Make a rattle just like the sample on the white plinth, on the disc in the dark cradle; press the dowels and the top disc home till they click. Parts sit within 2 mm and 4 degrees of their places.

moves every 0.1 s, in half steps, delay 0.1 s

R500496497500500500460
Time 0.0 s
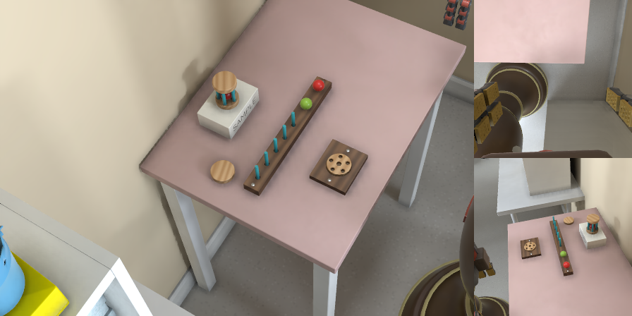C559 R598802522500600500548500587132e621668443

R493500495500500500460
R480504493500498500460
R462510491500494500500
R441516489500492500460
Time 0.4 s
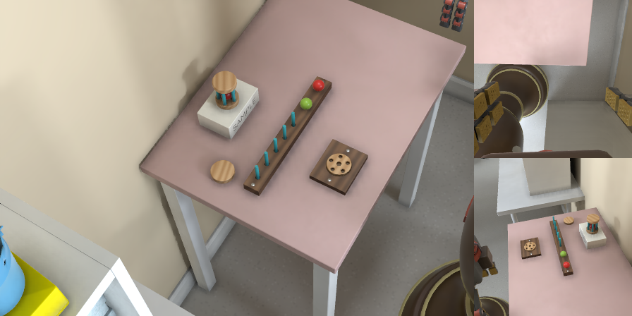C559 R593804521500600500547500588125e620668444

R421522485501490501460
R407526484501488501460
R403528483500488500460
R402528481500488503460
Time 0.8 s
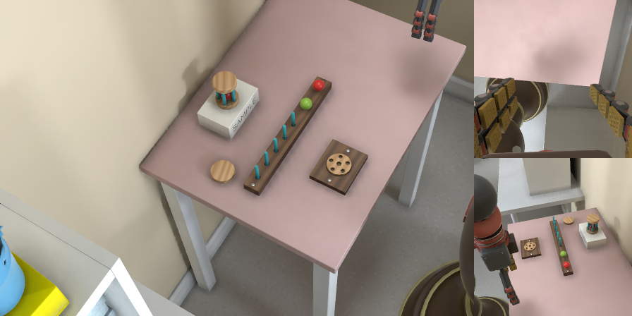C559 R574810518501600500539499592089e611672448

R402528481500488503460
R403530483500488503464
R402530481500488503500
R402532481500488503500
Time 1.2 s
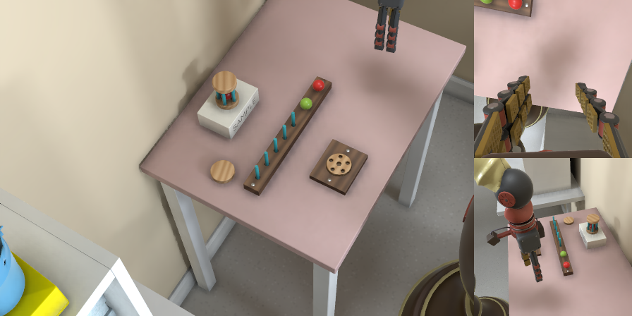C559 R553817515501600500531500595053e599677452

R403534483501488501500
R406538483501488501500
R413542485500488503500
R420548486500488503500
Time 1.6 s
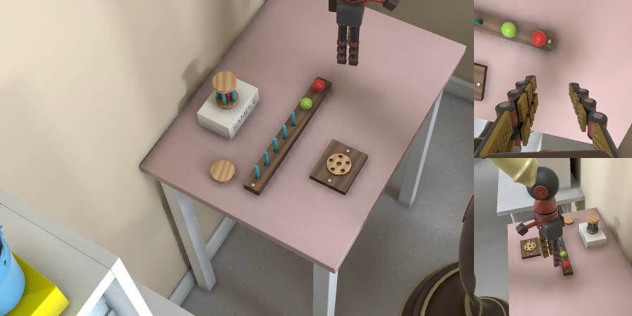C559 R532826512501600500522500597044e585685455

R435548489500488503500
R452544492500492503500
R471532494500494503500
R485520495
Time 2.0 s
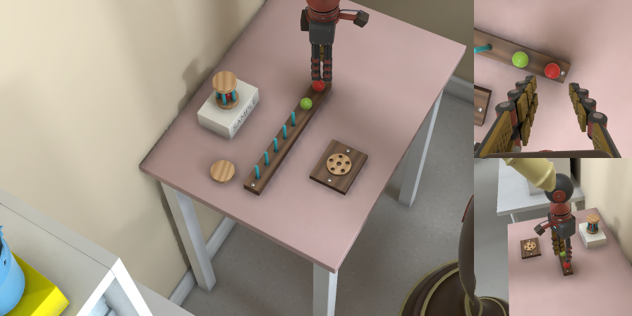C559 R520836510501600500516500599044e576693458

R496508498
hold
hold
hold
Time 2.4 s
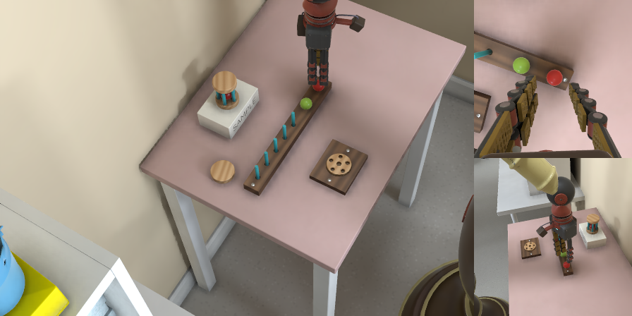C559 R520837510500600500515500599044e576694459

hold
hold
R501494499
hold
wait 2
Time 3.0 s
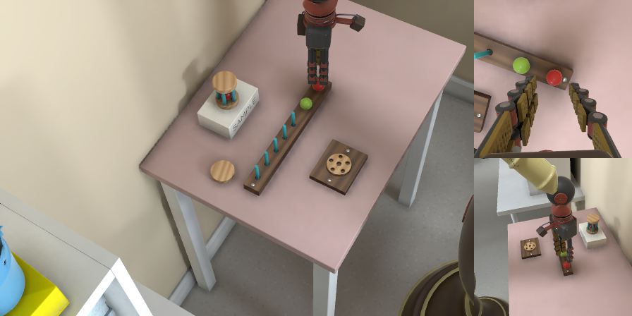C559 R520837510500600500515500599044e576694459

R501502499
R501528501
R501556501
R501564501
R500554500
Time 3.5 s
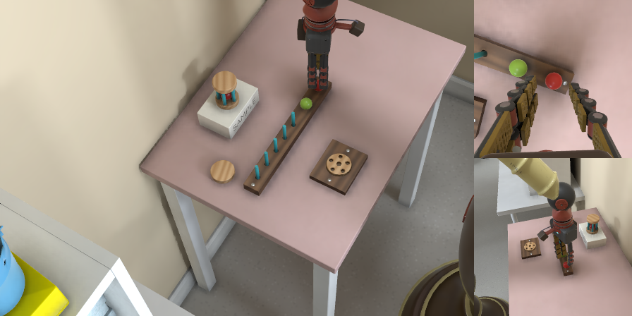C559 R520846510501600499515501599044e572700462

R501528499
R503506497
hold
hold
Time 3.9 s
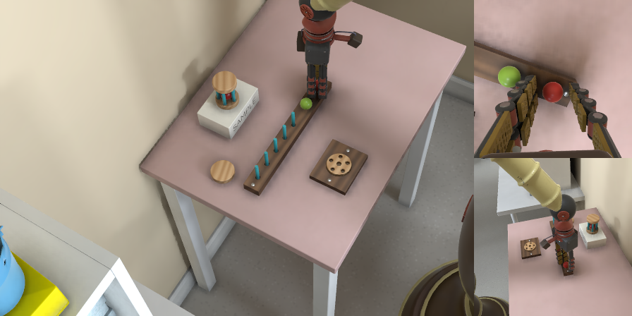C559 R519851511500600500515500599044e571703463

R501498499500500500460
R501498499500500500460
R501498499500500500460
hold
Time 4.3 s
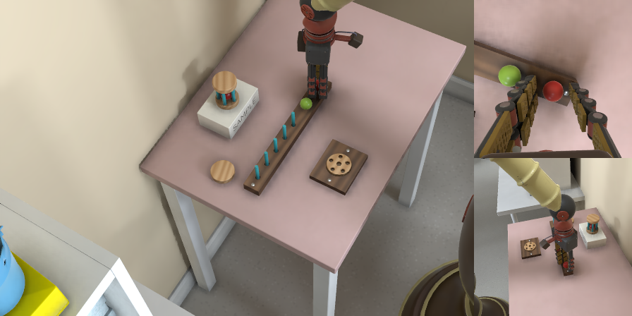C559 R519851511500600500515500599041e571703463

R501496499500500500462
hold
hold
hold
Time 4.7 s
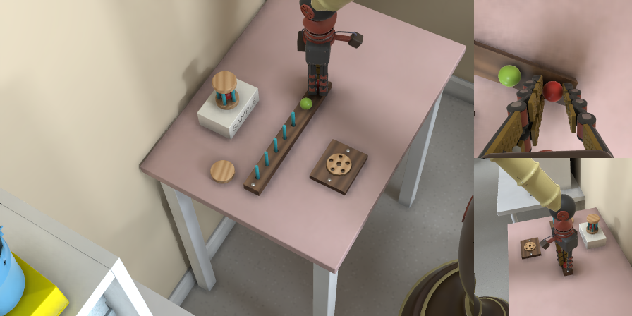C559 R519851511500600500515500599026e571703463

R501494499
R501484499
R503470497
R503452492
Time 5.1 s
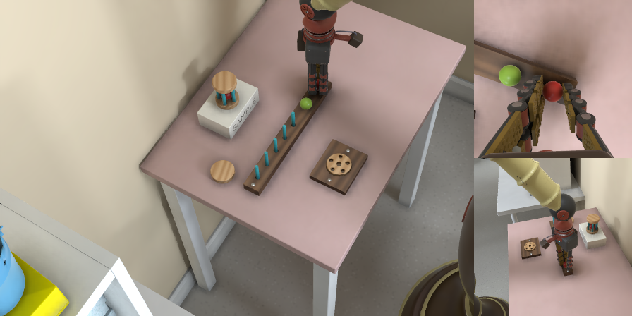C559 R519850511500600500515500599025e572701462

R504440483
R507438466
R508444449
R510458431
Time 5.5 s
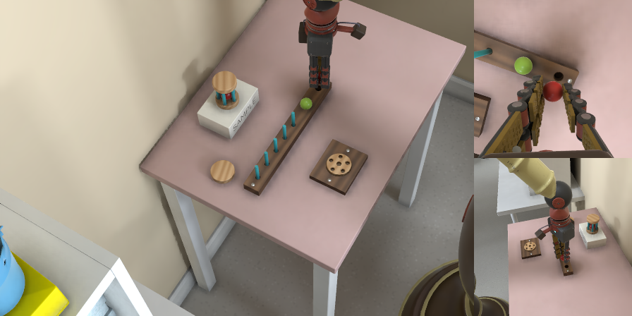C559 R521838506500600500515500599025e577691455

R514476417
R516490407
R517494403
R517496403
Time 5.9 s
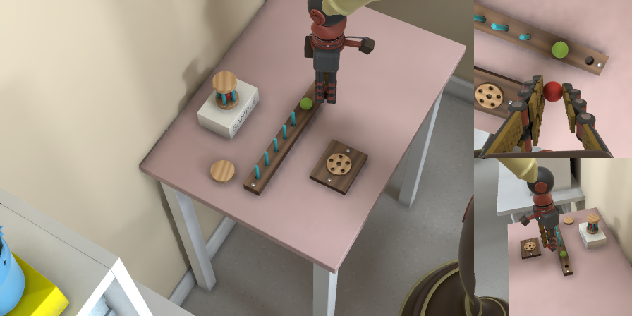C559 R523834487500600501515499599025e580685444

R519500405
R517506412
R515512419
R513516437
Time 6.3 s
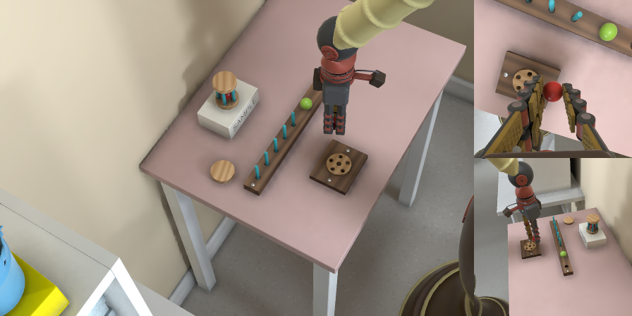C559 R526835467500600501515499599025e582681435

R509516454
R507514472
R505508487
R504502496
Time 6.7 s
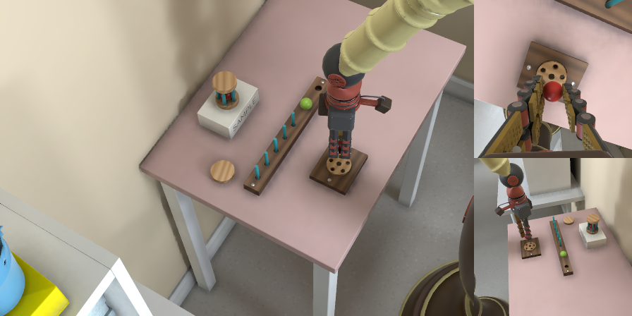C559 R528838458500600500515500599025e581682432

hold
hold
hold
R501516501
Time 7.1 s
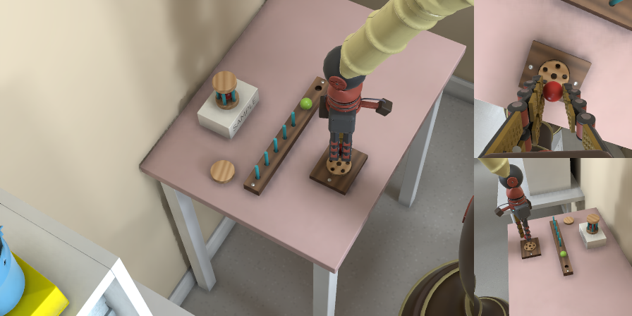C559 R528839458500600500515500599025e581682432

R500538503
R500548503
R501542501
R503532500
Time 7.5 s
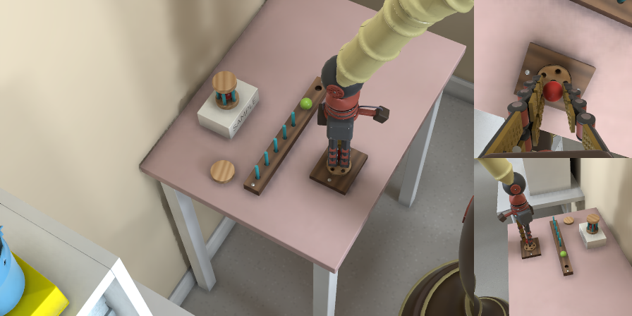C559 R527848458501600499515500599025e575688435

R503520500
hold
R503500500
hold
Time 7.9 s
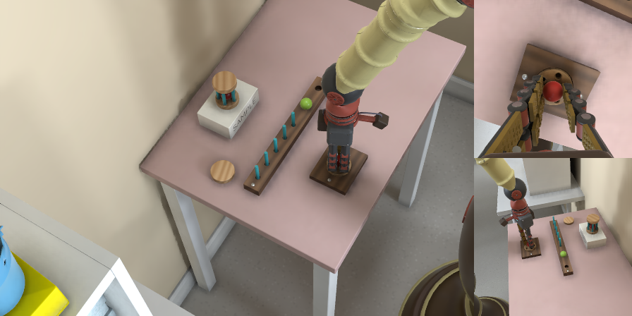C559 R527851458500600500515500599025e573690436

hold
R503498500500500500513
hold
hold
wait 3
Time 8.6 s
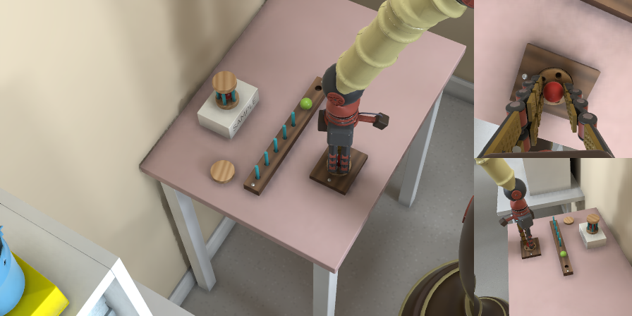C559 R527851458500600500515500599035e573690436

R503494500
R503484500
R501468501
R499446501
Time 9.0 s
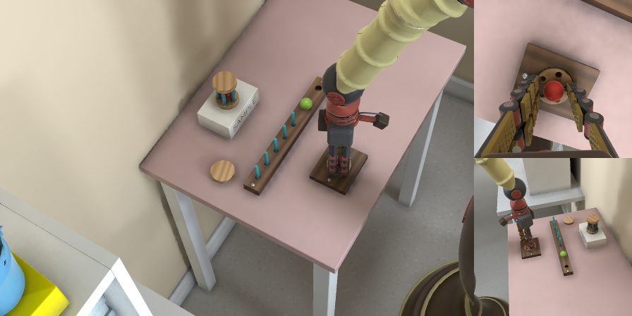C559 R527850458500600500515500599038e575688435

R492428500
R479416498
R463416495
R442426493
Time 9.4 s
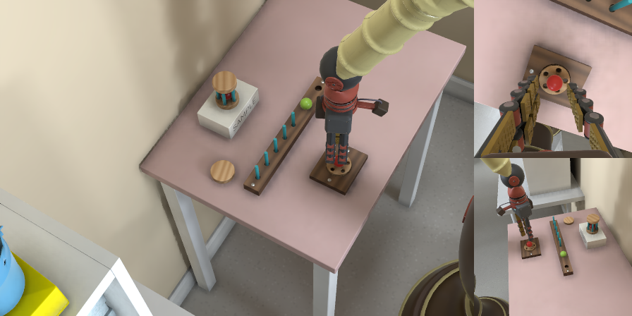C559 R524834458500600500515500599038e582680430

R427442491
R413460488
R404476487
R400490486
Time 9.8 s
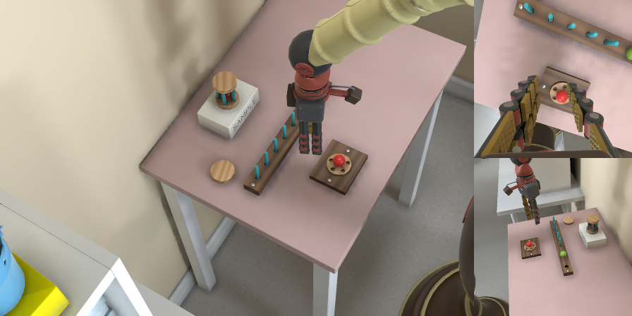C559 R507823455501600500515500599038e575681428

R403500486
R416516488
R431532490
R454552494
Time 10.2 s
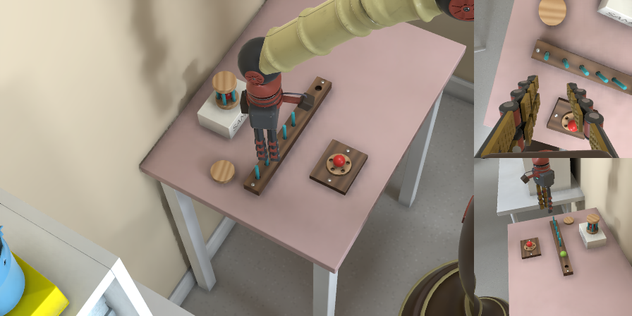C559 R486826452501600500515500599038e562690428

R470564497
R489564499
R500554500
R506536500
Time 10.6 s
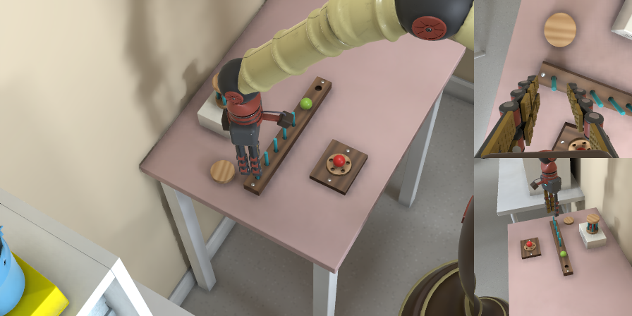C559 R480841451501600500515500599038e554699430

R504518502
R503504500
R503500500
hold
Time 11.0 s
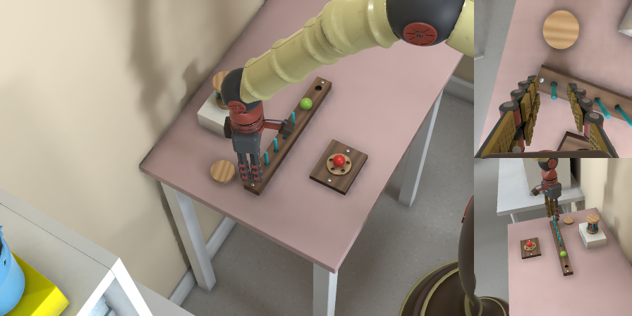C559 R480844451500600500515500599038e553700430

hold
hold
hold
R504496502
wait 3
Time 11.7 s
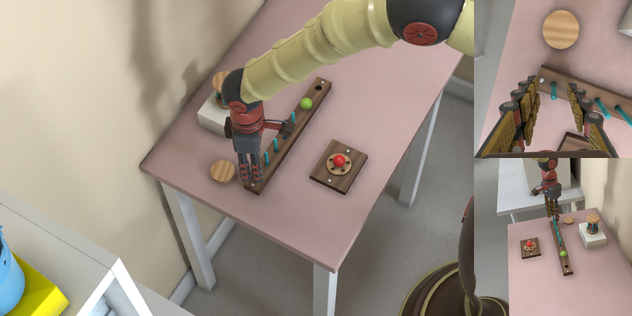C559 R480844452500600500515500599038e553700430

R503496500500498500462
hold
hold
hold
hold
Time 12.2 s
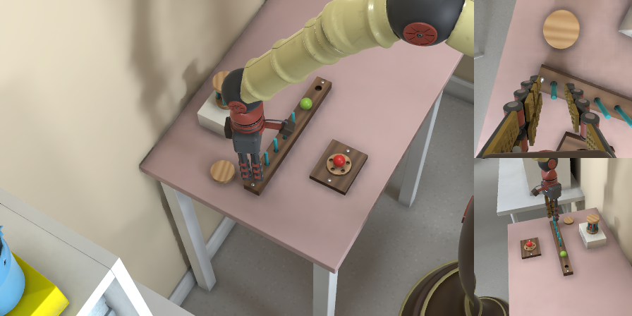C559 R480844451500600500515500599024e553700430

hold
hold
hold
hold
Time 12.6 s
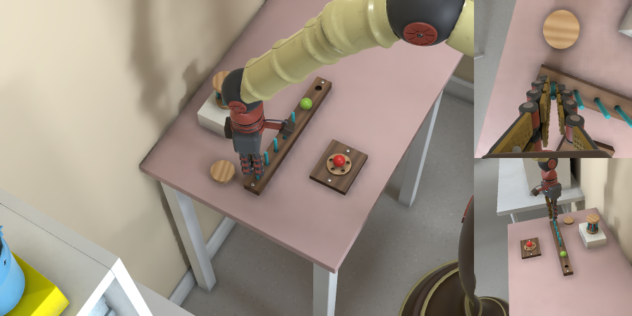C559 R480844452500600500515500599007e553700430

hold
R501490501
R501478501
R504458502
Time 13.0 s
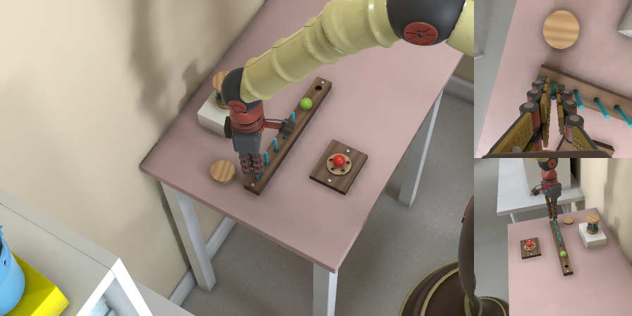C559 R480842452500600500515500599006e554699430

R508438500
R515424502
R528422504
R546434506
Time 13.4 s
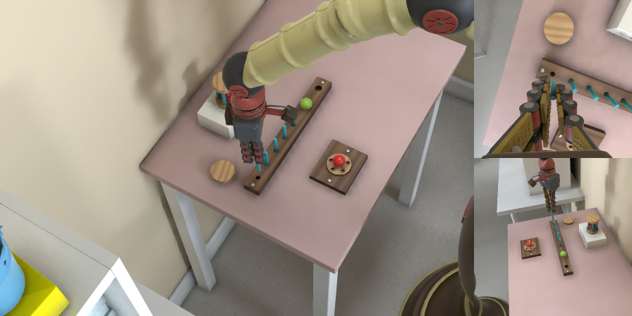C559 R483828452500600500515500599006e562690428

R566450510
R584468512
R594480514500498500500
R600490514
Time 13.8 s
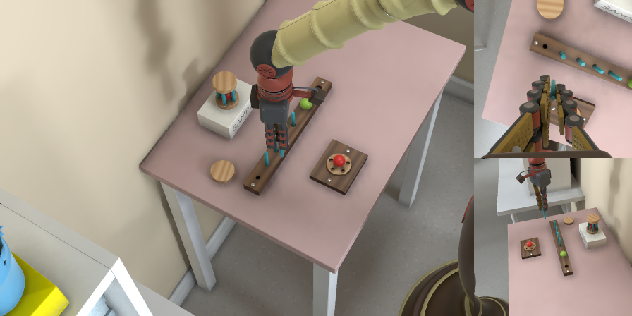C559 R500820454499600500514500599006e575680428

R603496515
R597504514
R591512514500498497500
R579524512
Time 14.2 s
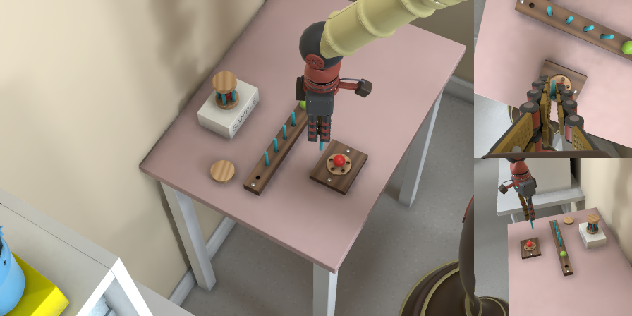C559 R521821457499600500513500599006e587675428

R563538510
R544546506
R525544504
R515534502
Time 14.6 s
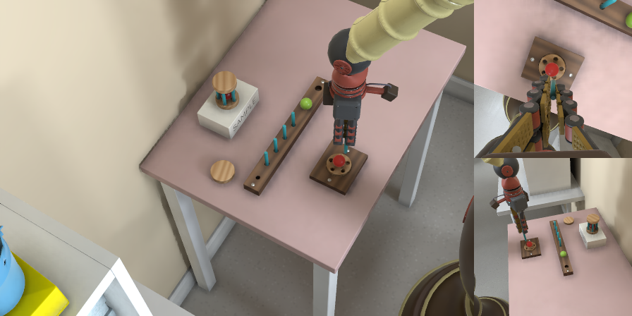C559 R530831459500600500513500599006e587677430

R508522500
R504510499
hold
hold
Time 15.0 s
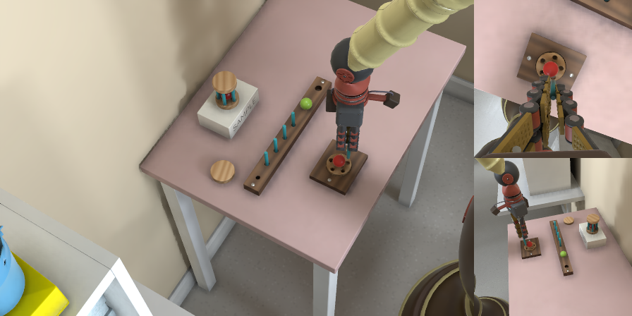C559 R531834459500600500513500599006e585679431

hold
R501512501
R501528501499500499500
R504530502
R503520500
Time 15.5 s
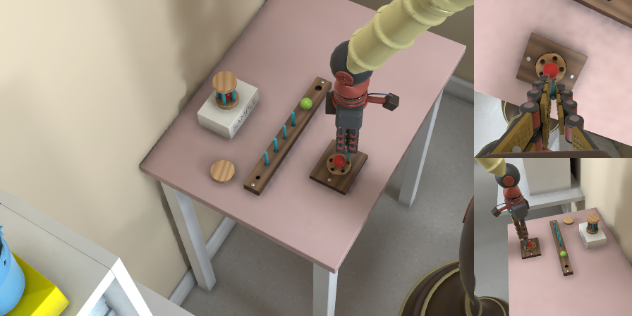C559 R531839459501600499513501599006e582682433

R504514499
R507512499
R507516499
R506518500
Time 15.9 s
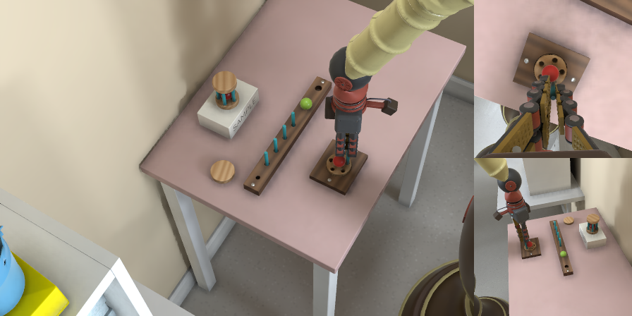C559 R531841459500600500513500599006e580683434

R504516499
hold
R504504499
R503500500
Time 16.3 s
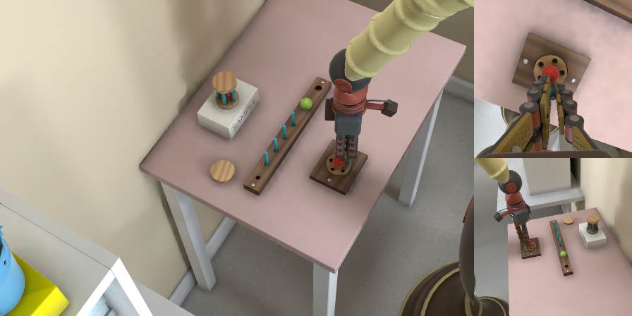C559 R531842459501600500513500599006e580684434

hold
R503500500
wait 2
R503500500500500500512
hold
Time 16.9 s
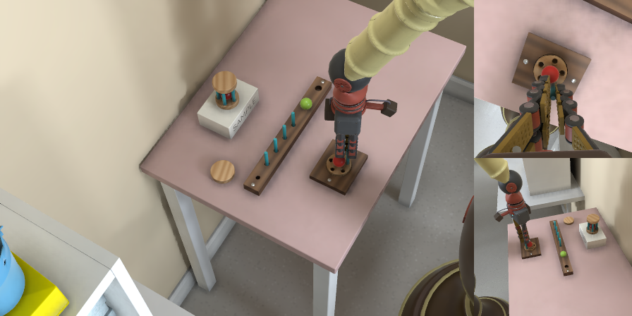C559 R531842459501600500513500599006e580684434

hold
hold
hold
hold
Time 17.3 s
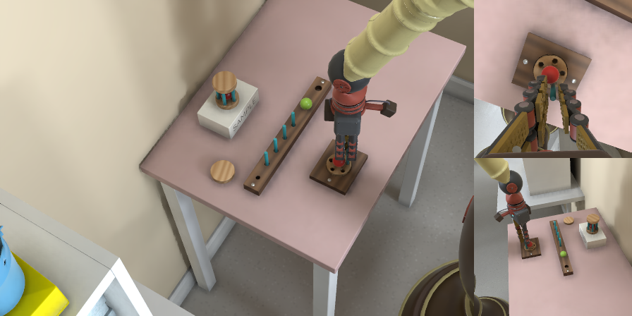C559 R531843459501600499513500599019e580684434

R503488500
R503476500
R501460501
R500442500
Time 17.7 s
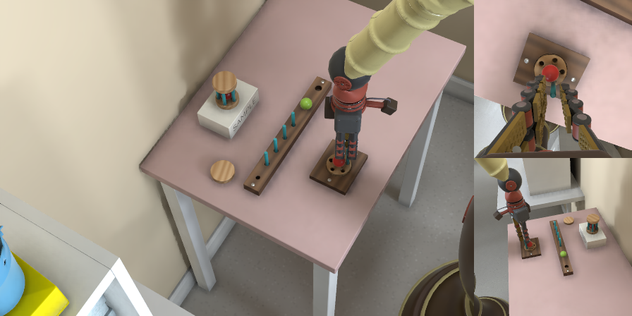C559 R531839459501600500513500599018e582681432

R487430501
R474428502499498501500
R456442502
R436458504500498500500
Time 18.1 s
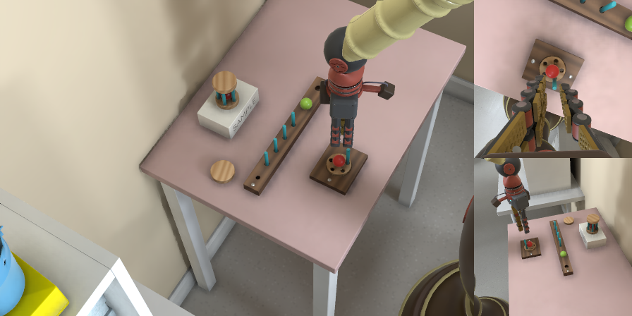C559 R523824459500600499512501599018e587676429

R420476505
R409488504500496500500
R405500503
R407506501501496501500
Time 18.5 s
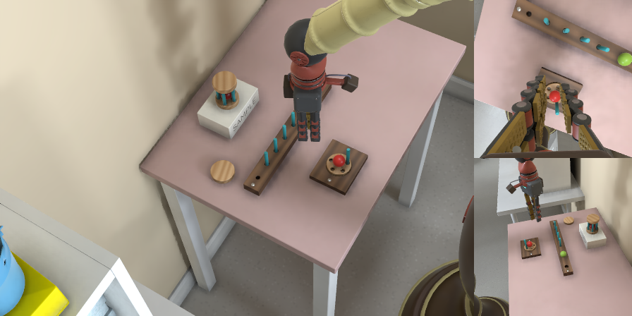C559 R505822460501600500510500600018e576681430

R416518503
R429532502500498503500
R446548503
R462560503500498503500
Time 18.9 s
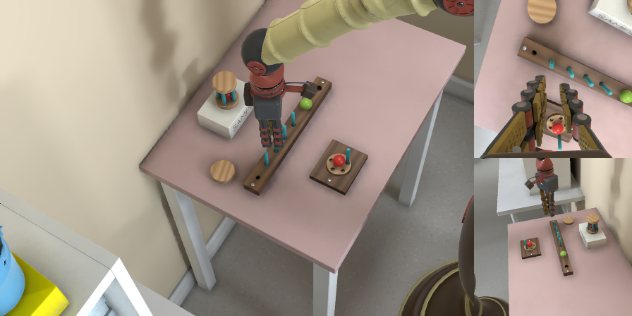C559 R489829460501600500508500600018e563690432

R479562500
R493556501
R501540501
R506524500
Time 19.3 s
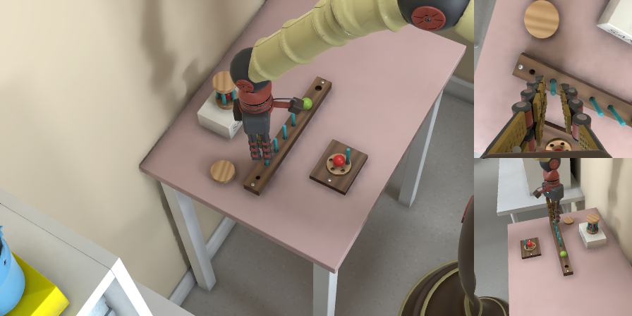C559 R486842460501600500507500600018e557698434

R503510500
R503502500
hold
hold
R503498500501500501481
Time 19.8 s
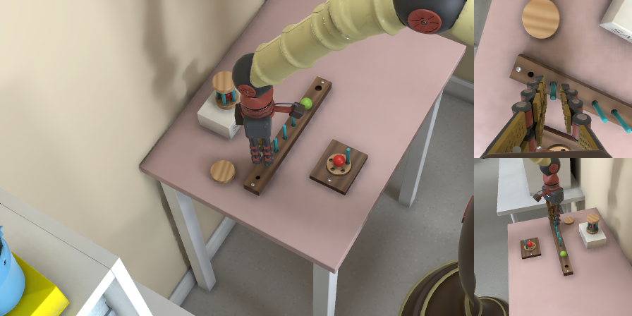C559 R486844460500600500507500600018e556699435

hold
hold
hold
hold
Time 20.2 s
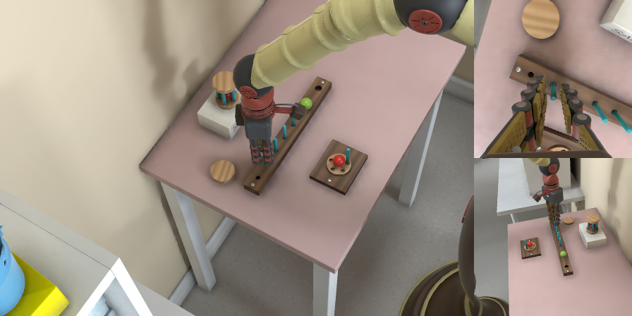C559 R486844460500600501507499600016e556699434

hold
hold
hold
hold
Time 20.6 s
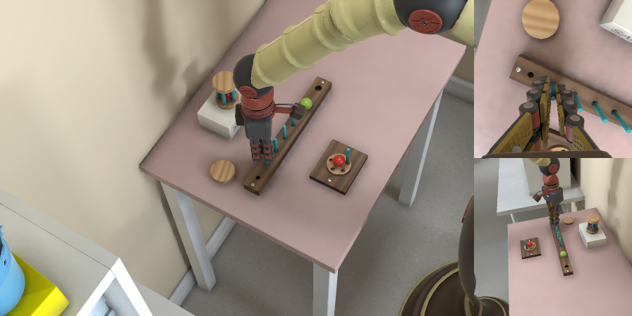C559 R486844460500600501507499600007e556699434

hold
R504494502
R504484502
R503470500
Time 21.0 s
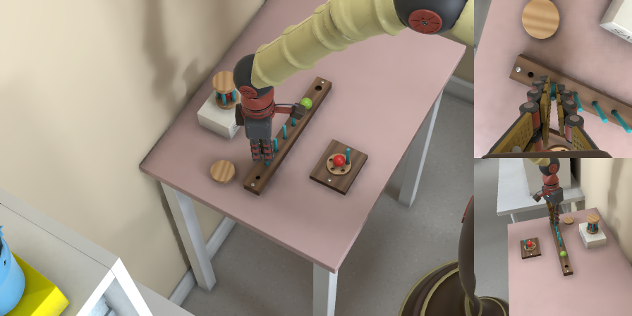C559 R486843460500600501507499600006e557698434

R506448500
R510432499
R520426498499498499500
R537430496499498499500
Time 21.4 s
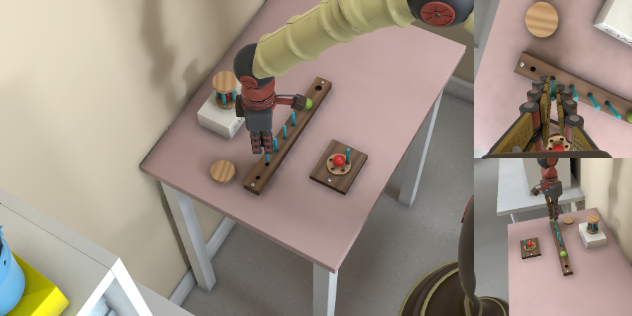C559 R487832460500600501507499600006e563691432

R556446493500496500500
R574464489
R588482487499496499500
R595492486499496499500
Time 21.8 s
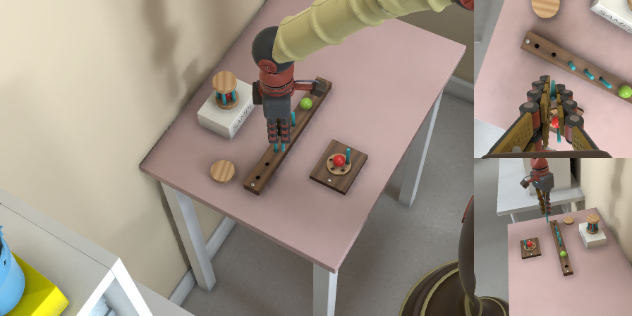C559 R500822458499600501505499600006e575681429

R597504487499496499500
R591514487499494499500
R577526489
R563534492500496497500
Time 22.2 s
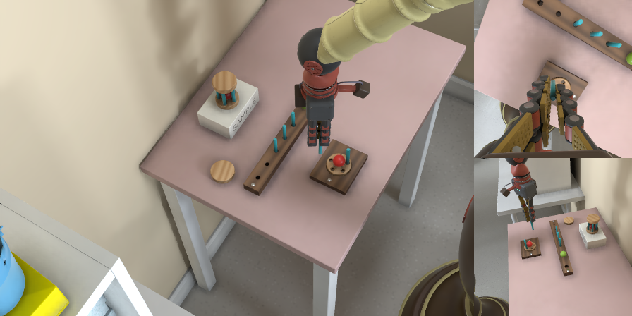C559 R520824455499600500501500600006e585677427

R544536495
R527536497
R513526499
R506516500
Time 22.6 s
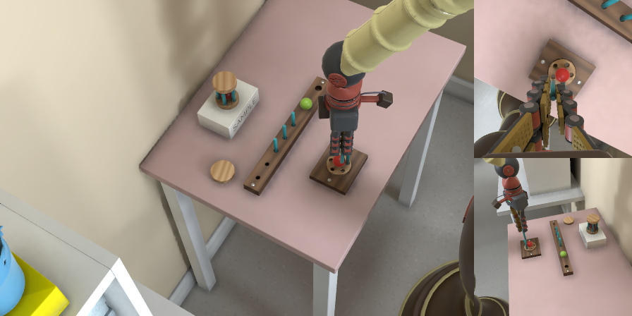C559 R528833454501600500499500600006e584679429

hold
R503498500
hold
hold
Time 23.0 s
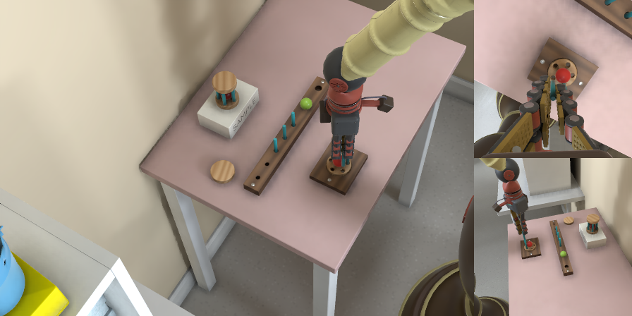C559 R528834454500600500499500600006e583679429

R501512501501500501500
R501526501
R503528500
R503520500
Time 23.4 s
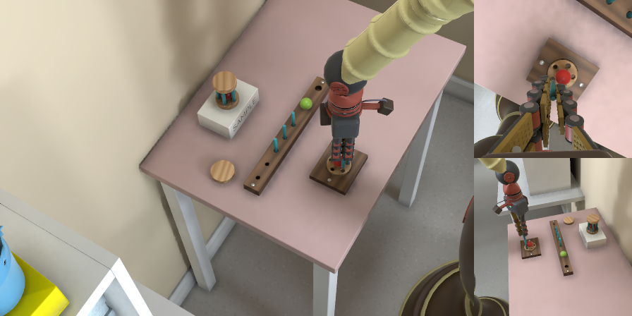C559 R528838454500600500499500600006e581682430

R506514500
R507512499
R507514499
R507518499
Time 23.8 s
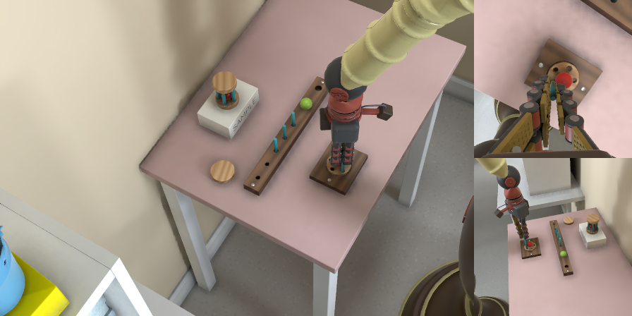C559 R528841454499600501499499600006e579683430

R506516500
hold
R503504500
R503498500
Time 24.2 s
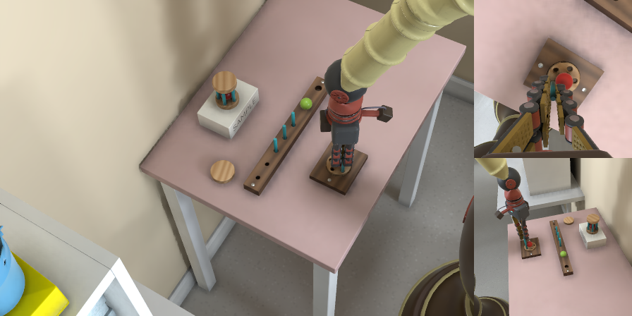C559 R528843454500600501499499600006e578684431

hold
R503498500
hold
hold
R503498500499500501513
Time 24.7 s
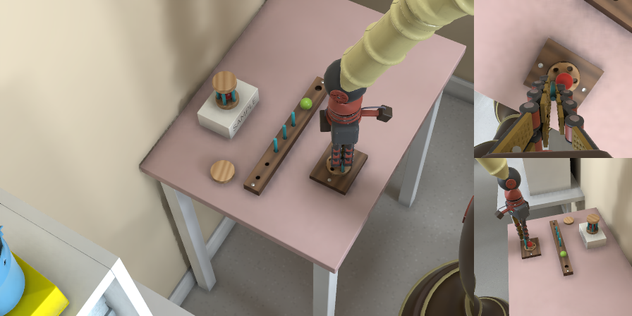C559 R528842454500600501499499600006e579684431

hold
R501498501500500500500
hold
hold
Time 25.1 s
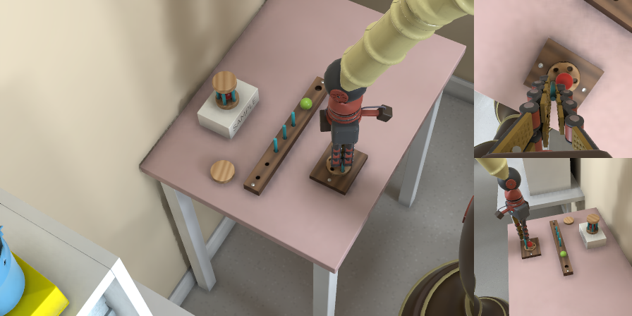C559 R528843454500600500499500600008e578684431

hold
hold
hold
R503490500
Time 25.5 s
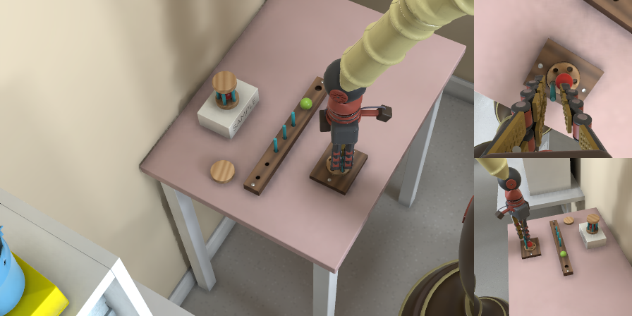C559 R528843454500600500499500600019e579684431

R503478500
R501458501
R497438503500502500500
R485428508500508500500
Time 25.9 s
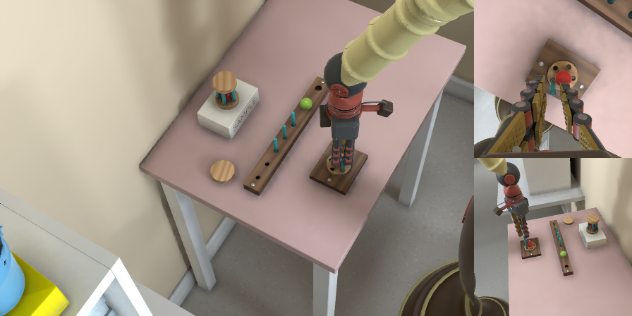C559 R527835454500600501500499600019e583679429

R470428514500514500500
R451442523500518500500
R433460531499524499500
R419480536499530499500
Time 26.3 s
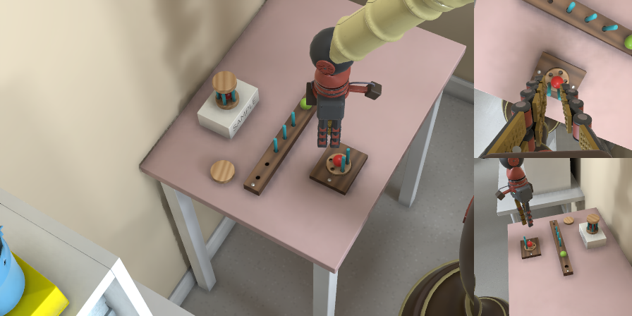C559 R517822458500600501514500599019e583677429

R410496538500532500500
R415514537500532500500
R426530532500530503500
R442546526500526503500
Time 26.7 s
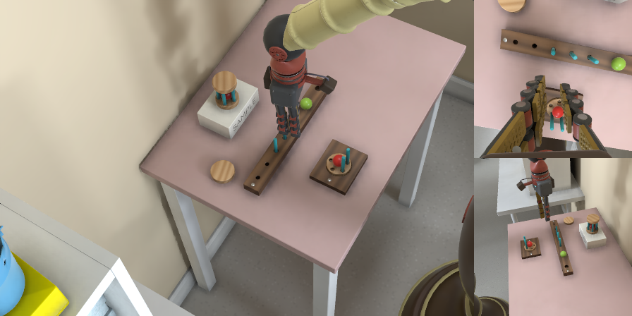C559 R498826466501600500537500593019e570686434

R461560519501520501500
R478566512501514501500
R491560505
R500546503501502504500
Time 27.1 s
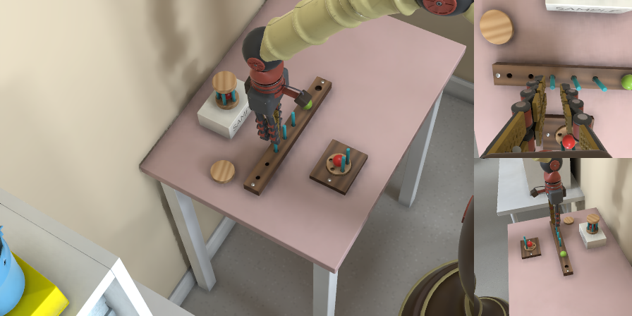C559 R491839469501600500547500588019e560696439

R503528500
R503512500
hold
R503498500500500500500
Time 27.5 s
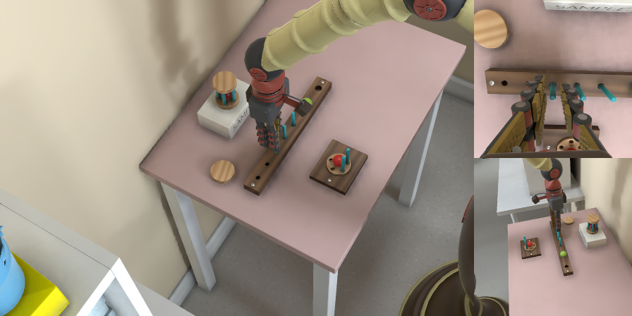C559 R491844469500600500547500588019e559698439

R503496500
hold
R503496500500500500481
hold
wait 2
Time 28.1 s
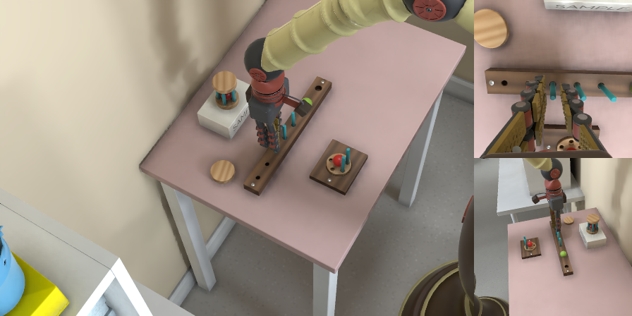C559 R491844469500600500547500588016e559698439

hold
hold
hold
hold
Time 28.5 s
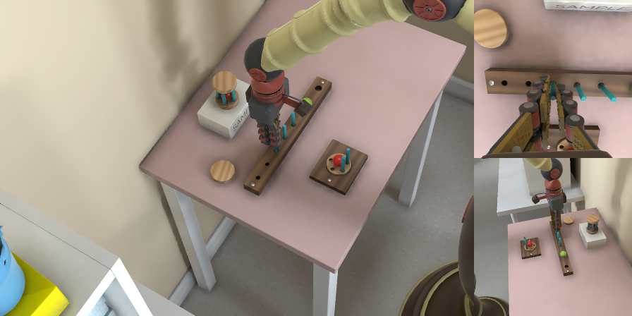C559 R491844469500600500547500588007e559698439

hold
hold
R501488501
R501476501
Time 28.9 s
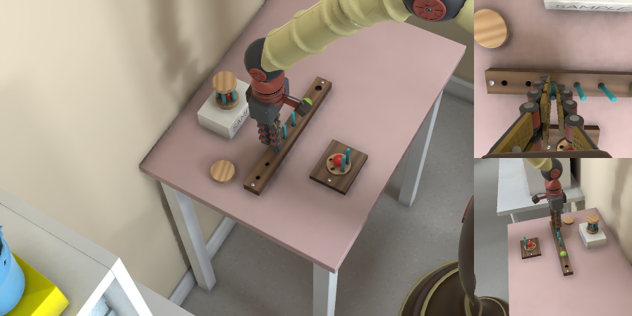C559 R491843469500600500547500588006e559698439

R506456500500502500500
R513436499500504500500
R524426497500508500500
R540426496500516500500
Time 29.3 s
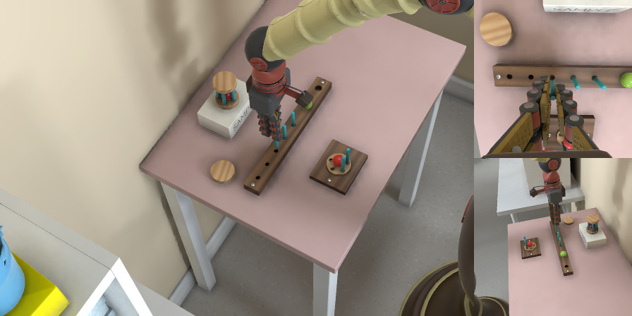C559 R493831469500600501550500587006e565690437

R557440494499522499500
R574460492499528499500
R590482489499534499500
R598498489499538499500
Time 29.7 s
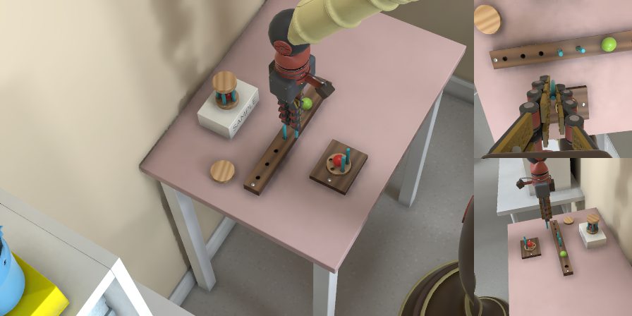C559 R508823467500600500567500575006e578681433

R593514489499536499500
R580528489499532499500
R560536494501524499500
R540540496501516499500
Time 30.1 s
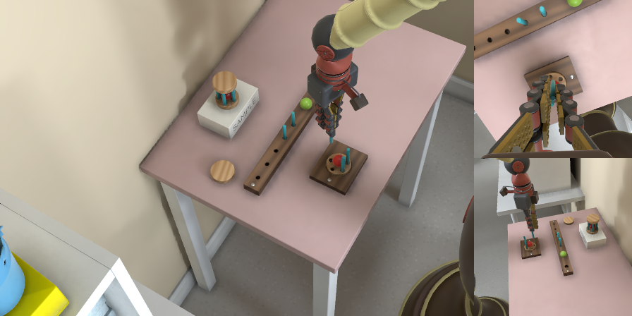C559 R525828465500600500582500557006e585678432

R523534498500510500500
R510524499
R503512500
R503502500500500500500
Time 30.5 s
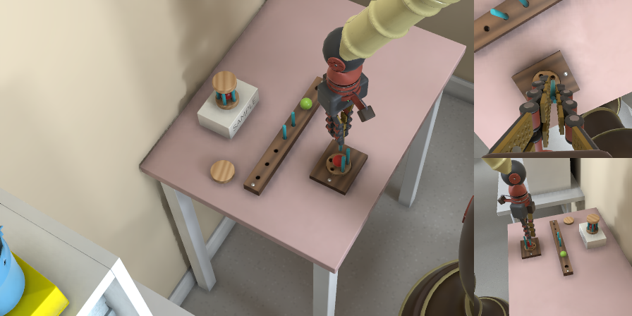C559 R528834464500600500585500553006e583680434

hold
hold
R503498500
hold
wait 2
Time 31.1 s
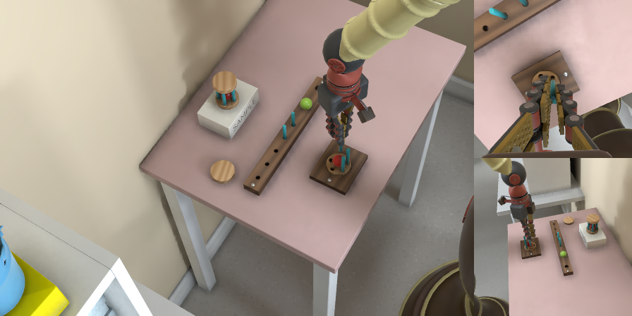C559 R528835464500600500585500553006e583681434

R503498500
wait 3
R501512501
R501528501499500499500
R501530501
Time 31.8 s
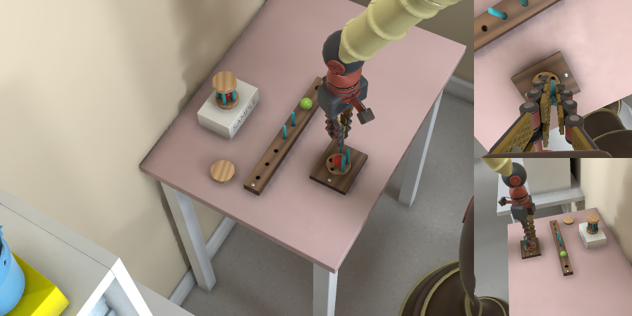C559 R528838464501600500585500553006e581683435

R500520500
R503512500
R507512499
R507518499
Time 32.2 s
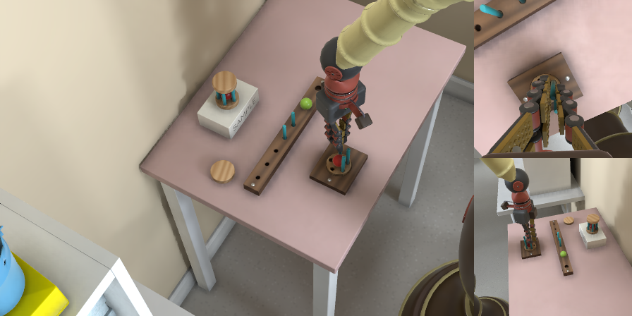C559 R528841464500600500585500553006e579685436

R504518499
R503514500500500500500
hold
R504506499
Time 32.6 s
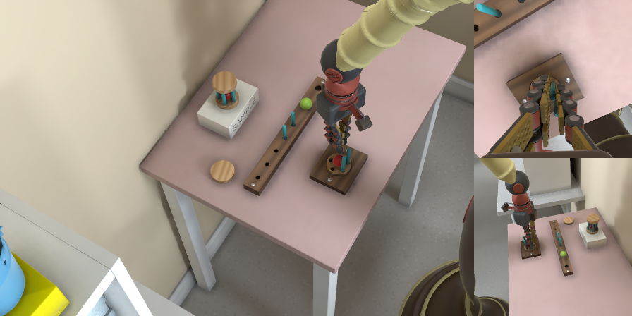C559 R527843465501600500585500553006e578686437

R504500499
hold
hold
hold
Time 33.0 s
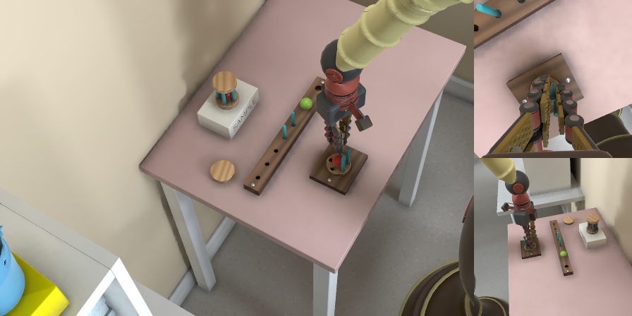C559 R527843465500600500585500553006e578685437

R504508499
R506516497
R506516497
hold
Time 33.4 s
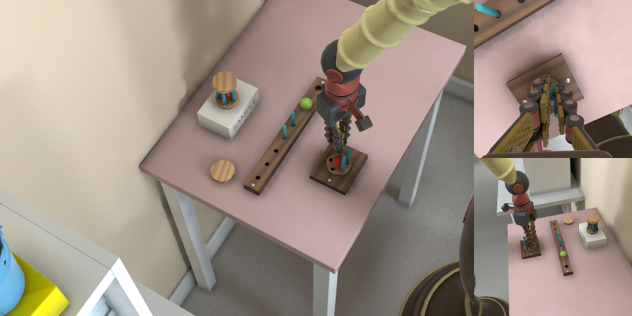C559 R527843465500600500585500553007e578686437

R504504499
R504496499
R504494499
hold
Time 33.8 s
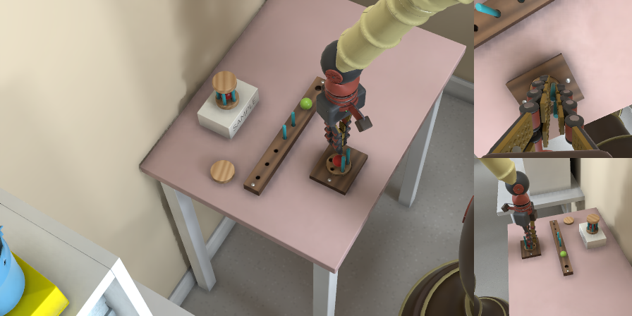C559 R527843464501600500585500553006e578686437

hold
hold
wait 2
R501496501
hold
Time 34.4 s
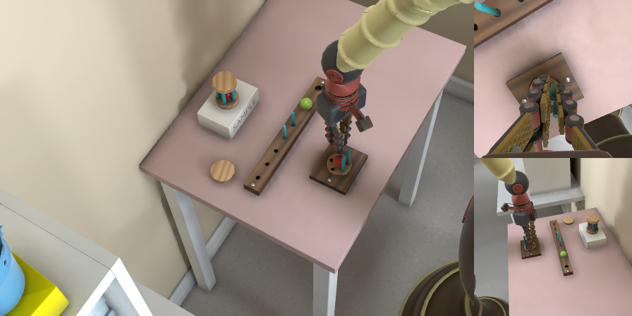C559 R528843464500600500585500553006e578685437

hold
R503496500
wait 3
R503496500503500503500
R504496499504500504500
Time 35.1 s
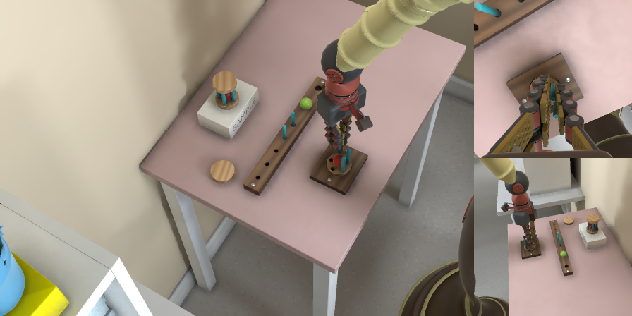C559 R528843465500600500585500553006e579685436

R504496496504500504500
R504498496504500504500
R504498499
R503496500501500501500
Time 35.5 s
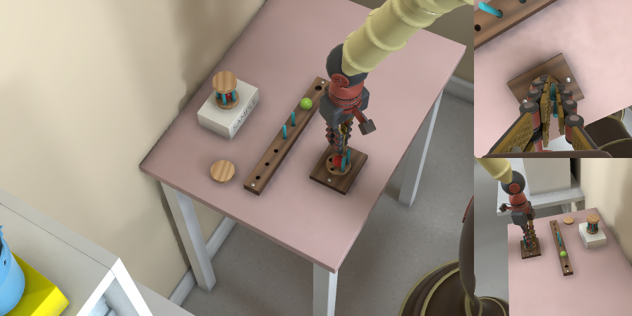C559 R528843464497600503585501553006e580684435

hold
hold
R504500499
R504504499
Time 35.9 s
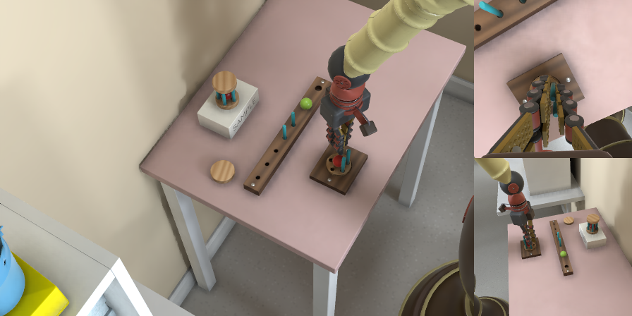C559 R528843464497600504585501553006e580684435

R504508499
R504508499
R504510499
hold
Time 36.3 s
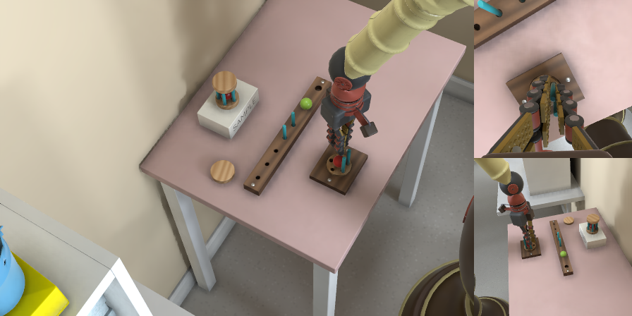C559 R528843464497600504585501553006e579685435

R503502500
R503498500
R501496501
hold
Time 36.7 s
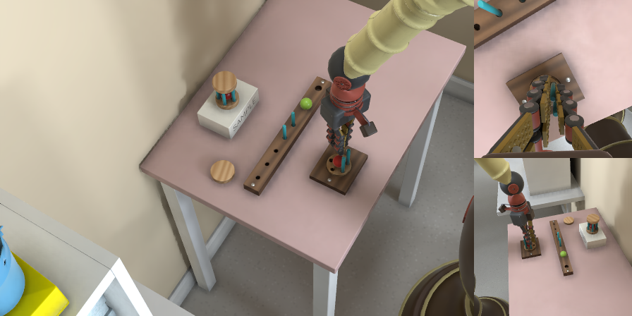C559 R528843464497600504585501553006e580685435

hold
hold
R503496500500500500512
hold
hold
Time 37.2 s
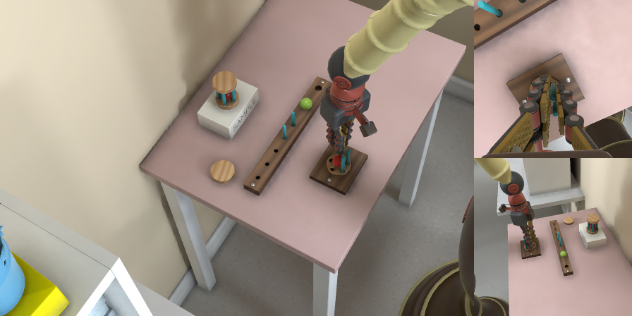C559 R528843464497600504585501553006e580684435

hold
hold
hold
hold
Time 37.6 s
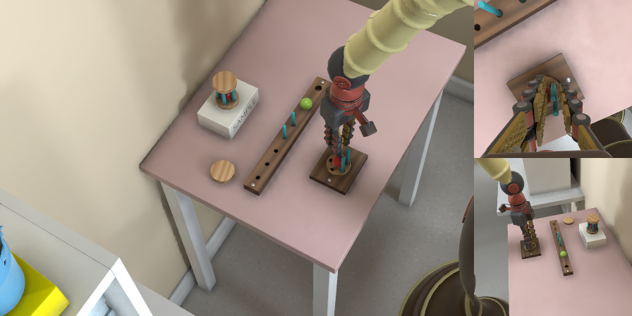C559 R528843464497600504585501553018e580684435

hold
R503490500
R503480500
R501462501
R500442503
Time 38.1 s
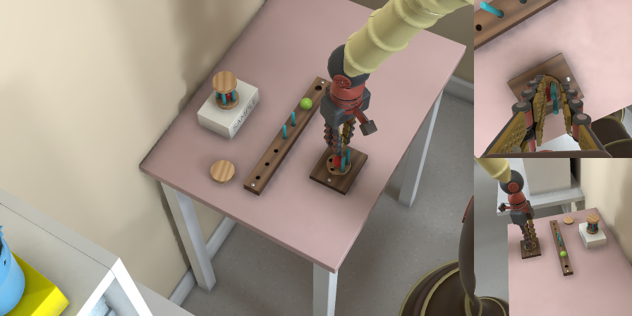C559 R528840464497600504585501553018e582682434

R491430505500498500500
R480430510499496499500
R461440519497492497500
R444458527497490497500
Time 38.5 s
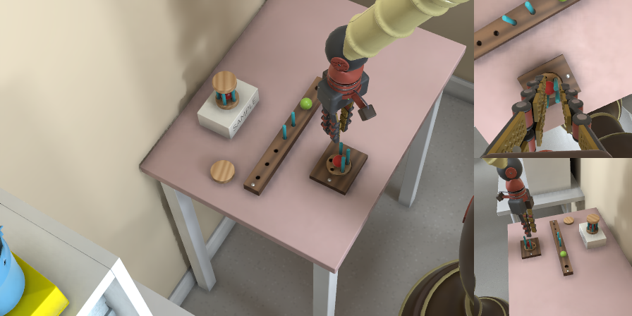C559 R524826465497600503584501555018e586677431

R431480534499488499500
R423498538499488499500
R425514536499488499500
R433532531499486499500
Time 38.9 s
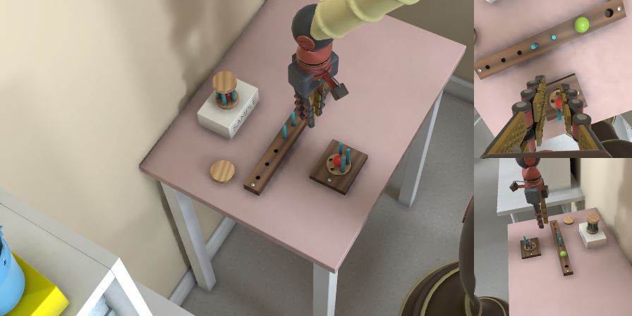C559 R508823473499600502578500562018e576683437

R449548525497488500500
R465560518499490501500
R481562512
R493554504501496501500
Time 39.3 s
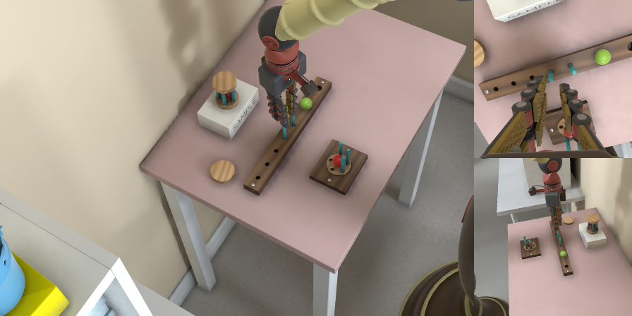C559 R498835478501600500573500568018e565694442

R499540501
R503524500
R503510500
hold
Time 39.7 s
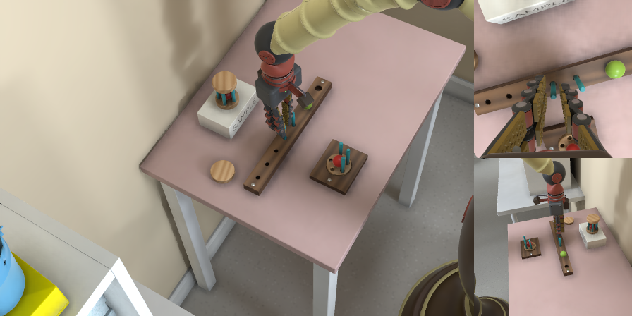C559 R497843478500600500572499569018e562698444

R503498500
hold
hold
R503496500500500500481
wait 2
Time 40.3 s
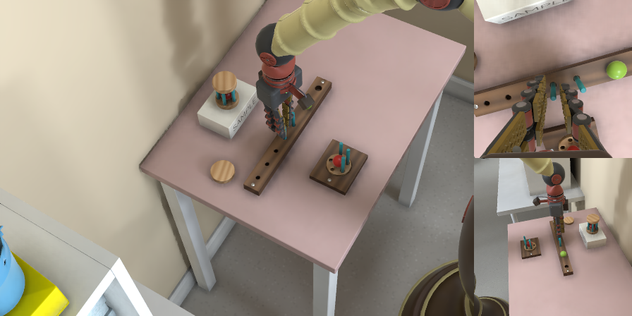C559 R497844478500600501572499569018e562698444

hold
hold
hold
hold
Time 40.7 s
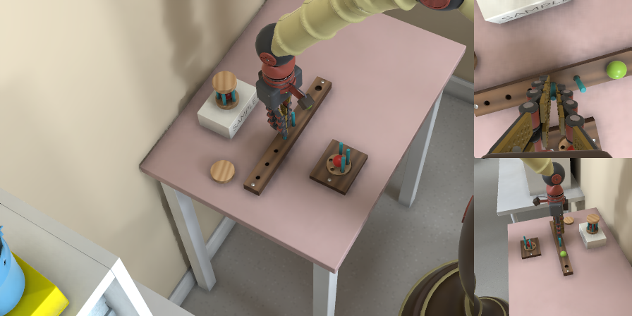C559 R497844478500600501572499569007e562698444

hold
R503490500
R503478500
R503460500
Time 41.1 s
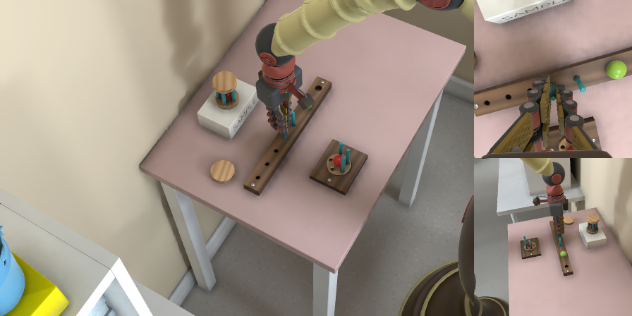C559 R497843478500600501572499569006e563697443

R506442500
R512430495500498500500
R523428487499494499500
R538438476499492499500
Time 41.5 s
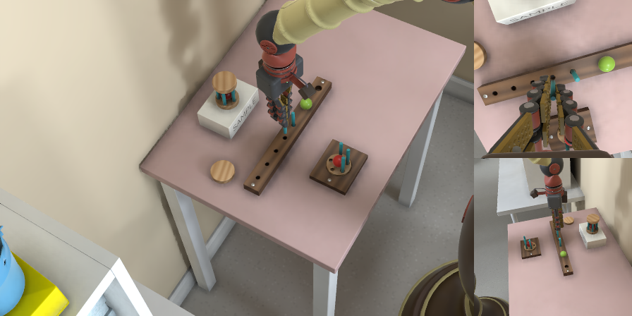C559 R498830477500600501571500570006e569688440

R552454468499490499500
R564478460499488499500
R571498457500486500500
R569516456500486500500
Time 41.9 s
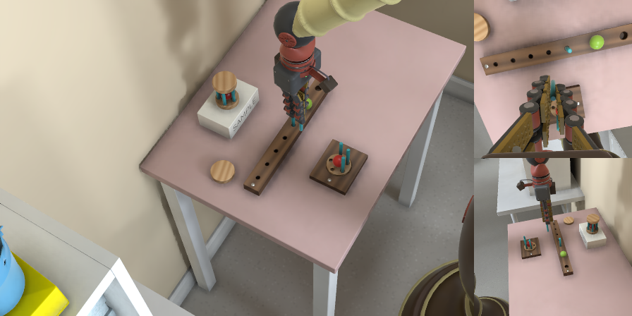C559 R510823469500600501565500576006e580680433

R558530463499488499500
R542538475499492499500
R526538487499494499500
R514530495
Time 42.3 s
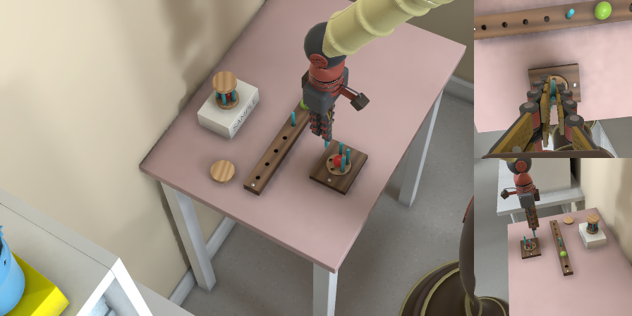C559 R520830462500600501559499581006e581680432

R509520498
R504508499
hold
R503498500
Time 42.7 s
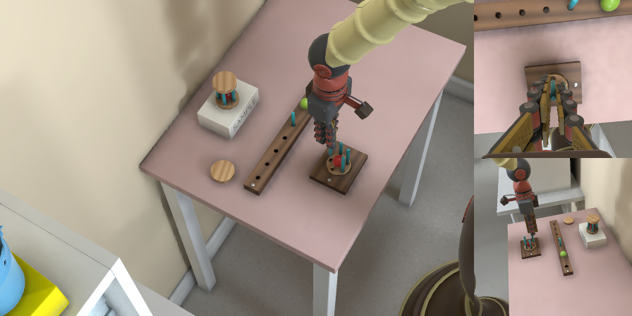C559 R521834462501600500558499581006e580682433

hold
hold
R504512502499500501500
R506526500
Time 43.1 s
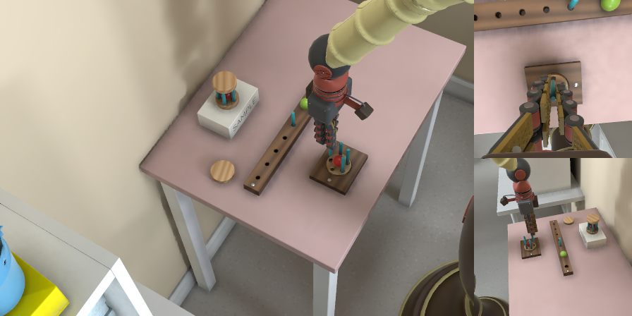C559 R522835462500600500558500581006e579682433

R503528500
R501520501
R504514499
R506512500
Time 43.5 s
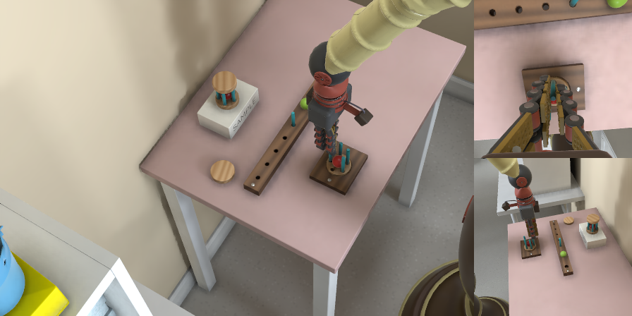C559 R522841462500600500558500581006e576685435

R506516500
R504520499
R504516499
hold
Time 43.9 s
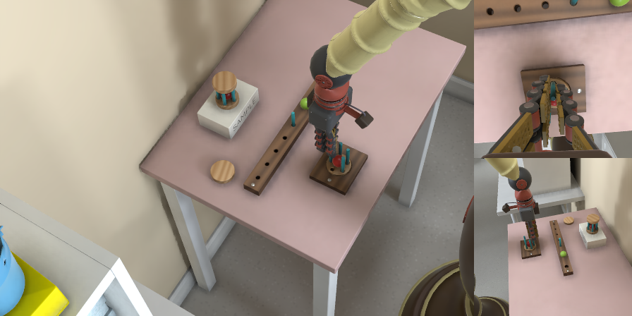C559 R522842462500600500558500581006e575686435

R506504500
R503500500
R503498500
hold
hold
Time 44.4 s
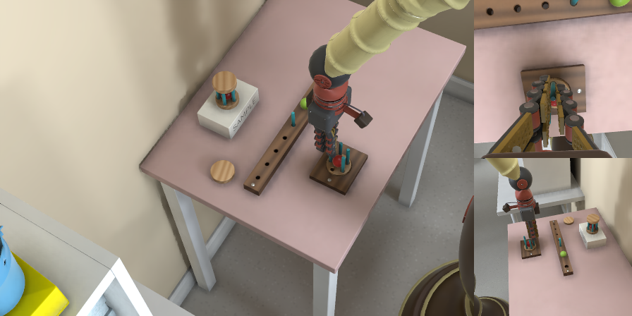C559 R522842462500600500558500581006e575686435

R503498500501500501512
hold
hold
hold
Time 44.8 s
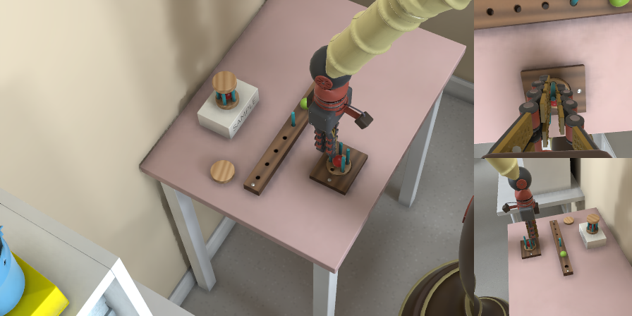C559 R522843462500600500558500581011e575686435

hold
hold
R503490500
R503476500
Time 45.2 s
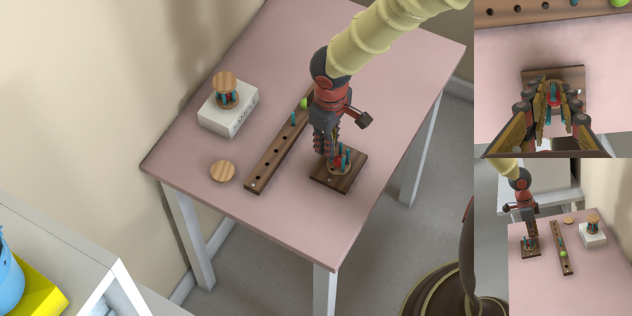C559 R522842462500600500558500581018e576686435

R501456504
R497438508499502501500
R489428518497508500500
R479428533499512499500
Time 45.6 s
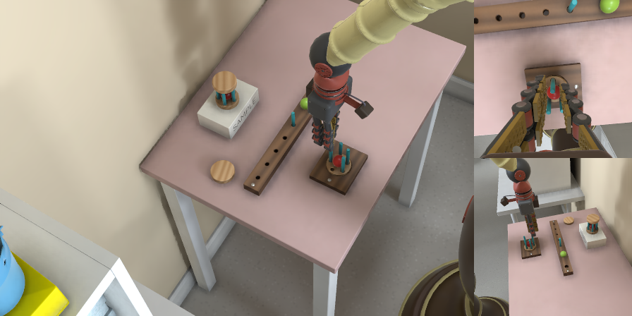C559 R520830463499600500560501580018e581680433

R464444549501518499500
R450466564501522499500
R447496570500526500500
R449522571500526500500
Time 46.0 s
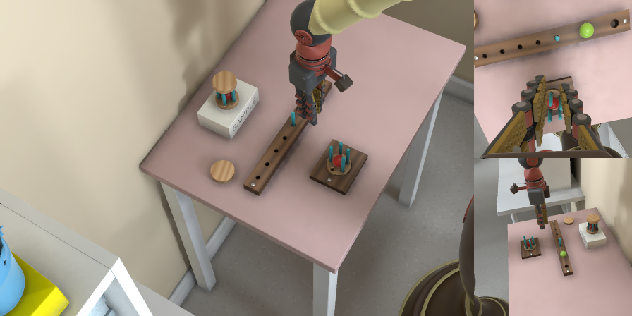C559 R510823476500600500572500569018e578682438

R459544559500522500500
R471560543501518501500
R483566523501512501500
R494562511501508501500
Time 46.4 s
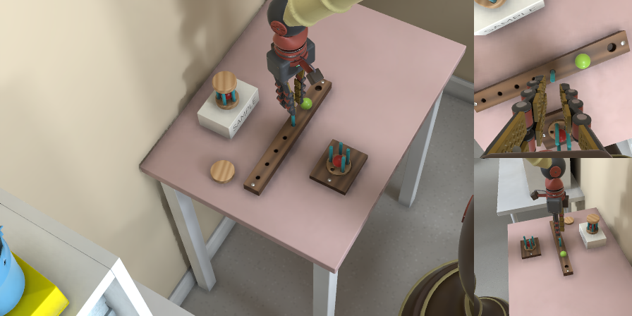C559 R503836486501600499581500559018e568693446

R500548503
R503530500
R503514500
R503504500501500501500
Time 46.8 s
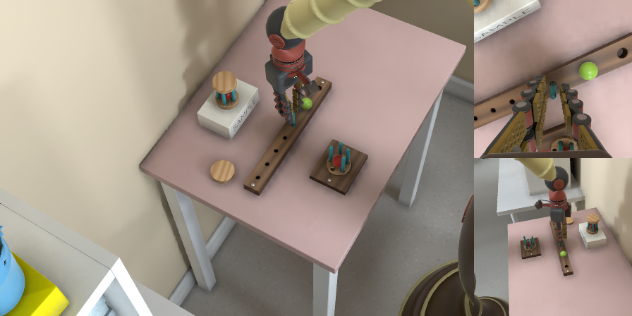C559 R502843487500600500582500557018e565698448

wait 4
R503498500500500500481
hold
hold
R501496499
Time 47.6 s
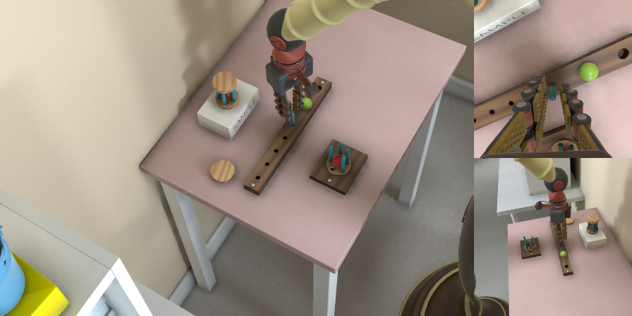C559 R502844487500600500582500557018e565698448

hold
hold
hold
hold
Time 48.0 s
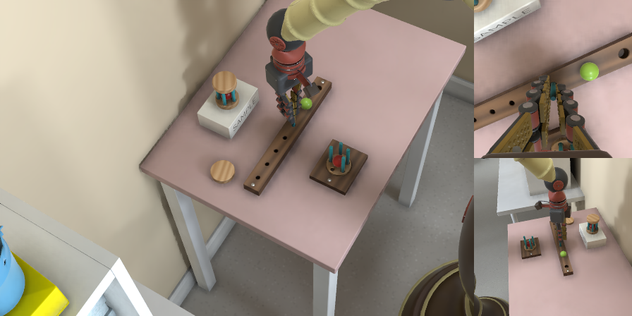C559 R502844486500600500582500557007e565698448

hold
hold
R503494500
R503484500
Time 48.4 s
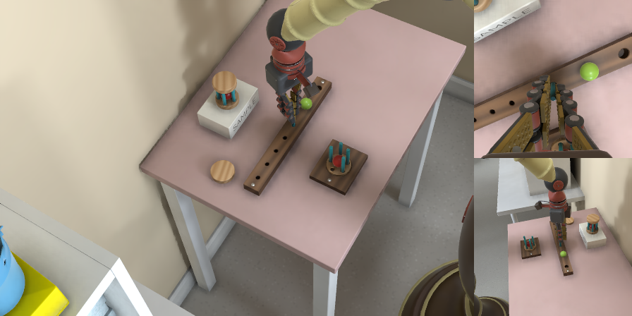C559 R502844486500600500582500557006e565698448

R504468499500502500500
R506444497500506500500
R507424493500510500500
R512410484500514500500
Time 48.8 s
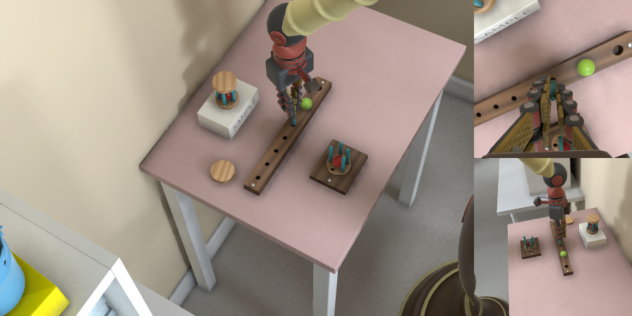C559 R503835486500600500584500555006e569691445

R521408473500516500500
R532418458499518499500
R542436442499522499500
R550460430499522499500
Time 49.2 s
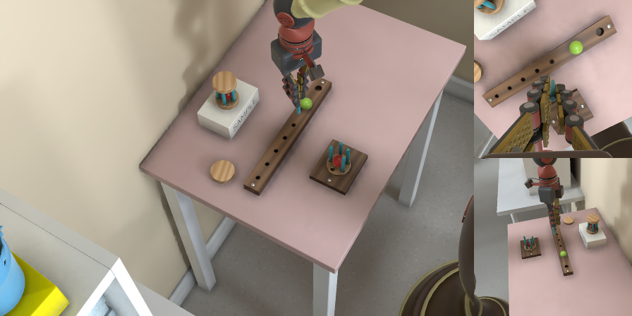C559 R508818479500600501590500544006e581679436

R556482425499522499500
R554510426499520499500
R547534436499518499500
R536554454499514499500
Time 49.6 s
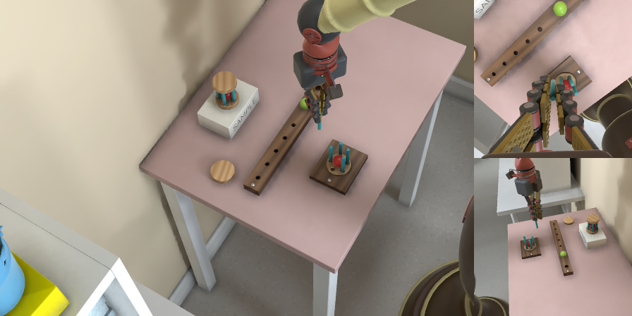C559 R519816463500600501596500529006e588674428

R524564470497512500500
R515564484
R510554493
R506536497501502501500
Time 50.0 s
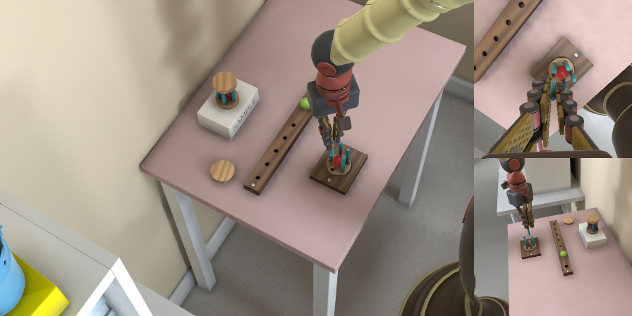C559 R523830457501600500598499522006e582679430

R504518499501502501500
R504504499
R503500500
hold
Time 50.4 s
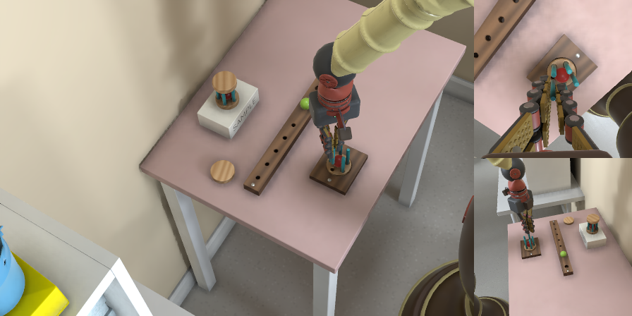C559 R523834456500600500598500521006e581681430

hold
R503512500497500500500
R503526500496500501500
R503530500
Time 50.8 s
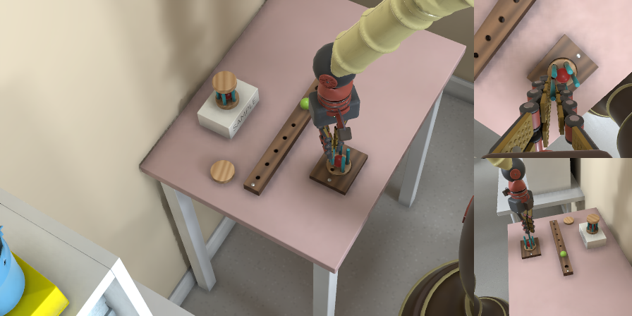C559 R523837456501600499598500521006e579683432

R501520501499500501500
R504514499
R504512499
R506514497
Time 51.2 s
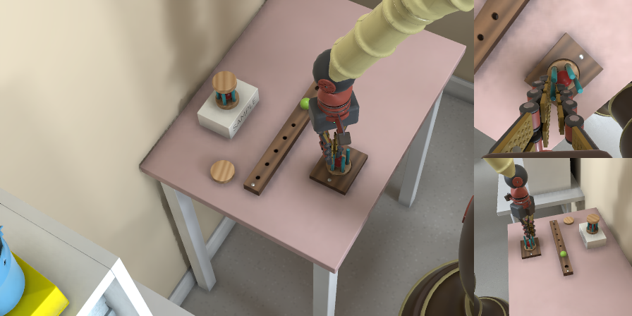C559 R523841456500600498598500521006e577685433

R504518499
hold
hold
R503504500
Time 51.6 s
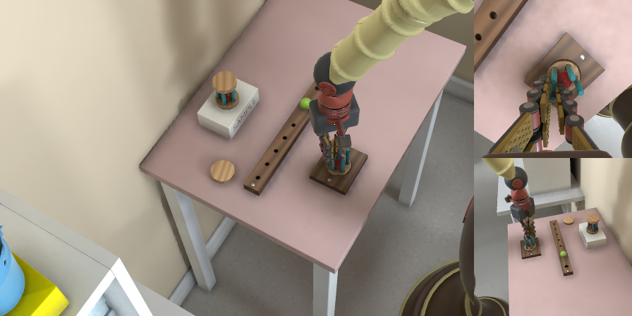C559 R523843456500600498598500521006e576686433

R503498500
hold
hold
R504498502500500500512
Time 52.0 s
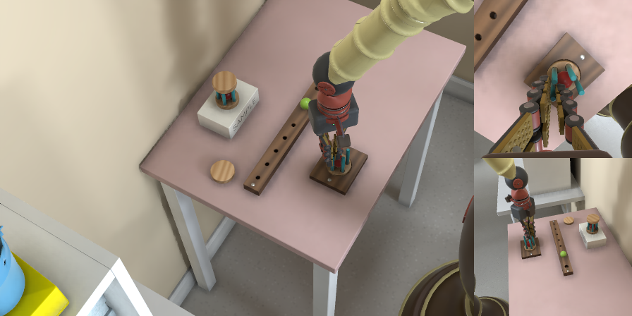C559 R523842456500600498598500521006e576686433

hold
hold
R503498500
hold
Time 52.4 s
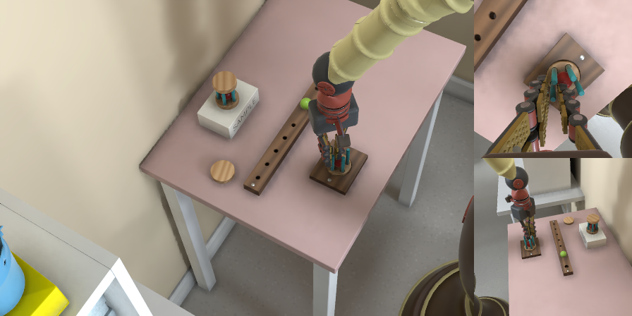C559 R523843456501600498598500521019e576686433

hold
R503484500
R503460500
R503446500
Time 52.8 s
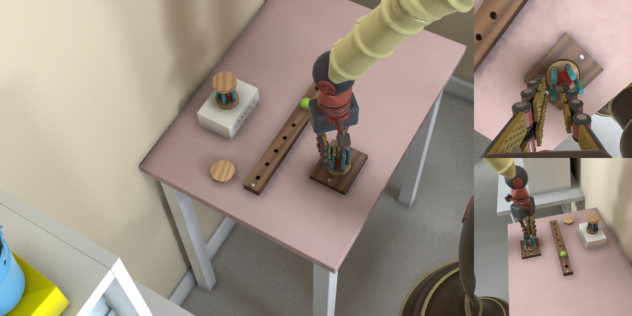C559 R523839456501600498598500521018e578684432

R503446500
R503460500
R501482501500500500500
hold
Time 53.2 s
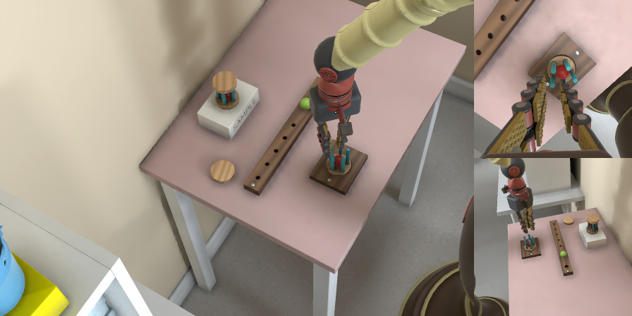C559 R523831456500600498598500521018e583679430

R501498501
hold
R493492501500498500540
R476486500500496500540
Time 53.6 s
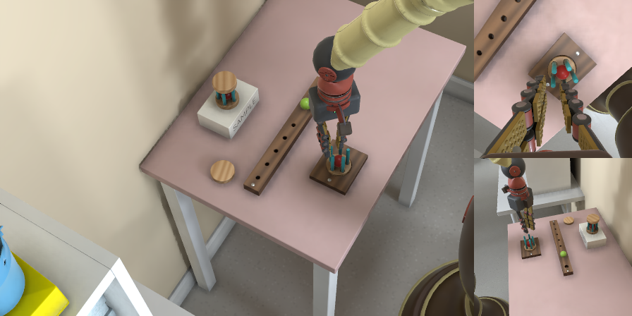C559 R522831456500600498598500522018e582679430

R450480502500494500540
R428480504500490500540
R411486503501488501540
R404492504501488501540
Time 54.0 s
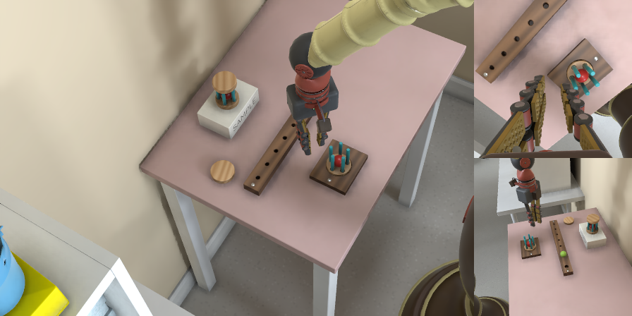C559 R507828457500600499596500528028e575682430

R404496504501488501540
R404498504500488503540
R405502503500488503500
R405508503501488501500
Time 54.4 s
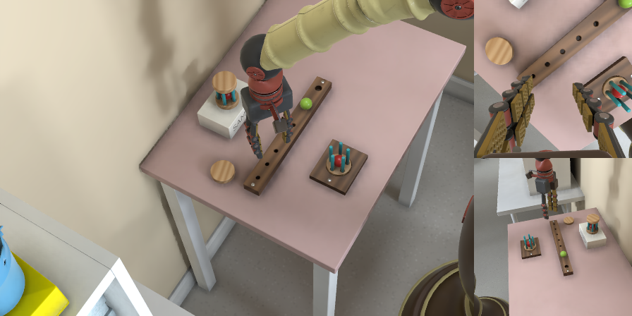C559 R485828458501600499593500537063e562691431

R408520503501488501500
R415536502500490503500
R429548502500490503500
R449556503500490503500
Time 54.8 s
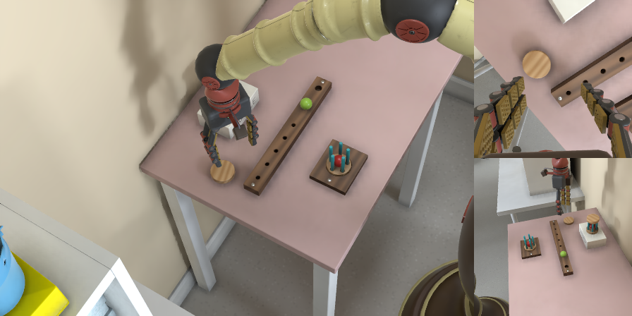C559 R466836458501600500590499544076e548705433

R469552501501492504500
R487540501501494504500
R497520500
R503506500
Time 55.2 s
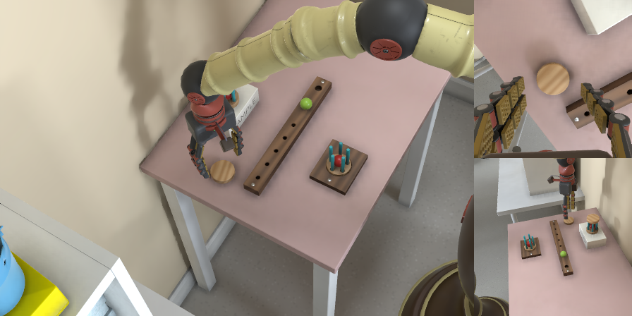C559 R462846458501600500587499549076e543713434

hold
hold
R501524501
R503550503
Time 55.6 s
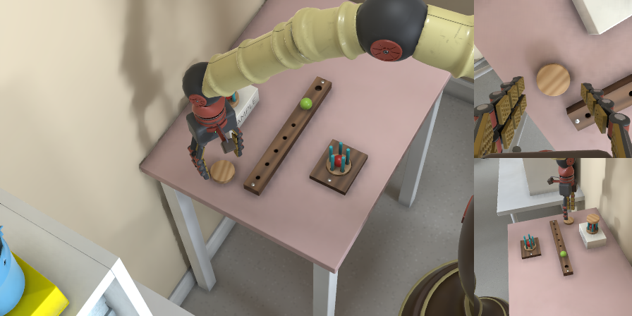C559 R461848458500600500587500548076e543714434

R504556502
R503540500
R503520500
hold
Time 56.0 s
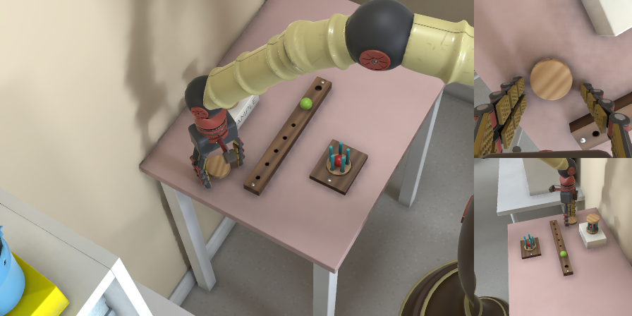C559 R462858458500600500588500548076e540720435

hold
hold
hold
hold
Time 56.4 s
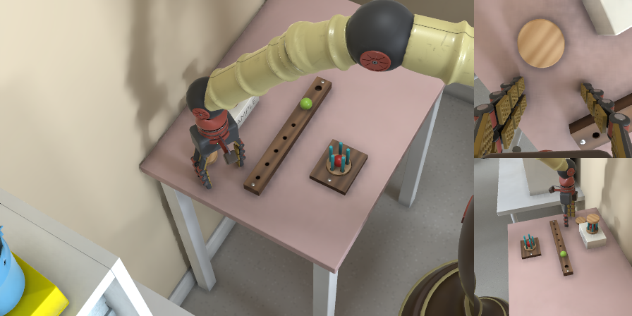C559 R462858458500600500587500548076e540720435

R503496500
R503488500500502500500
R500472503500508500500
R494454511500516500500
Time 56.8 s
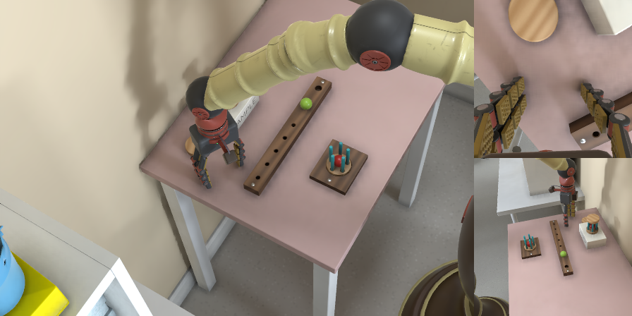C559 R461855459500600500589500546076e540719435

R486444523500524500500
R476450536500530500500
R462466548500534500500
R458488555500534500500
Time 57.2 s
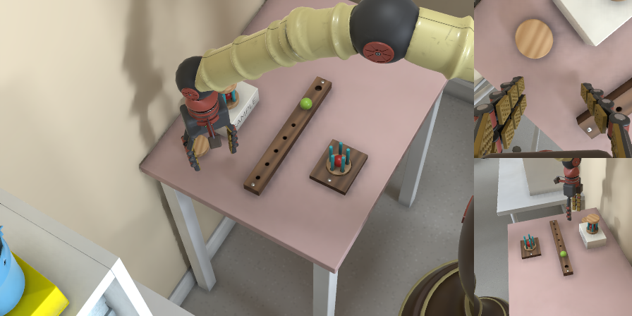C559 R456846466500600500597500526076e540718438

R456508556500534500500
R465526548500530500500
R476542533501522501500
R486544518501514501500
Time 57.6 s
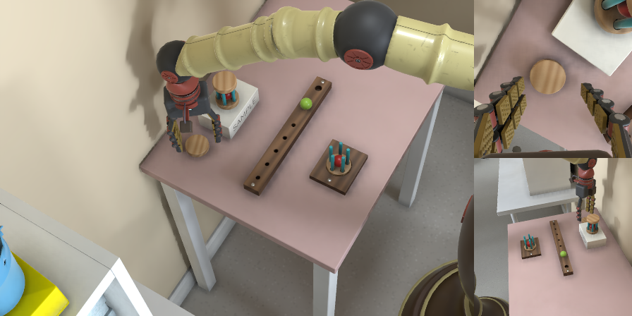C559 R447852476501600500600499504076e535732443

R497534506
R501520501
R503506500
hold
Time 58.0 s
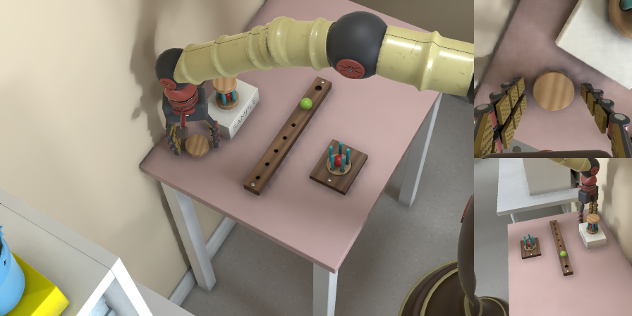C559 R446857477501600500600499502076e533737444

hold
R503496500500500500460
R503496500500500500460
R503496500500500503460
hold
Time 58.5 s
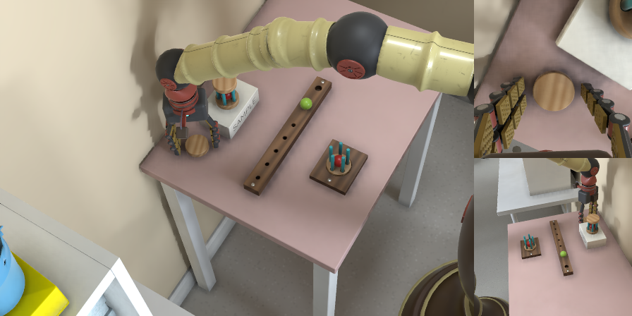C559 R446857477501600500600499502076e534736444

R506496500500500500500
R504496502500500500460
R503496500500500500460
R503496500500500500460
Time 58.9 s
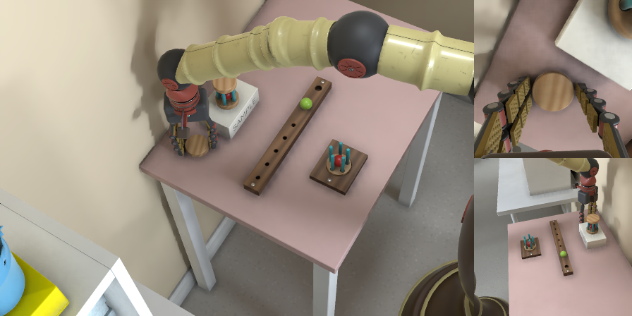C559 R446858477500600500600500502055e534736444

R503496500500500500490
R503496500500500500490
R503496500500500500490
hold
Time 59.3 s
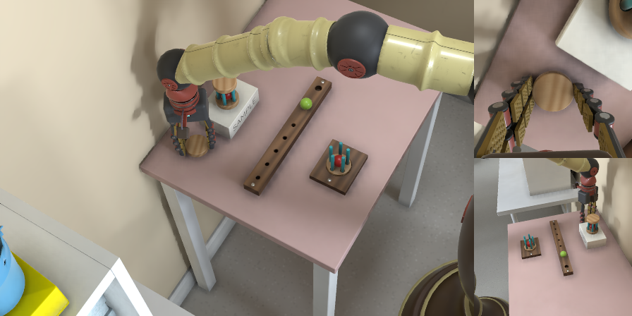C559 R446858477500600500600500502054e534736444

R504486499
R507466499
R513440499
R524416497
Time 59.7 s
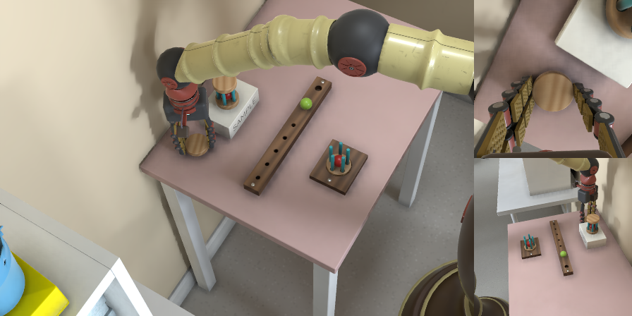C559 R447853477500600500600500502054e535731443

R534408493496500498500
R544414492490500495500
R551432491481500491500
R554446488472500487500
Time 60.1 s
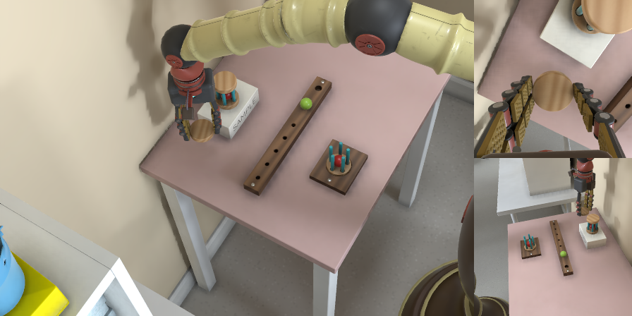C559 R454835475501600496600499502054e542716443

R559458487467500484500
R560462486465500483500
R563464486467500484500
R566468486467500484500
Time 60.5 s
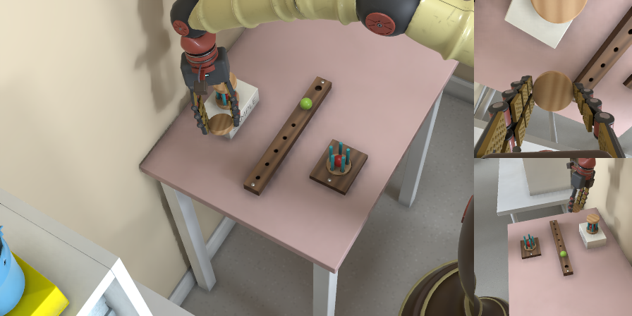C559 R466827472511596474599489503054e546714449

R567472485464500484500
R569474486464500484500
R567476487465500486500
R567476485467500484500
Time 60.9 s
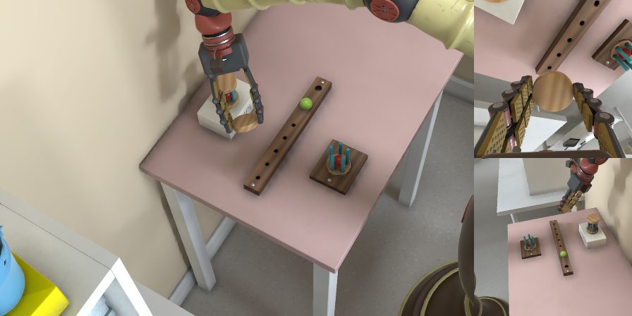C559 R480821469521585451598480507054e549714456

R567476485465498483500
R567476485465498483500
R569476486464500484500
R569476486465500486500
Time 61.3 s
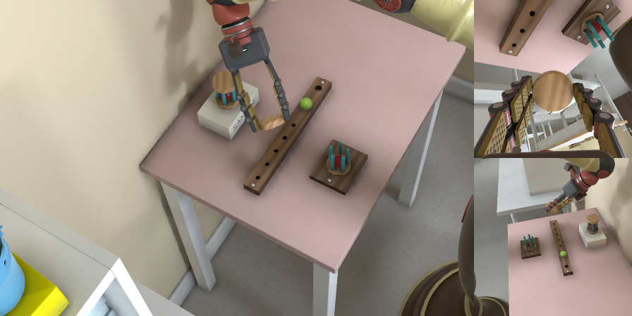C559 R494817465530568433595472513054e551717462

R569476486467500484500
R569476486467500484500
R567476487464500484500
R566476486464498484500
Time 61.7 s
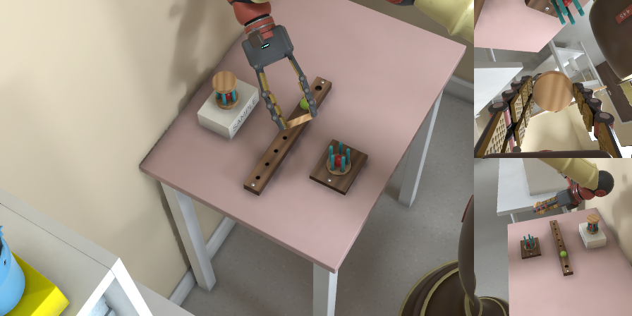C559 R508812462535546418592466520054e554719467

R561478487468498486500
R547482489476500489500
R531488493485500492500
R516494496
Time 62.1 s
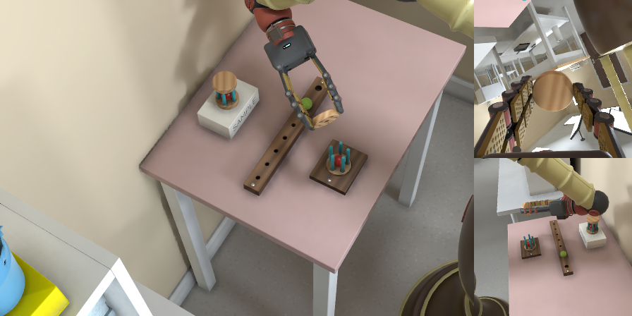C559 R519808460538525411589463528054e555721470

hold
hold
Re487508506
hold
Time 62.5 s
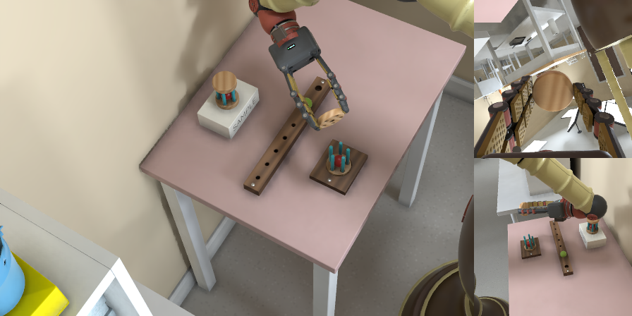C559 R520808459539523411588463529054e555722470

R504498499501500501500
R506500497507502502500
R507504496513504502500
R509508498521504505500
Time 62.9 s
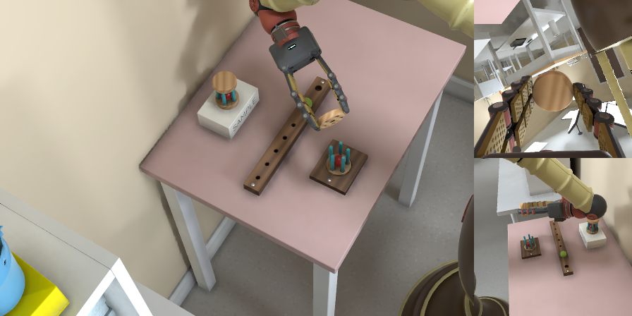C559 R521808459538526411589462527054e556719470

R510512496528506507500
R512516495534508507500
R513518494535508509500
R512518495535508509500
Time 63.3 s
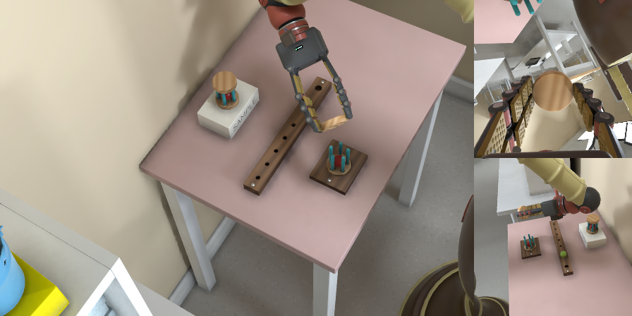C559 R523812458532546417591462514054e562707465

R513520496536510507500
R511520498538510509500
R511518498538508509500
R509518498536508507500
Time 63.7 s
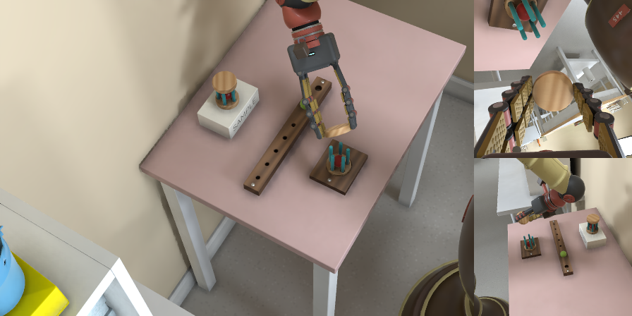C559 R525817458523568430594466498054e569695457

R509520498536508507500
R507520499536508507500
R507520499538510509500
R507520499538510509500
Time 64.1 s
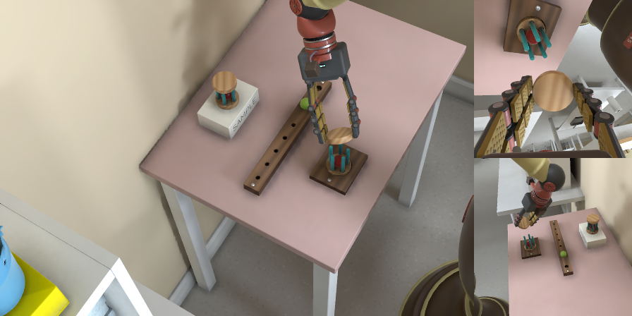C559 R526822458515585450595474483054e576685447

R507520499535508509500
R506520500535508509500
R504520502536508507500
R506520503535508506500
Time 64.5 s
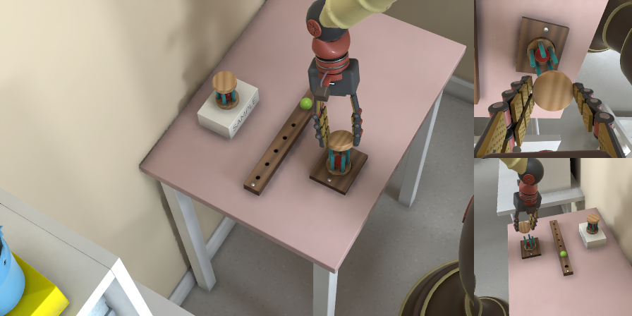C559 R527827457507596474595486471054e581680438

R504520502531508507500
R504518502527506505500
R503514503521504505500
R501508501514504503500
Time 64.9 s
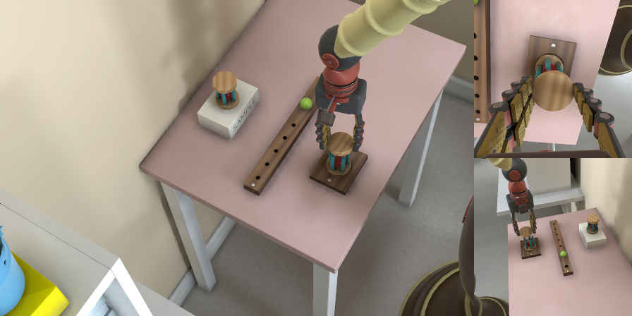C559 R527833458501600497593498464054e582678432

R503504500
hold
hold
hold
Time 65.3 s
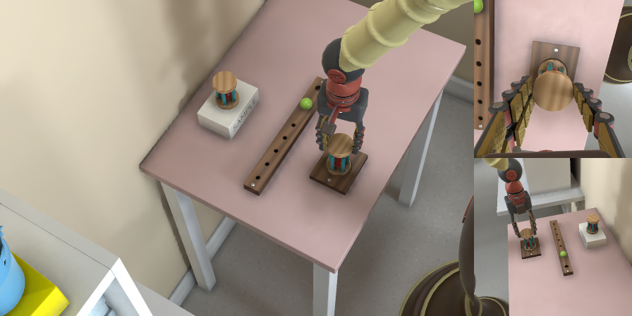C559 R527833458500600500593500463054e582678431

R501508501
R500520503
R500520503
R501514501
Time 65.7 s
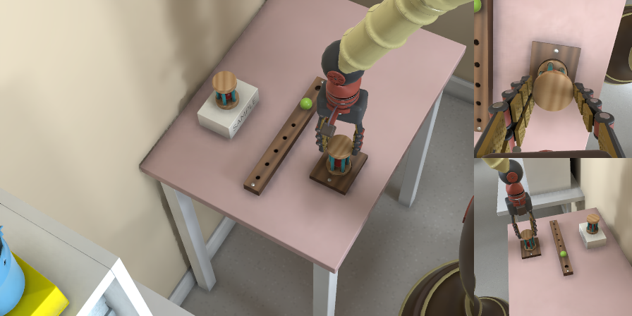C559 R527837458500600500593499463054e580680433

R504510499501500501500
R506510500
R506510500
R506510500
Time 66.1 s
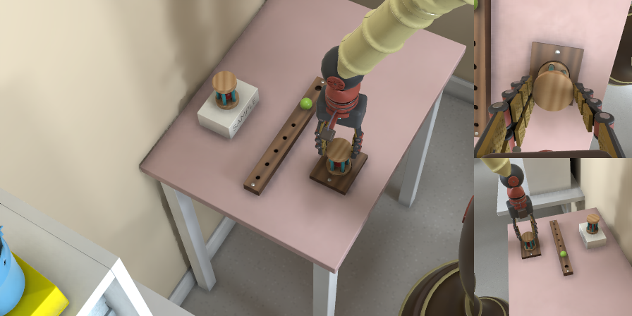C559 R527839458500600500593500463054e579682433

R507512499
R507516499
hold
hold
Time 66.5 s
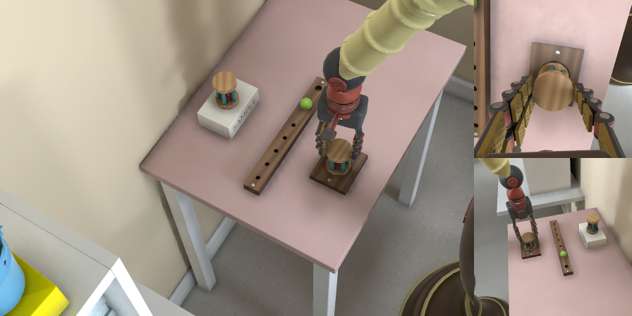C559 R527840458499600501593501463054e578682433

R506514497
hold
R506512497
R504502499
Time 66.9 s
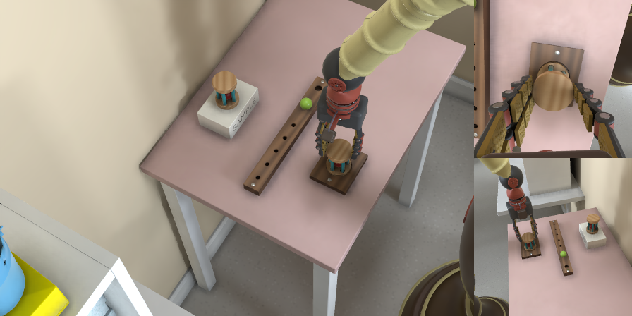C559 R527840458500600501593501463054e578682433

R503492500
R501490501
hold
hold
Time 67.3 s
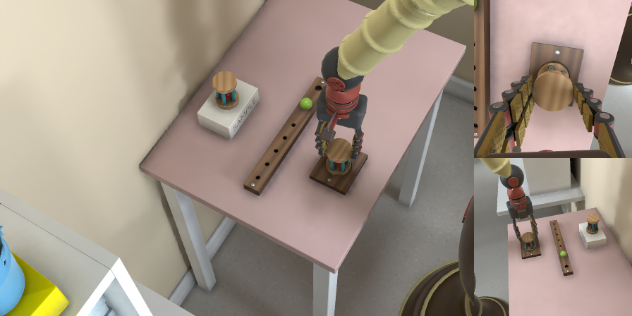C559 R527839458500600500593500463054e579681433

hold
R503496500
hold
R503500500
R503504500
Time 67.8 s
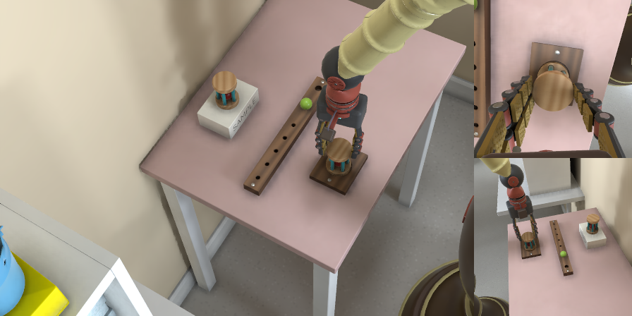C559 R527839458500600500593500463054e579681433

hold
hold
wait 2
R501498501500500500522
hold
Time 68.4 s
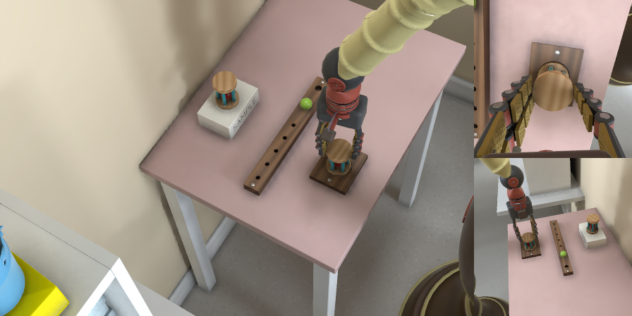C559 R527840458500600500593500463054e578682433

hold
hold
R503498500
hold
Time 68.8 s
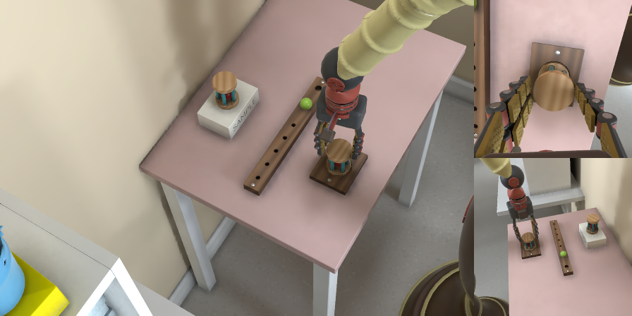C559 R527840458500600500593500463065e578682433

hold
hold
R503490500
R503464500
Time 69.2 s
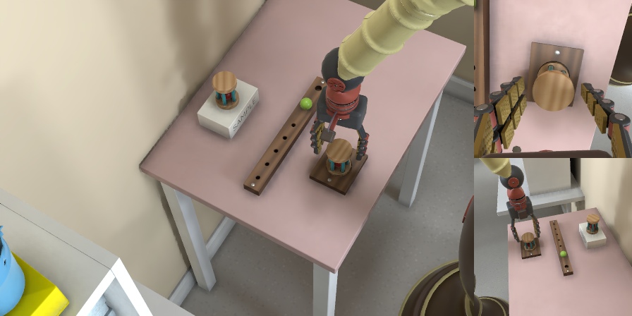C559 R527839458500600500593500463076e579681433

R503434500
R501408501
R503398500
R503406500
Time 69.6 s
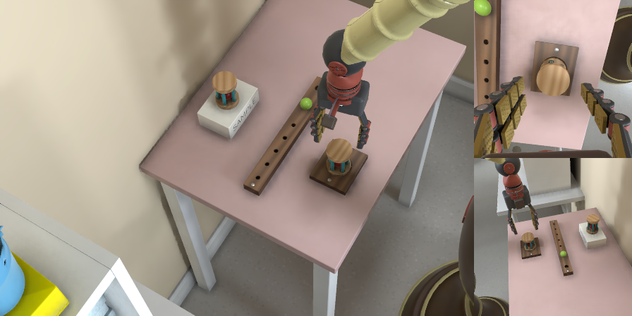C559 R527822458500600501593501463076e589673428

R501426501
R501460501
R501486501
R501498501
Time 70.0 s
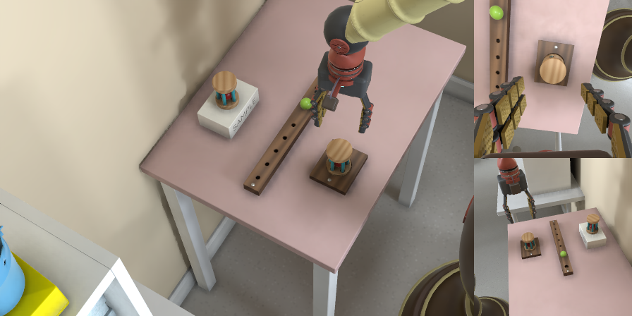C559 R527812458500600501593500463076e595669425

hold
Re488498505
hold
hold
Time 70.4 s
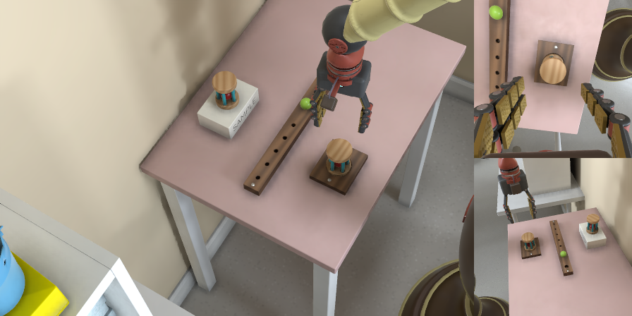C559 R527812458500600500593500463076e594668425

hold
hold
hold
hold
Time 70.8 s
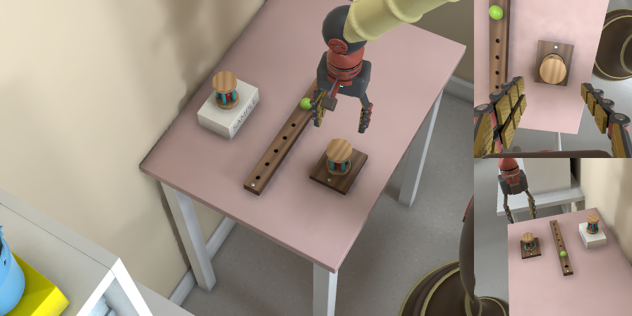C559 R527812458500600500593500463076e594668425

hold
hold
hold
hold
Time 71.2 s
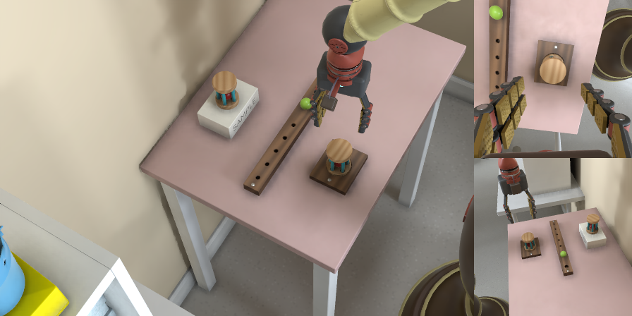C559 R527812458500600500593500463076e594668425

done
